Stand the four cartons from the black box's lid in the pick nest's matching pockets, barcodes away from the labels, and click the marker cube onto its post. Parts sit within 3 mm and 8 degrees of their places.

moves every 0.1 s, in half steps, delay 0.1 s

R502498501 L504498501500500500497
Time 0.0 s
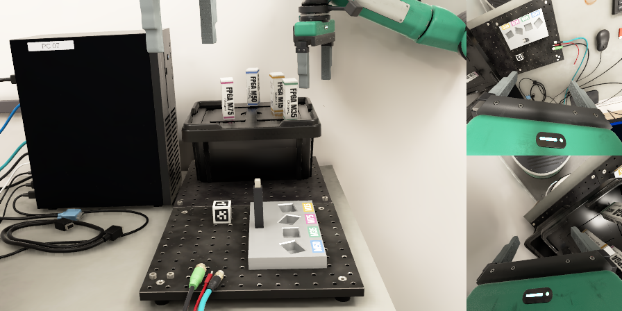C516 R545544535501600500448500415110e631523537 L484512434500600501448501415110e527470351

L506500506501494498500
L508502518501482498496
L513506530503470497500
L518508538505460493495
L519510543505456493500
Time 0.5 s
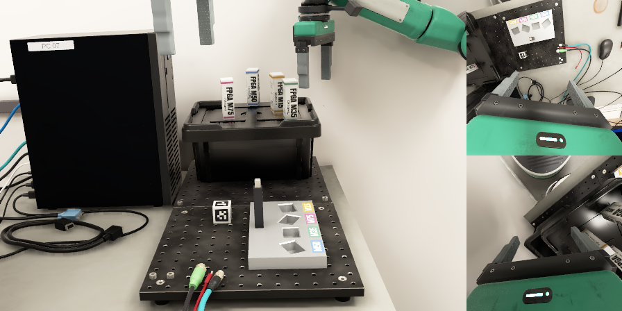C516 R545544535501600500448500415110e631523537 L486513438503600503462503408098e527473354

L518510545505454493496
L520510545505454493500
L521510543505454493495
L519510543506454494500
L518510545506454494495
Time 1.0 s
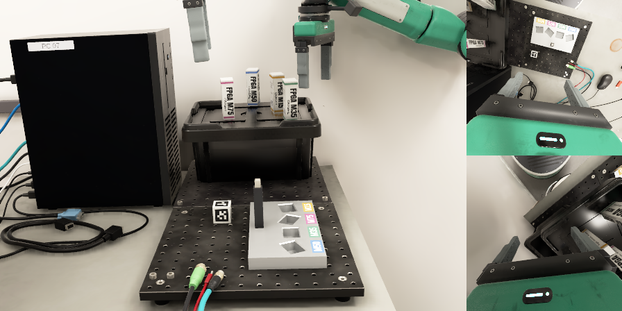C516 R545544535501600500448500415110e631523537 L490516450507599509505509401089e527483363

L518510545505454493500
L517508547505454493496
L517508547506456494500
L518510545506456494495
L519510543505454491500
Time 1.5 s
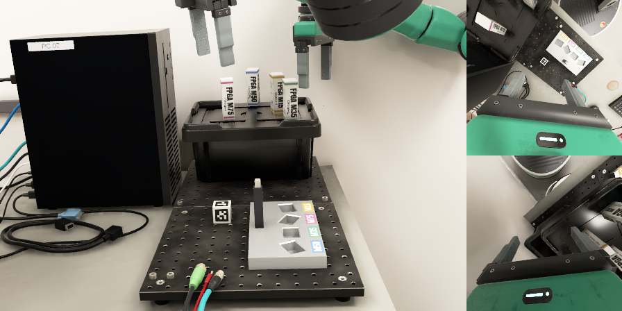C516 R545544535501600500448500415110e631523537 L494519462508598518546512412075e529492372

L518510545505454491496
L515510546505454493500
L516510544504454495495
L516510544505454493500
L518510545506454494496
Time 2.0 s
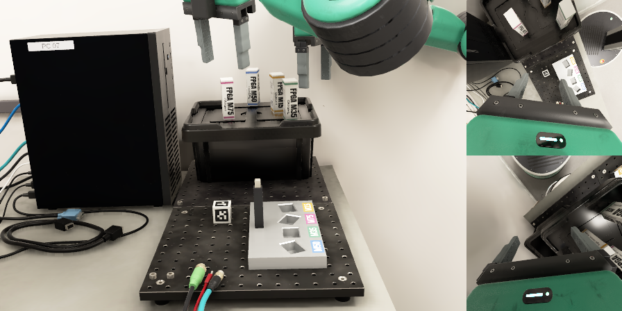C516 R545544535501600500448500415110e631523537 L498523474506597525580510441066e534501381

L516510544506454494500
L516508544505456493495
L516508544505456493500
L516510544505454493495
L516510544505454493500e526526541
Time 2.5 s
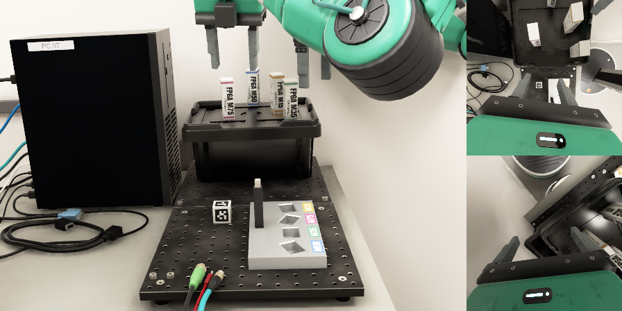C516 R545544535501600500448500415110e631523537 L501526486501595532598506480052e540510392

L514510543505454493500
L514508537504460495500
L511506529503468497500
L508504518503480499500
L504500508501492498497
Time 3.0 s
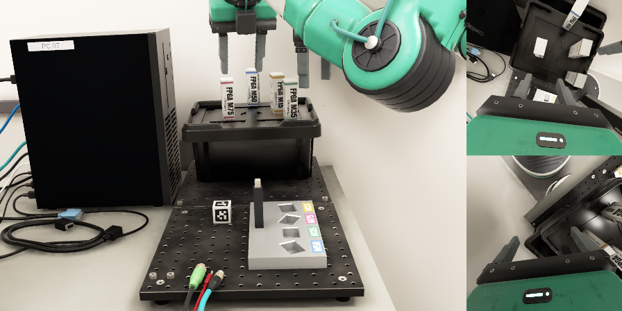C516 R545544535501600500448500415110e631523537 L504528496494594534599500516052e548517402

L502498501500500500497
hold
hold
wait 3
L504496499
hold
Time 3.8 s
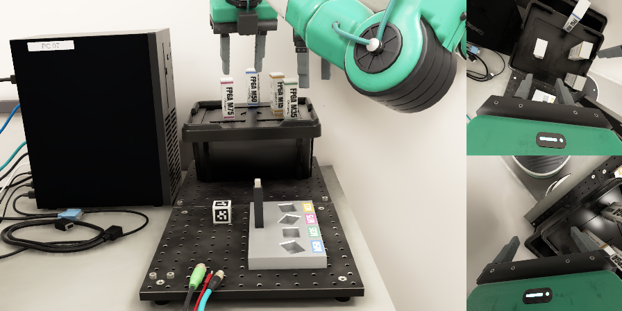C516 R545544535501600500448500415110e631523537 L504529496494594534599500517049e549517403

hold
hold
B495500495
B481500482
B466501468
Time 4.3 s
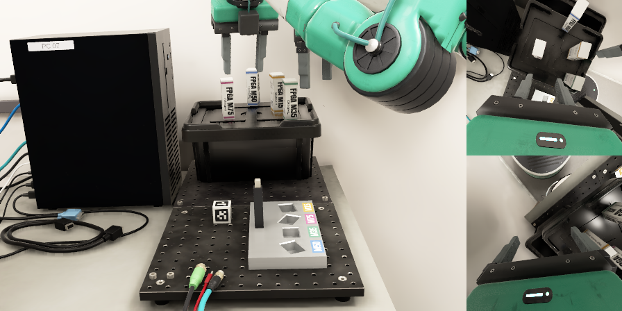C516 R546545536501600500447500415110e632523537 L505529497495594534599499516049e549517403

B458502460
B460501462
B470500473
B487500488
hold
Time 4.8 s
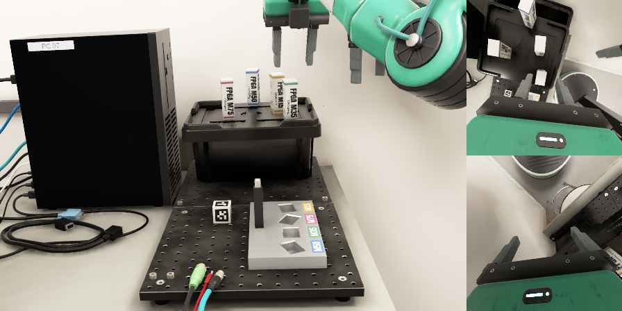C516 R574543535500600500437500422110e657523527 L529527501498594535600501504049e559517404

hold
hold
hold
hold
hold
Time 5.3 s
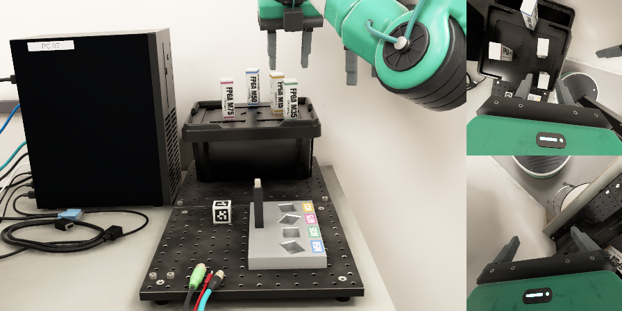C516 R572544536501600500437500422110e657523526 L527528503499594535600500504049e558517404

hold
hold
hold
L502518501499500502497
L499540502501502503489
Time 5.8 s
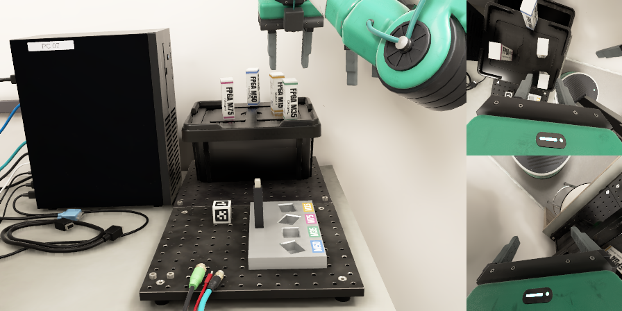C516 R572544536501600500437500422110e657523526 L527529503499594535600500504049e558517404

L499550502
L499548502500500500496
L502540501e525512502
L503532499e533516510
L505518498e524512509
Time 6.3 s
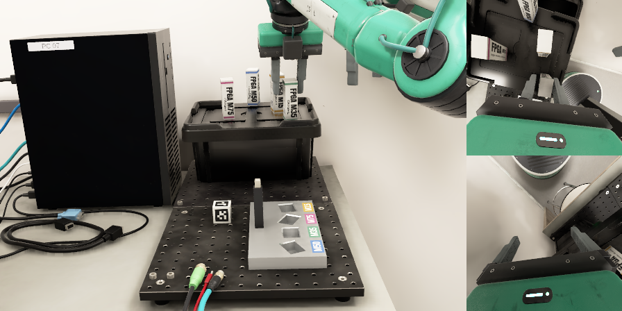C516 R572544536501600500437500422110e658523526 L526541503499594535600500503034e563519403

L504504499
hold
L500498500500500500484
hold
hold
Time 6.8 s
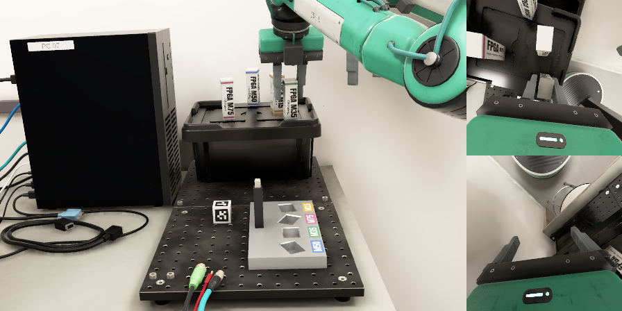C516 R572544536501600500437500422110e657523526 L526543503499594535600500503024e566521404

hold
L503494499
L503476499500500500493
L503454499
L502446501
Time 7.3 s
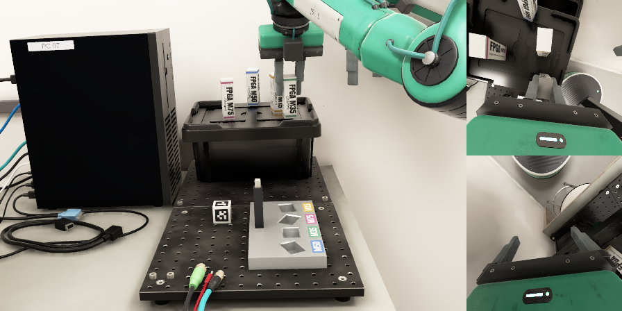C516 R572544536501600500437500422110e657523526 L526540503499594535600500503024e566521404

L502450501
L502470501
hold
hold
hold
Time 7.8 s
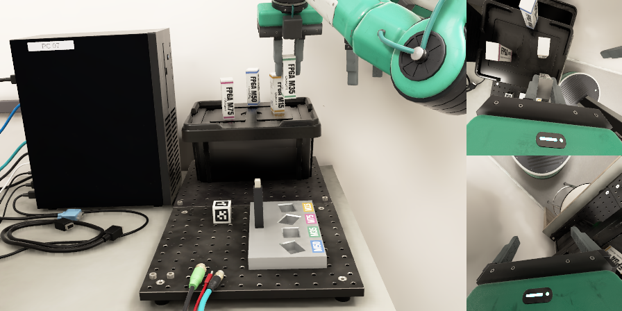C516 R572544536501600500437500422110e657523526 L526532503499594535600500503024e563520407

hold
hold
L501498475
L497498448499502502500
L494504421499504502500e502494429
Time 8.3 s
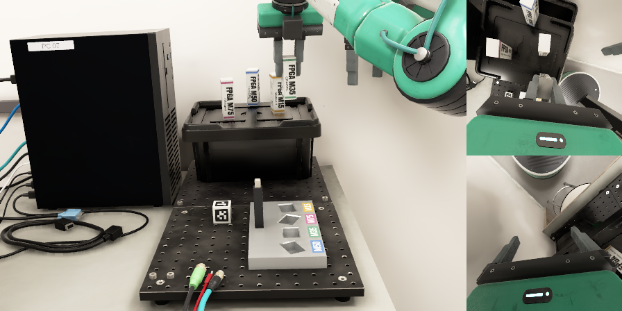C516 R572544536501600500437500422110e657523526 L526532500499594535600500503024e564520405

L493510406500504500500e506490413
L492518399500504500500
L492526399498504499500
L490532403498504499500
L491540406498504499500
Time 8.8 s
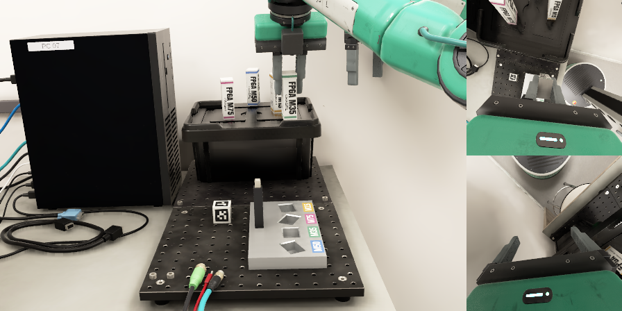C516 R572544536501600500437500422110e658523526 L523537475500594535600501499024e567518382

L493546408497504501500
L494550411497504501500
L496554411497504501500e531472426
L494558415499504502500
L496568433499504502500
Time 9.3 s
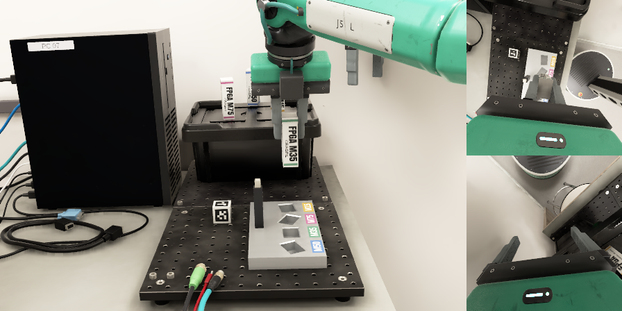C516 R572544536501600500437500422110e657523526 L521551450501594533600501496024e576511360

L499578455498504499500
L500580477
L501574492
L502560501
L504542501
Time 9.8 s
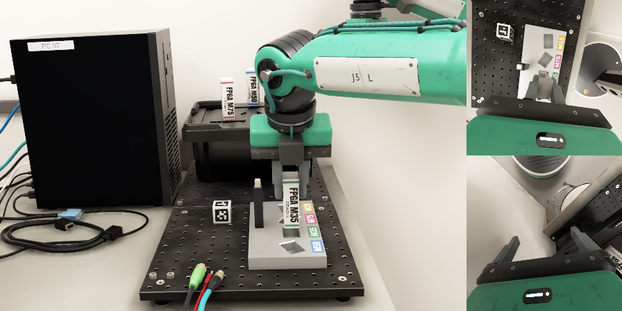C516 R572544536501600500437500422110e657523526 L520571442502594533600500493024e583511356

L504522499
hold
hold
hold
L503502499
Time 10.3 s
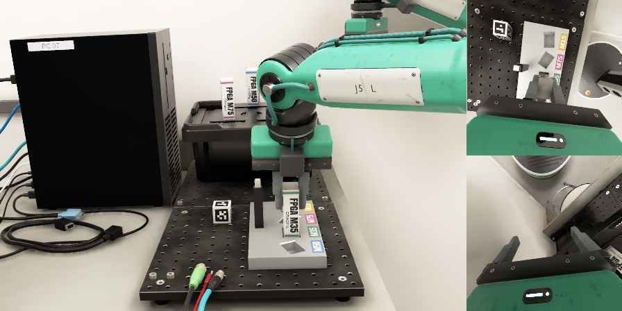C516 R572544536501600500437500422110e657523526 L519574442501594533600501493024e584512357

L503494499
L503490503
L504488506497500501500
L504492506
L503496503500500500500
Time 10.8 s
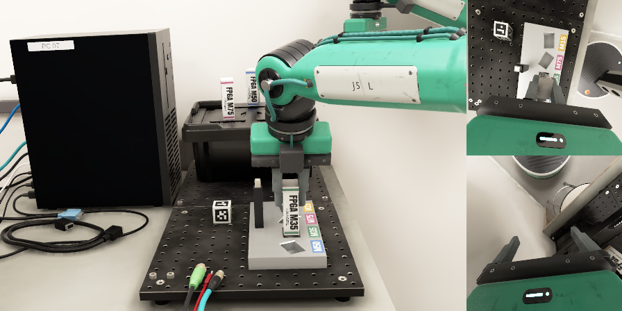C516 R572544536501600500437500422110e657523526 L519573443501595532600501494024e583512357

hold
hold
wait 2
L502500501
L502504501
L502508501
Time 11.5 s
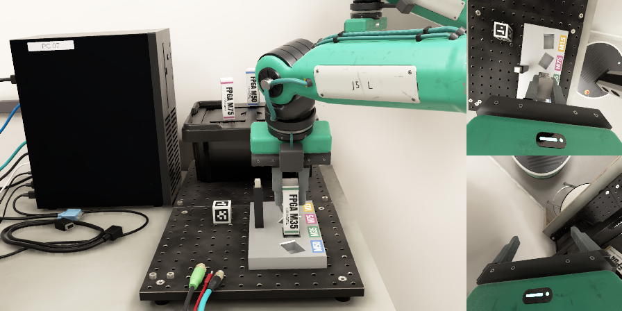C516 R572544536501600500437500422110e657523526 L519573443501595532600501494024e583512357

L504508499
L504508499
L502510501
L502510501e495500502
L502510501e496500501
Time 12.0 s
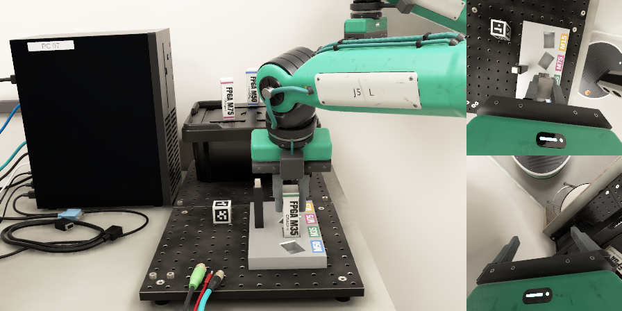C516 R572544536501600500437500422110e657523526 L520576443501595532600501494024e584512358

L503508499
hold
hold
L502500501500500500512
hold
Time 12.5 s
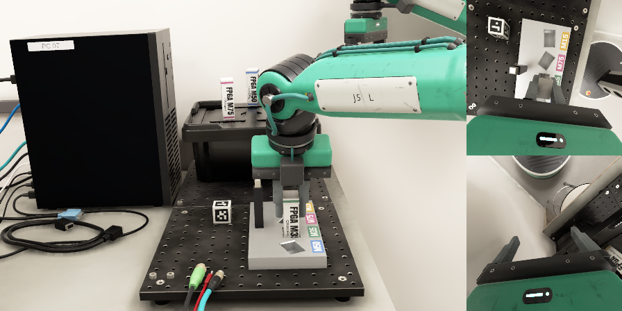C516 R572544536501600500437500422110e657523526 L520578443501595532600501494024e583512358

L502498501
L502480501
L502452501
L499424510500498500500
L496406524500496500504
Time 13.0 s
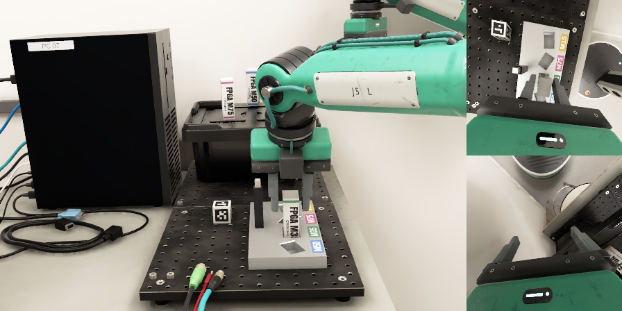C516 R572544536501600500437500422110e657523526 L519574443501595532600501494036e583512357

L488404547502496501500
L480412567502496501500e446508544
L477420581501496498500
L477422583501496498504
L476424585502496501500
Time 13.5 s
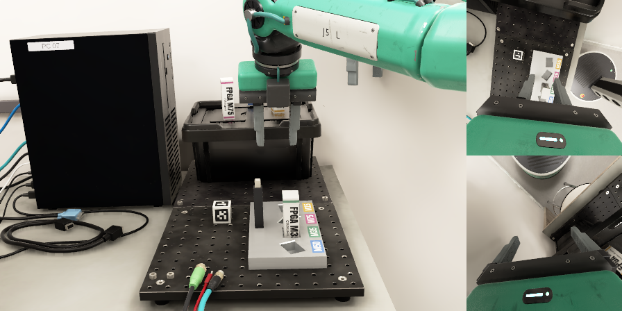C516 R572544536501600500437500422110e657523526 L515550457500594533600501497040e572513365

L475428587502496501500
L475436593503496499500
L471446598503496499504
L470460602502496501500
L470472606502494501500e455488603
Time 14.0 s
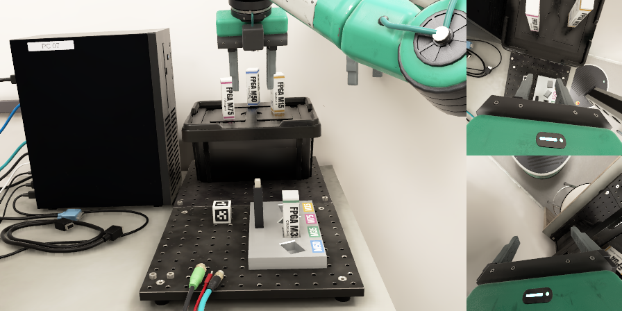C516 R572544536501600500437500422110e657523526 L507532481500594534600500501048e557515390

L470484608
L470494608502496501500
L474502595502496501500
L479502575502496501503
L488502545
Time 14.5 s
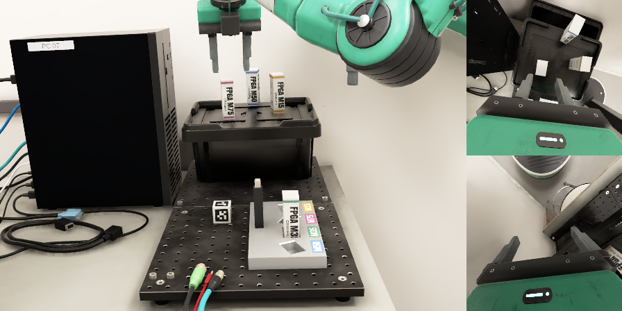C516 R572544536501600500437500422110e658523526 L499529509499594535600499505048e548511416

L496500516
hold
hold
hold
L502498501
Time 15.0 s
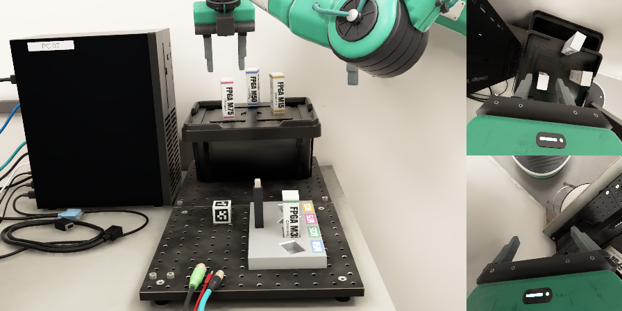C516 R572544536501600500437500422110e658523526 L497529515498593536600500506051e547509421

hold
hold
hold
L503518499500502500496
L503536499500502500487
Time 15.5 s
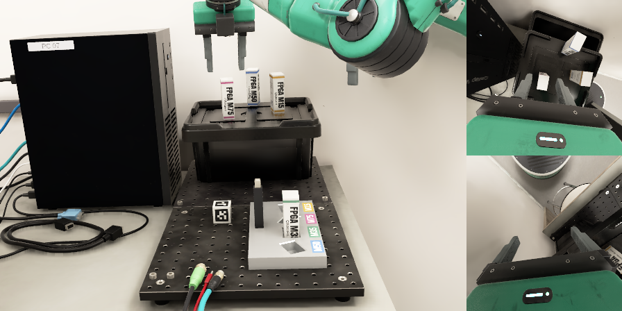C516 R572544536501600500437500422110e658523526 L497529515498593536600500506051e547509421

L503544499
L503540499501500503496e506504494
L504536499
L503528499500500500500
L503514499
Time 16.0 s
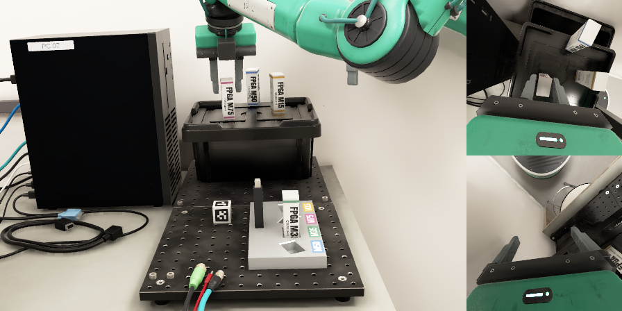C516 R572544536501600500437500422110e658523526 L497541515498593536600500505034e550511420

hold
L503498499
L503498499500500500484
hold
hold
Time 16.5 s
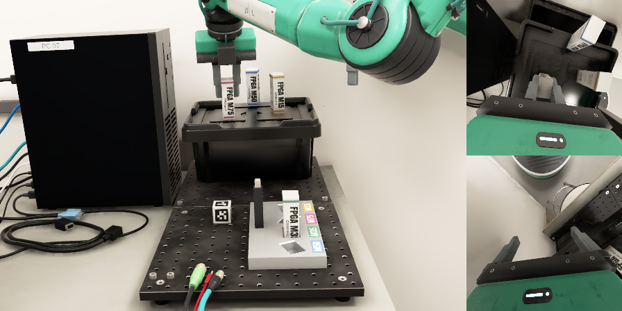C516 R572544536501600500437500422110e658523526 L497542515499593536600500505024e550512420

hold
L502486501500500500493
L502464501
L502448501
L503444499500500500504
L503458499
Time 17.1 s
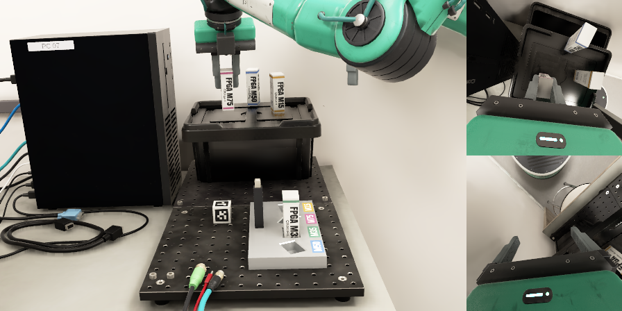C516 R572544536501600500437500422110e658523526 L497538515499593536600500505024e549511420

L502480501
hold
hold
hold
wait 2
L513498477499504502500
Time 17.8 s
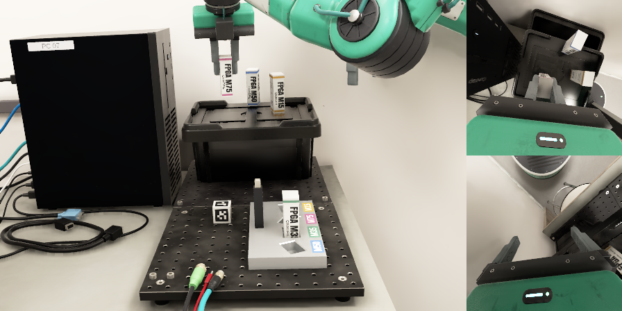C516 R572544536501600500437500422110e658523526 L497531515499593536600499505024e548510421

L522496451499510502500e502508452
L531498424500516500500e505510427
L538498407498520499500
L542506400498522499500
L542512400498524499500
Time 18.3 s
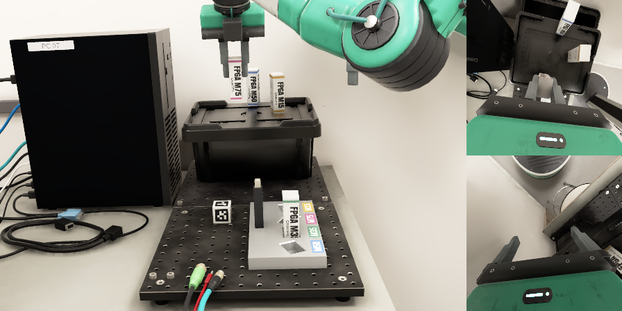C516 R572544536501600500437500422110e658523526 L503531500502594535600501494024e550512407

L541522402498524499500
L541530404498524499500
L540540406498524499500
L538548412498524499500
L535556415498522499500e530484417
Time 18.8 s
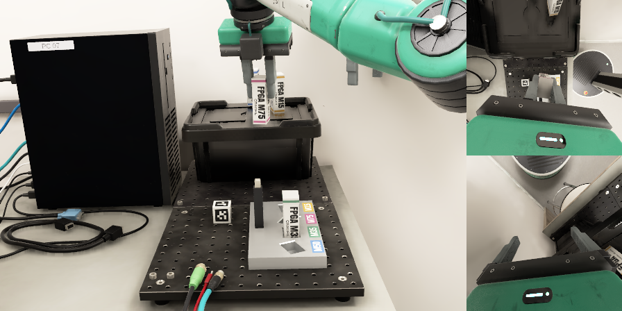C516 R572544536501600500437500422110e658523526 L513538474509594533596501473024e558512380

L532562422498522499500e527482425
L527574437498522499500
L520584456498520499500
L513582477497512501500
L506574494
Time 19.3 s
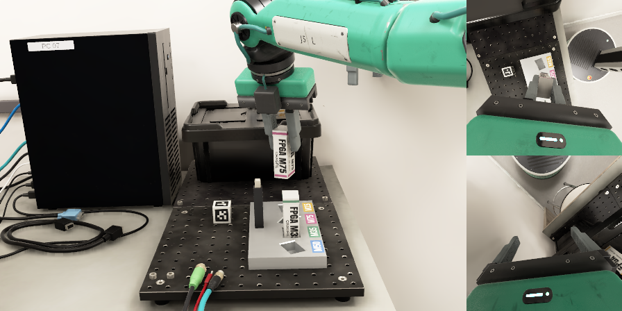C516 R572544536501600500437500422110e657523526 L520558456516594529589499454024e566509363

L504562499
L503546499500500500500
L503524499
hold
hold
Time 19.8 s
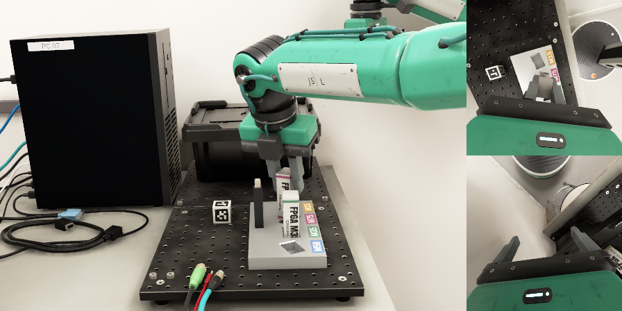C516 R572544536501600500437500422110e657523526 L521573455516594529588499452024e569512365

L502496501
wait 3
L504498499
L504500499
L504506499
L504508501
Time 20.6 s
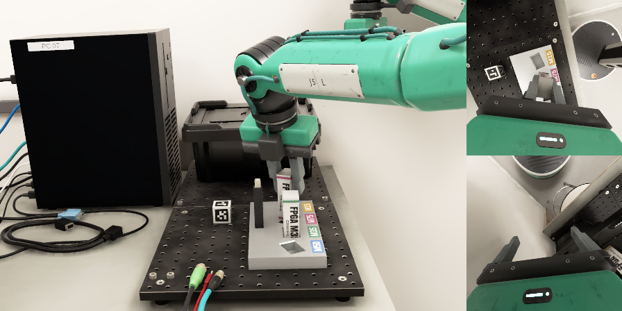C516 R572544536501600500437500422110e657523526 L521573455516594528588499452024e569512365

L502510501
L502508501
L502508501
L503510499
L503510499
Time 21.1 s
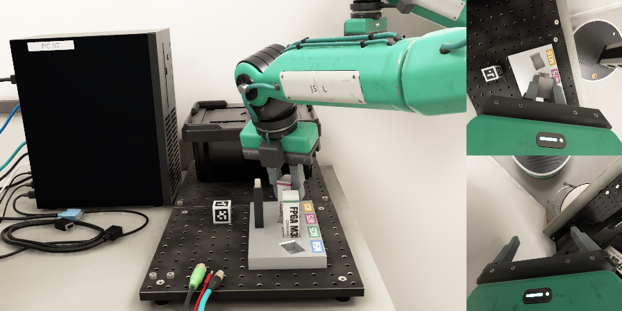C516 R572544536501600500437500422110e657523526 L521576455516594529588499452024e570512366

L504508499
hold
L502500501
hold
hold
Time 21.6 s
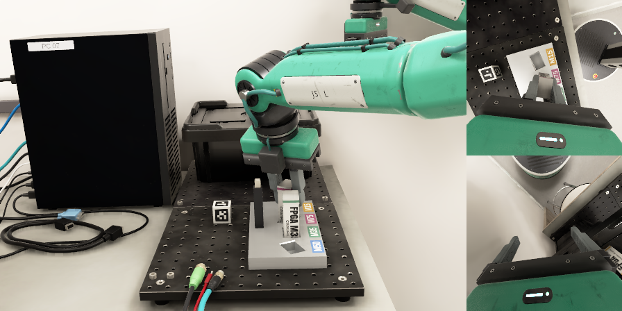C516 R572544536501600500437500422110e657523526 L521577455516594529588499452024e570513366

L502500501500502500512
hold
hold
hold
L503492499
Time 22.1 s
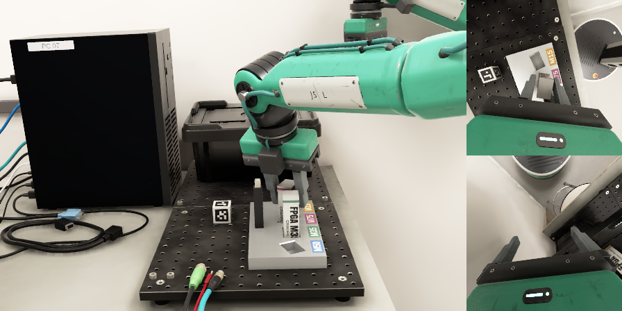C516 R572544536501600500437500422110e657523526 L521578455517594528587499451036e570513367

L503468499
L503442503500496500500
L502416513500490500503
L501400526502484501504
L502398543502480501500e481500519
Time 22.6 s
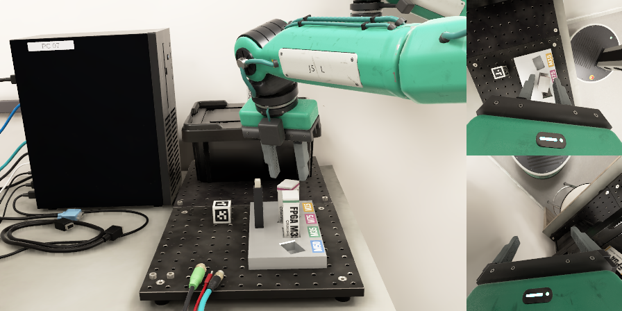C516 R572544536501600500437500422110e657523526 L521564457515594529590500456040e569511365

L505404557500478500500
L504406567500478500500
L504410572502480501504
L504420578502478501500
L505430587503478499500
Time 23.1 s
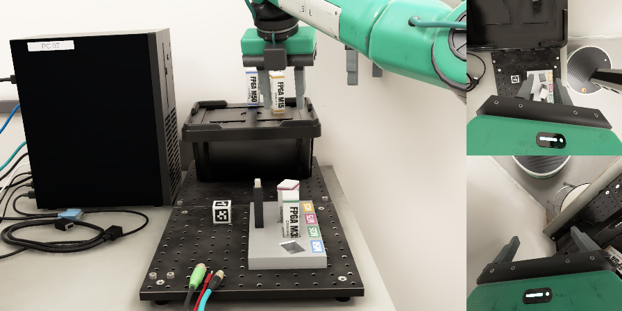C516 R572544536501600500437500422110e657523526 L521539473508594533597500474044e563514375

L503446597503478499500
L503460603500478500504
L506476608500478500500
L505488610502478501500e493502602
L505498610502478501500e497498597
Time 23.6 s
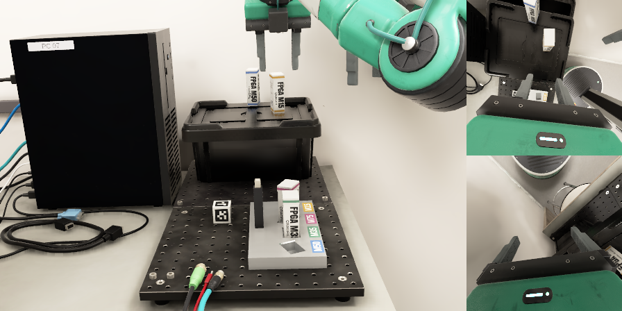C516 R572544536501600500437500422110e657523526 L522528500502594534600499495048e558517403

L505502604501480503500
L506504585502484501500
L506502561502490501503
L502500530502494501500
hold
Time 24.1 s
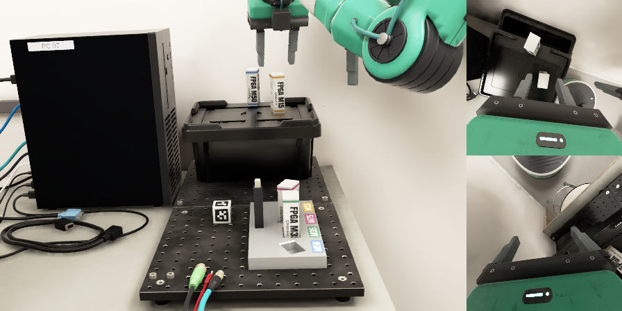C516 R572544536501600500437500422110e658523526 L522529523497594535600499510051e559516424

hold
hold
hold
hold
L503518499499500502496
L503538499499498502487e523512500
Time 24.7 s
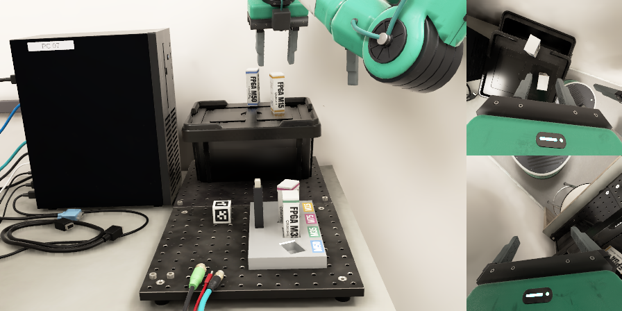C516 R572544536501600500437500422110e658523526 L522529523497593535599500510051e559516425

L503544497e538516507
L504540499500500500496e543516511
L504536499e530510506
L503530499
L501516498
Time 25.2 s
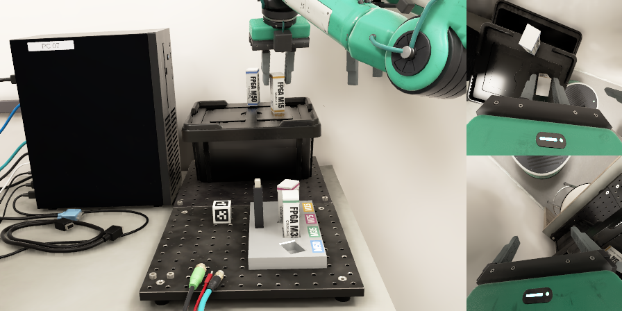C516 R572544536501600500437500422110e658523526 L522539523496594535599500511034e568520426

hold
hold
L503496499502500501484
hold
L501498498500500500500
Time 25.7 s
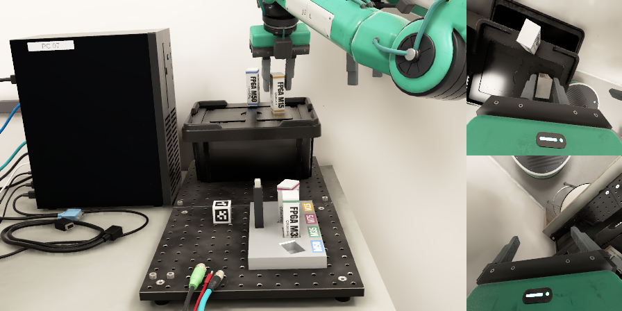C516 R572544536501600500437500422110e658523526 L522542523496593536599500511032e568520425

hold
L502496501
L502476501500500500493
L502454501
L503446499
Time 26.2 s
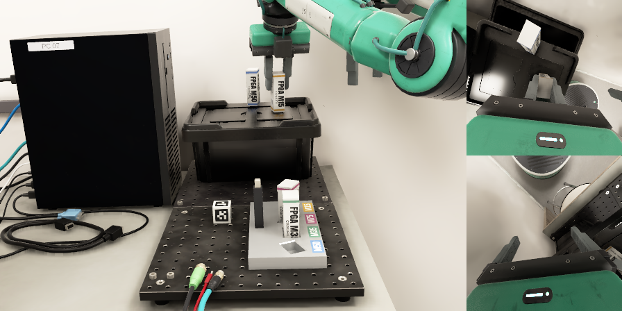C516 R572544536501600500437500422110e658523526 L522540523496593536599500511024e568520426

L503450499
L503468499500500500504
hold
hold
hold
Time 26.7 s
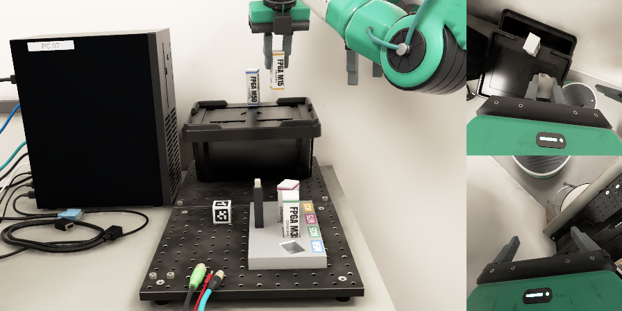C516 R572544536501600500437500422110e658523526 L522530523496593536599500511024e566518429

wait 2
L501498473
L500498441e498510453
L498498410498500499500e500512428
L498498393e506512417
L501502386e513510409
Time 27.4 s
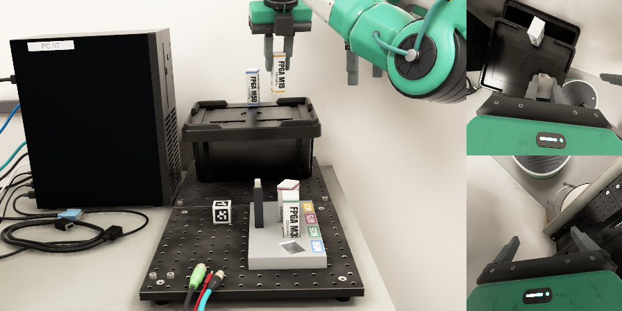C516 R572544536501600500437500422110e658523526 L522530512496594535599500511024e567520419

L501510386e517508406
L499524391498502499500e523504406
L499540396496502499500e529500408
L502560407e537496414
L501576420498500499500e540496423
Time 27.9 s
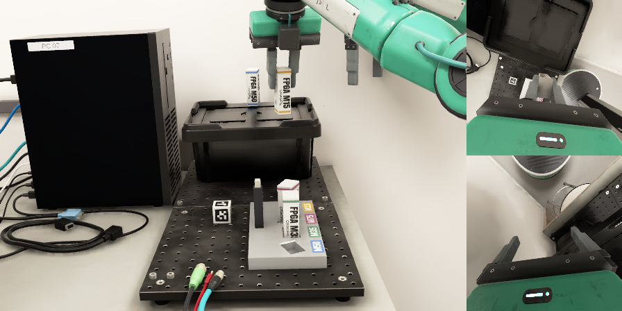C516 R572544536501600500437500422110e657523526 L521536482497594534599500510024e573522393

L502592441498500499500e539498444
L502600460e534500463
L503596480
L503586492
L503568499
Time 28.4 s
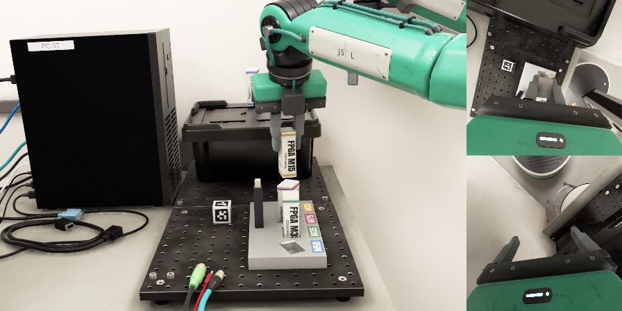C516 R572544536501600500437500422110e657523526 L521561468498594533599498510024e583522379

L503548499
L504526499
hold
hold
hold
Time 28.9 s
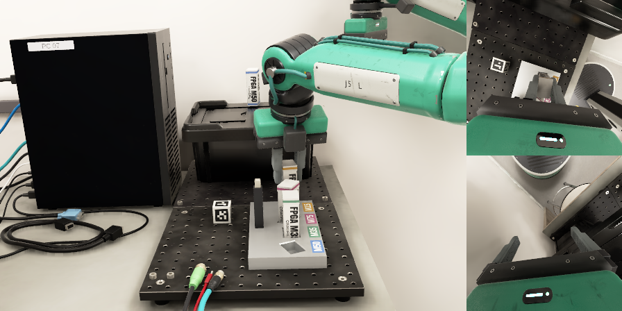C516 R572544536501600500437500422110e657523526 L521572468498594533599499510024e586523380

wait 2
L499498502
L497500501
L500504500498502499500
L502508501
L502508501
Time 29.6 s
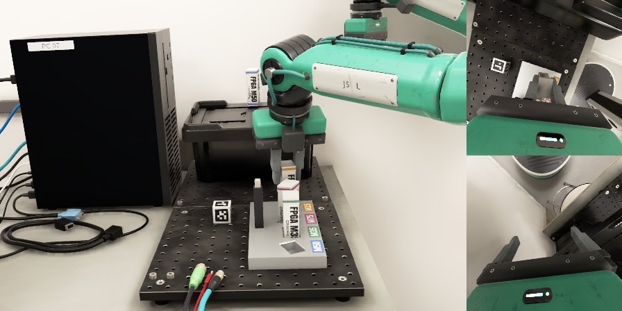C516 R572544536501600500437500422110e657523526 L521573468498594533600499510024e585523381

L502508501
L503510499
L503510499
L503508499
L502508501
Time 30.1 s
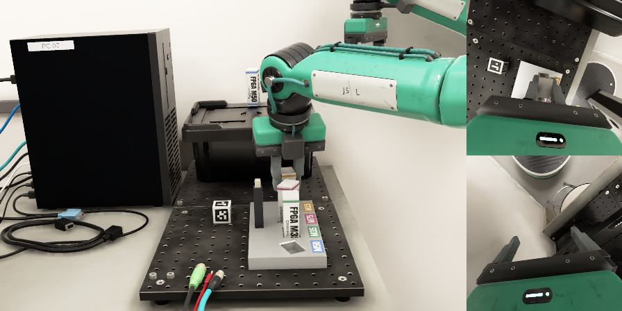C516 R572544536501600500437500422110e657523526 L521576468498595532600499509024e586523381

hold
hold
hold
L503500499500500500512
hold
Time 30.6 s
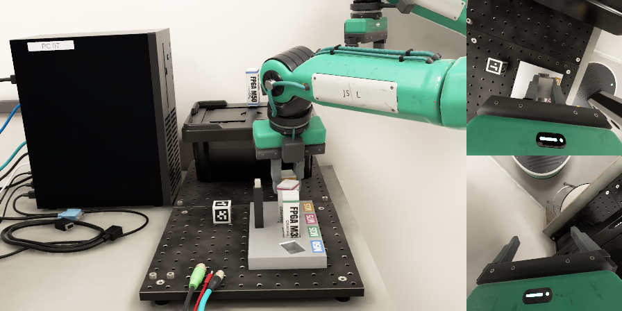C516 R572544536501600500437500422110e657523526 L521577468498595533600499509024e586523382

hold
L502498501
L502492501
L502470501e492496493
L501442503e484494490
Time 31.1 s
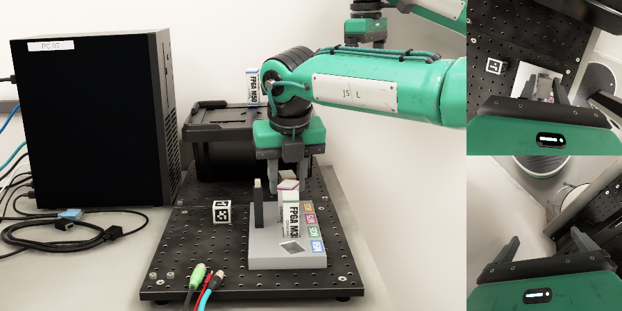C516 R572544536501600500437500422110e657523526 L521576468498595533600498509036e586523382

L502414507502504501503
L500396513502506501500
L498390523500508500500
L498394535500510500500e449494530
L496398547502510501500e442492543
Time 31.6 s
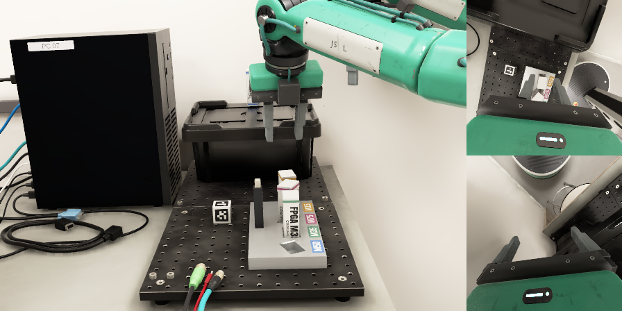C516 R572544536501600500437500422110e657523526 L520552472499594533600499505039e580522382

L495404556502510501504e441492557
L494414570500510500500e441492575
L493430585500510500500e443490588
L491452597502510501500e449488594
L490472605502510501503e457486595
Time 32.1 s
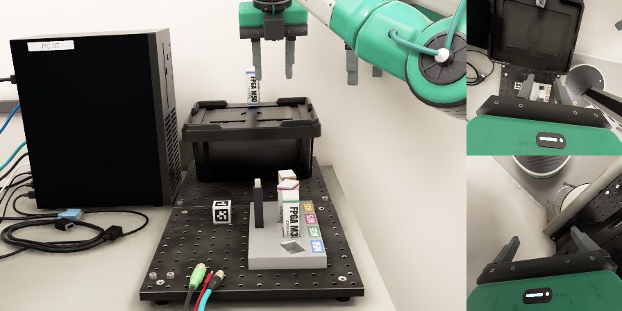C516 R572544536501600500437500422110e658523526 L518529490502594534600500495043e565519398

L489486609502508501500e464482595
L489496609502508501500
L489502609502510501500
L489502609502510501504
L489502609502508501500
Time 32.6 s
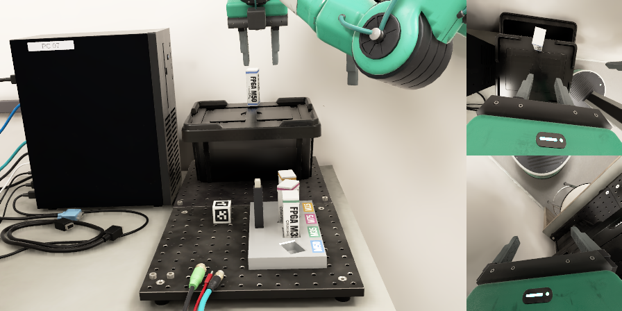C516 R572544536501600500437500422110e658523526 L514528519505594534599500486050e555514423

L488504604502508501500
L490502586504506501500
L495500560504504501500
L499500527
L500500506
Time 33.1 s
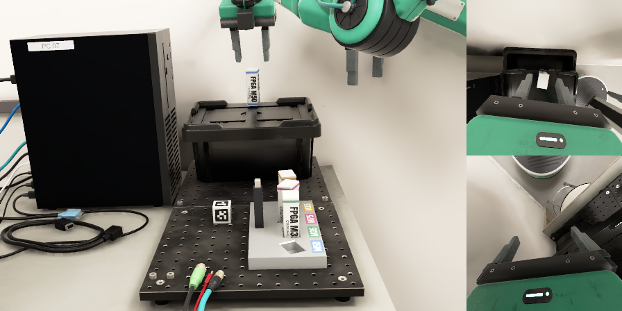C516 R572544536501600500437500422110e658523526 L511528542507593535598500480050e552506444

hold
hold
L503518499500500500497
L503536499500500500488
L505544498e503506492
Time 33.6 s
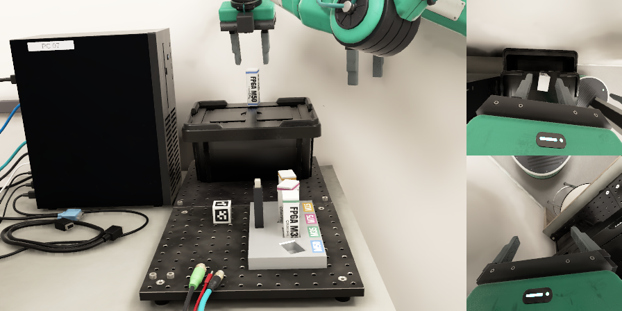C516 R572544536501600500437500422110e658523526 L511531542507593535598500480040e552506444

L503540497500500500496
L501536496
L503528499
L503516499
hold
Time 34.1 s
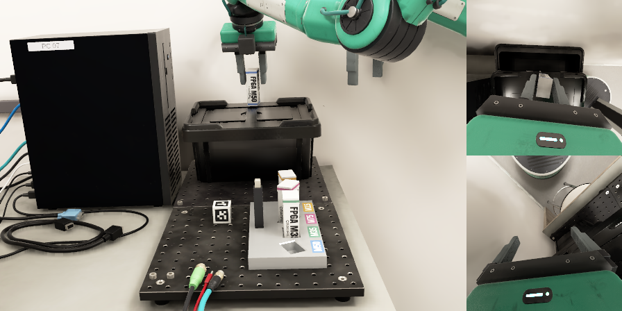C516 R572544536501600500437500422110e658523526 L511541542507593535598500480034e554508443

hold
L503498499502500501484
hold
hold
hold
L503494499500500500493
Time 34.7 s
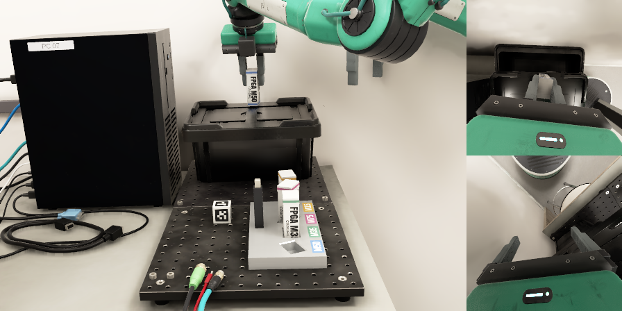C516 R572544536501600500437500422110e658523526 L511541542507593536598501480024e554508442

L503476499
L500454500
L500444500499500502504
L503448499
L503468499
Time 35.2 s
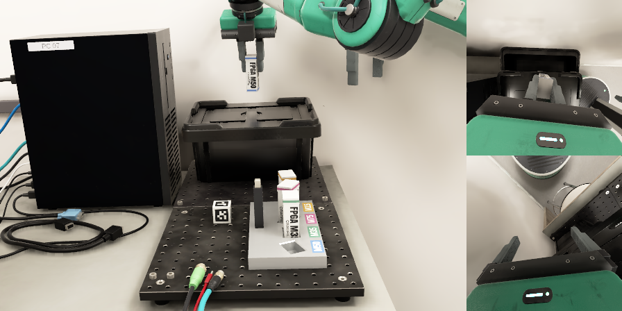C516 R572544536501600500437500422110e658523526 L511532542506593536598501480024e553507443

hold
hold
hold
hold
L503498474500498500500
L505498444500494500500
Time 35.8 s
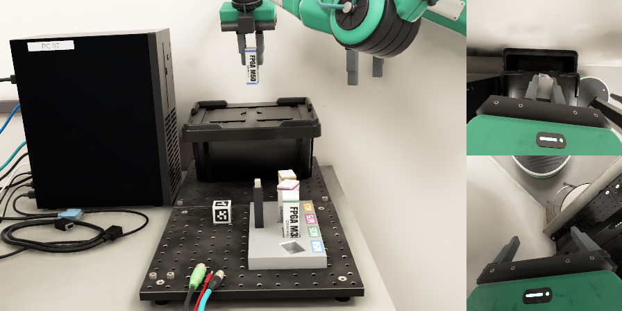C516 R572544536501600500437500422110e658523526 L511530542506593536598501481024e552506444

L506498417500488500500e507528434
L508496401499486497500
L509496391499486497500
L509498391498486499500
L509500391498486499500
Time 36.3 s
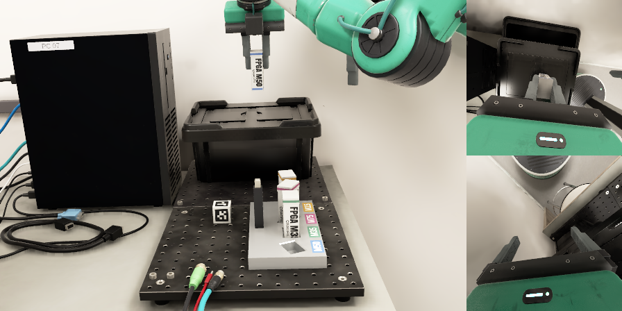C516 R572544536501600500437500422110e658523526 L513530517503593536600500492024e556514426

L509500391498486499500
L508502390498486499500e523514413
L509504391498486499500e525510411
L509510393498486499500e533508414
L509514393498484499500e539504414
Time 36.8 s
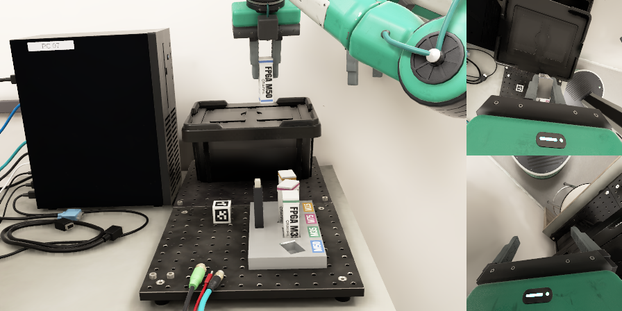C516 R572544536501600500437500422110e658523526 L515531488498594535600500505024e564519401

L508520395498484499500
L510524395498486499500
L509530397498486499500
L509534397498486499500
L509534397497486501500
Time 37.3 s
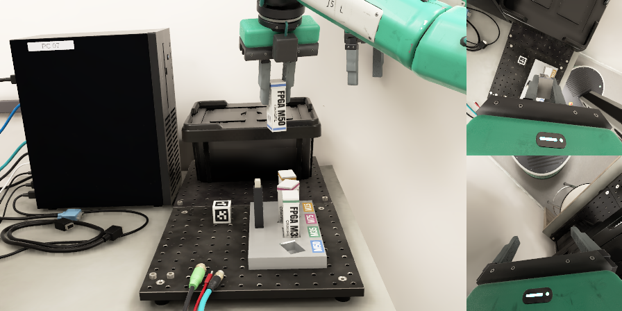C516 R572544536501600500437500422110e658523526 L516538459494594534598499519024e577520378

L509536399497486501500e560482428
L508540401498486499500e562480435
L510546408498486499500e561482448
L508564435498486499500e555492471
L505580463499488502500e543502494
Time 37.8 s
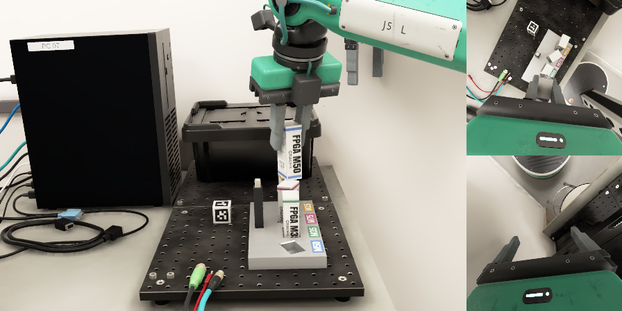C516 R572544536501600500437500422110e657523526 L518550433490594532595499532024e594515360

L504584484
L504578495
L504562499
L502546501
L502524501
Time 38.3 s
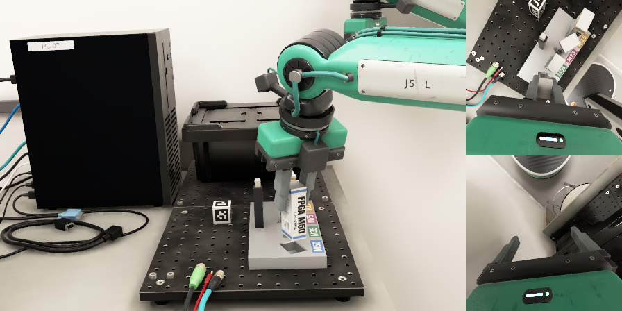C516 R572544536501600500437500422110e657523527 L518570431489594532593499536024e603517361

hold
hold
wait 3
L503500499
L500502500
L500504500
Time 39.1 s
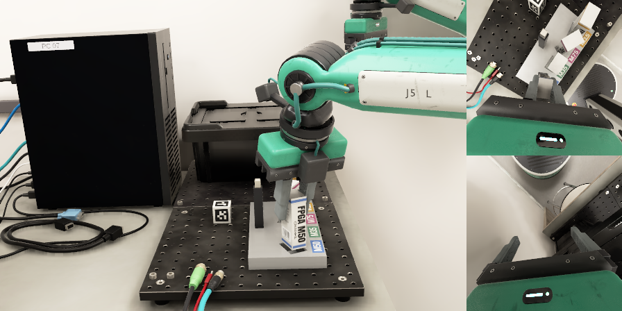C516 R572544536501600500437500422110e657523526 L518573430488594531593500536024e603517362

L502506501498500499500
L502510501
L502510501500500500500
L503508499
L503508499
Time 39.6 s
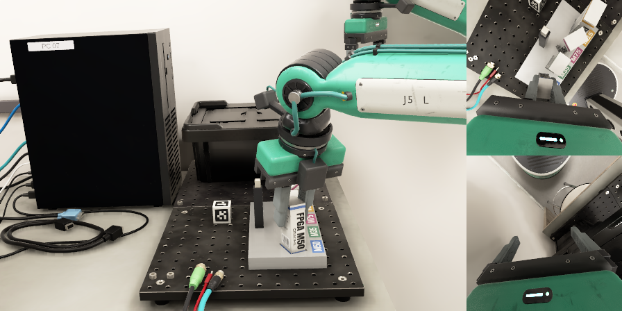C516 R572544536501600500437500422110e657523526 L518576431489594531593499536024e603518363

L502510501
L502508501
hold
L504500499
hold
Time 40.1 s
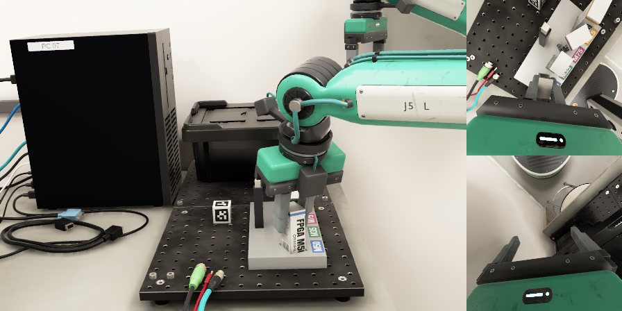C516 R572544536501600500437500422110e657523526 L518578431489594531593499536024e603518363

hold
L502500501500500500512
hold
hold
hold
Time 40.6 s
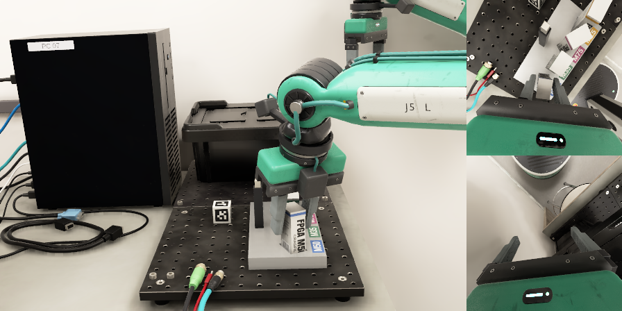C516 R572544536501600500437500422110e657523526 L518578431489594531593499536036e603518363

L502490501e494496494
L502468501
L501440503500502500504
L497416509500510500500
L487408523500518500504
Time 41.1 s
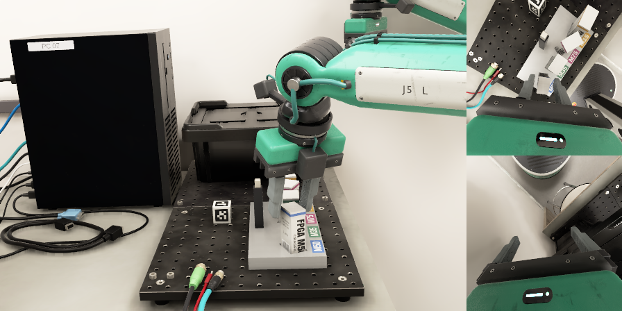C516 R572544536501600500437500422110e657523526 L518569431489594531594499535040e602517361

L466434554500520500500e422500517
L450470580500520500503e405510545
L441490594500520500500e404512565
L441498594500520500504e412510574
L442508590502520501500e419504577
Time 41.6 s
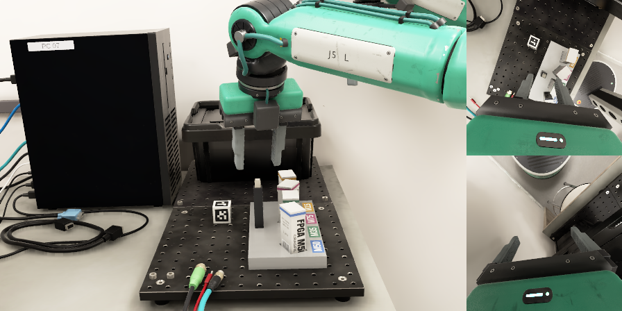C516 R572544536501600500437500422110e657523527 L506558449495594533599500516051e582518368

L446524585502520501504e428502576
L455552571502520501500
L467572556502518501500
L480570537502514501500
L490554522502510501500
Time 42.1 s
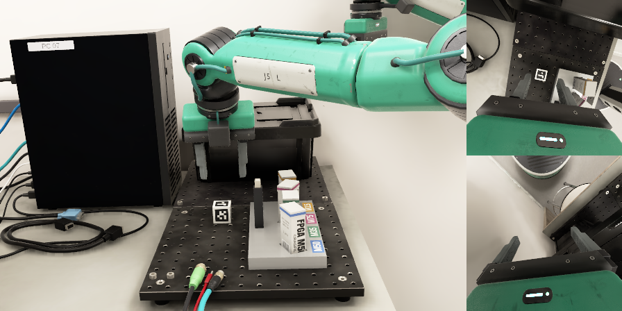C516 R572544536501600500437500422110e657523526 L493570468501594534600499498055e565518388

L499530508499506502500
L504508501499502502500
hold
hold
L504516501
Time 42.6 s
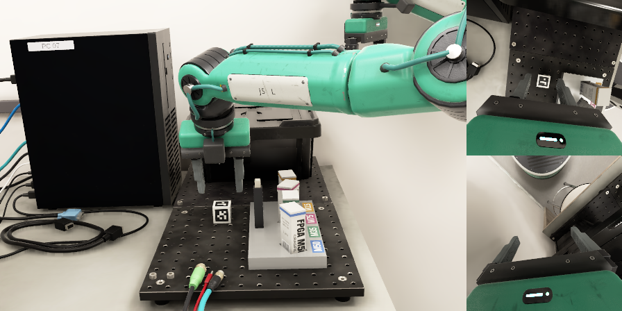C516 R572544536501600500437500422110e658523526 L492576470502594534600500495055e564518392

L504534501500500500489
L504538499
L503534499500500500489
L504532499
L504526501
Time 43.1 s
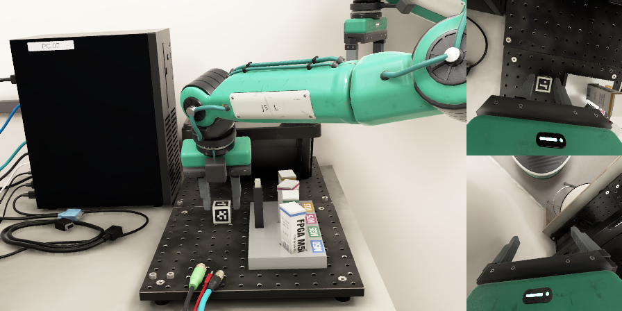C516 R572544536501600500437500422110e657523526 L492585470503594534600499495040e564519394

L504514499
L503504499
hold
L502496501499500502480
L502496501
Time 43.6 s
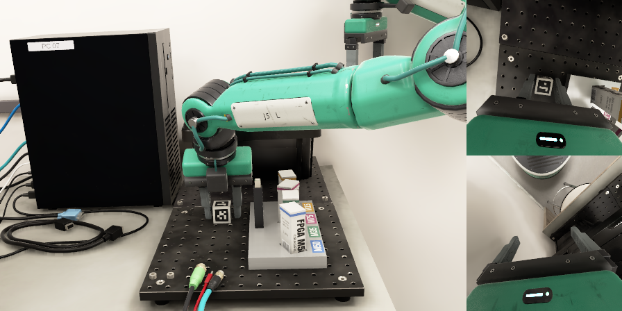C516 R572544536501600500437500422110e657523526 L492588470502594534600499495038e565519395

hold
hold
L502492501
L502468501
L502440501
L503428499e490492481
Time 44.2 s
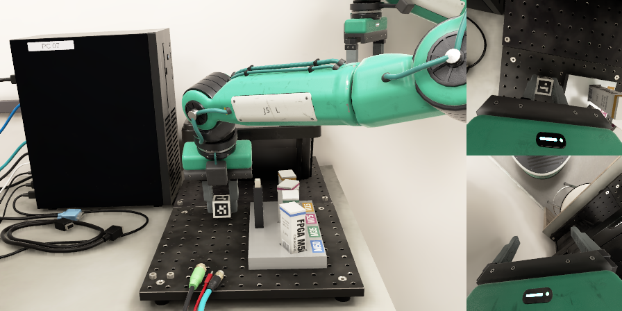C516 R572544536501600500437500422110e657523526 L492584470502594534600500495029e565519394

L502434501e488490485
L502460501e491494495
L502484501
hold
hold
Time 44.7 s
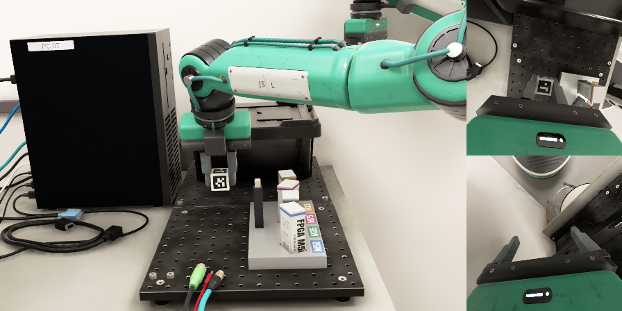C516 R572544536501600500437500422110e658523526 L492573470502594534600500495029e563518391

L506474494502498501500
L514450486
L527436467
L540434448
L553454430
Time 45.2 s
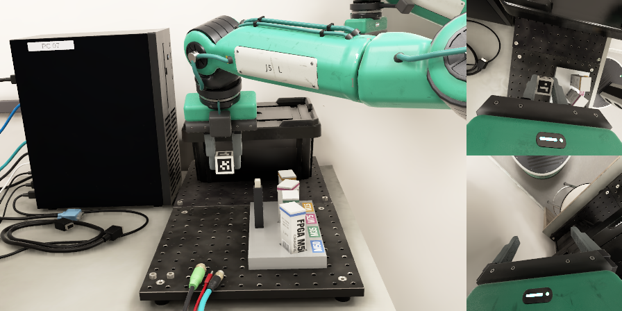C516 R572544536501600500437500422110e658523526 L496563465501594534600500496029e565518386

L559482424e545490423
L549506439
L531518462
L514516484
L506506496
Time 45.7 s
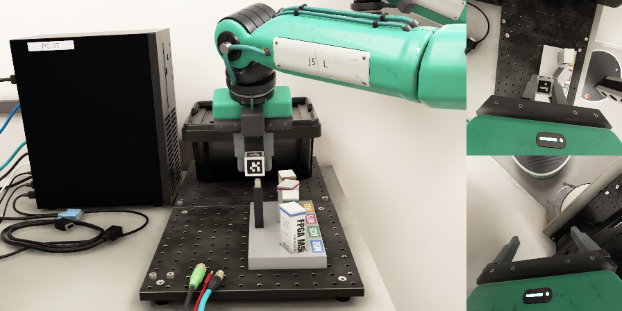C516 R572544536501600500437500422110e658523526 L507561450501594535600500496029e576516369

hold
hold
hold
hold
L503498499
L504502499
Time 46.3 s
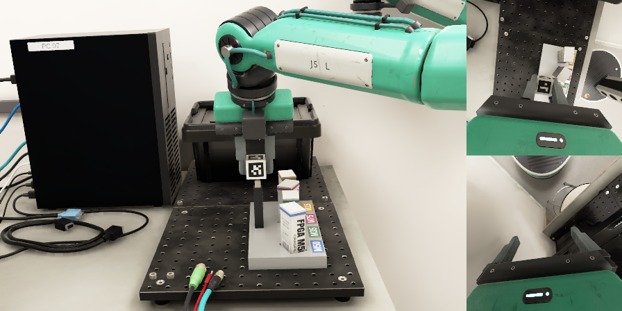C516 R572544536501600500437500422110e657523526 L507562450502594534600500496029e577516369

L506504500
L506506500
L504508501
L502510501
L503510499
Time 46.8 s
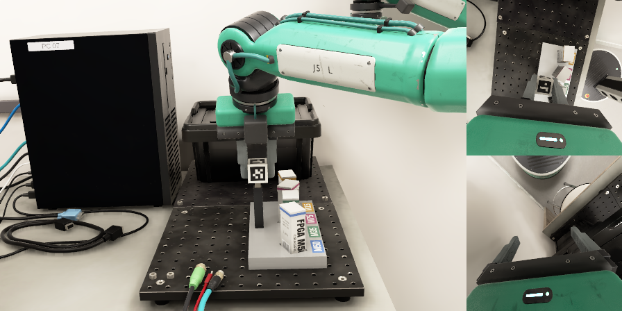C516 R572544536501600500437500422110e657523526 L508563450502594534600500496029e578516369

L503508499
L503510499
L503510499
L503512499
L503516499
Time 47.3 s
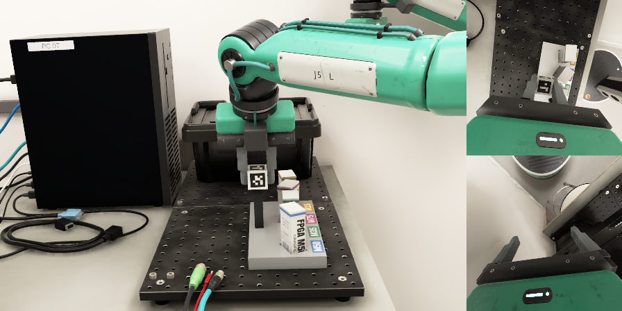C516 R572544536501600500437500422110e657523526 L508566450501594535600500496029e578517369

L500498500500500500500
L503498499
hold
hold
hold
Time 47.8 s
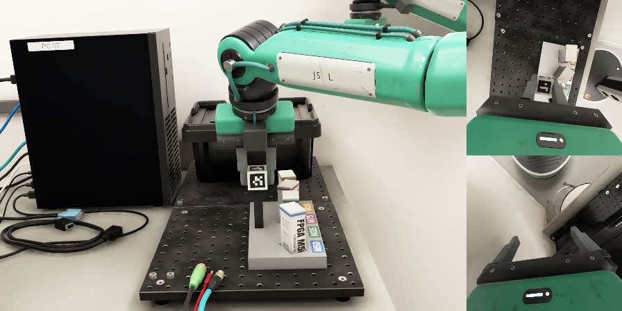C516 R572544536501600500437500422110e657523526 L508566450502594534600500496029e578517369

hold
L504494499500502500500
hold
hold
hold
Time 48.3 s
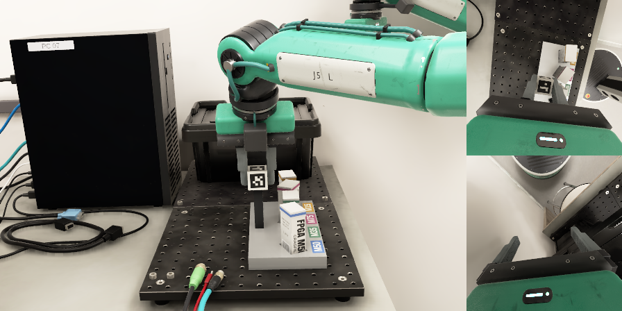C516 R572544536501600500437500422110e657523526 L508566450502594534600500495029e578517369

L504496501500500500500
hold
hold
hold
L502498501
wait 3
L502498501500500500517
hold
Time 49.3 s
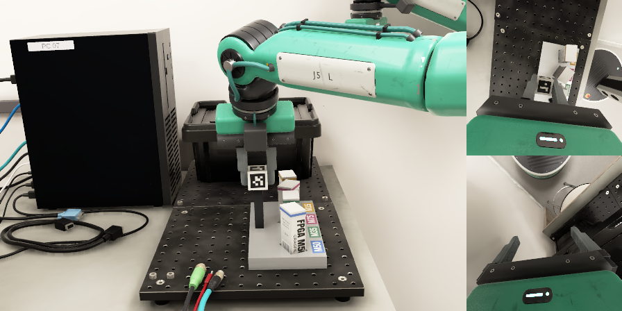C516 R572544536501600500437500422110e658523526 L508566450502594534600500495029e578517369

hold
hold
L504492499
L504470499
L503446499500500500506
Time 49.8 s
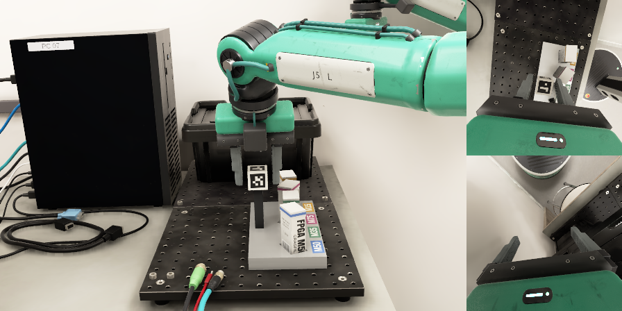C516 R572544536501600500437500422110e657523526 L508566450502594534600500495046e578517369

L501422496
L501406492500500500505
L501402485
L500408483500500500503
L502426484e476484485
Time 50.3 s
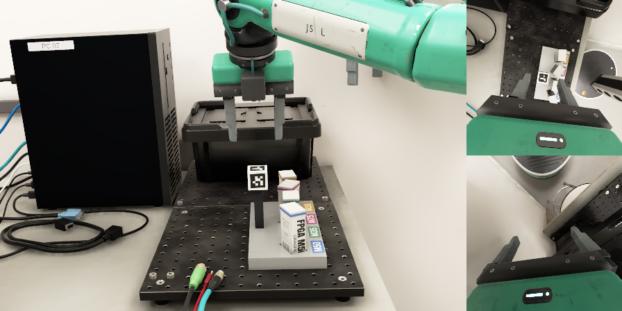C516 R572544536501600500437500422110e657523526 L508545448502594534600500495057e574514366

L502448488
L504472495
hold
hold
hold
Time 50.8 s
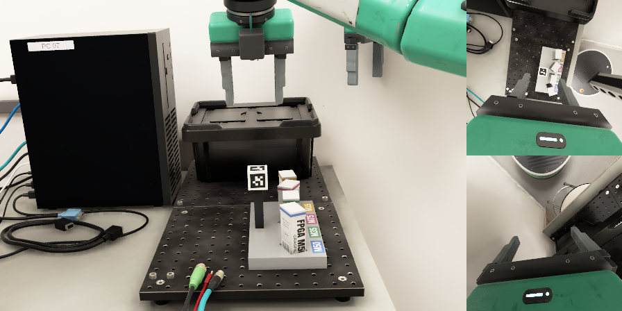C516 R572544536501600500437500422110e657523526 L508534445502594534600500495060e570511364

L502498501
hold
hold
hold
hold
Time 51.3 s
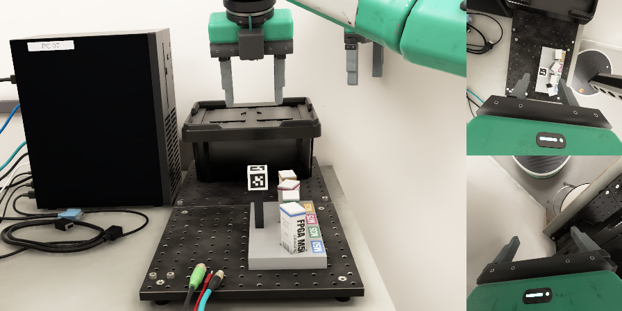C516 R572544536501600500437500422110e657523526 L507534445502594534600500495060e570511364

hold
hold
hold
hold
hold
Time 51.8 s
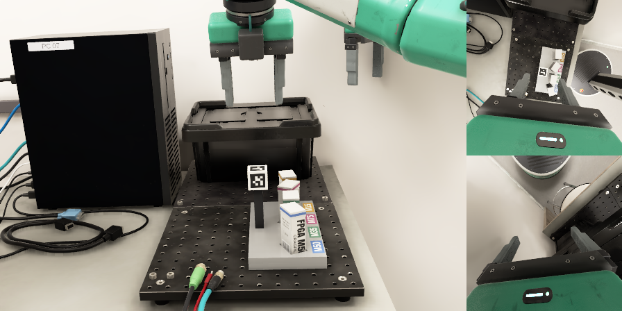C516 R572544536501600500437500422110e657523526 L507534445502594534600500495060e570511364

done
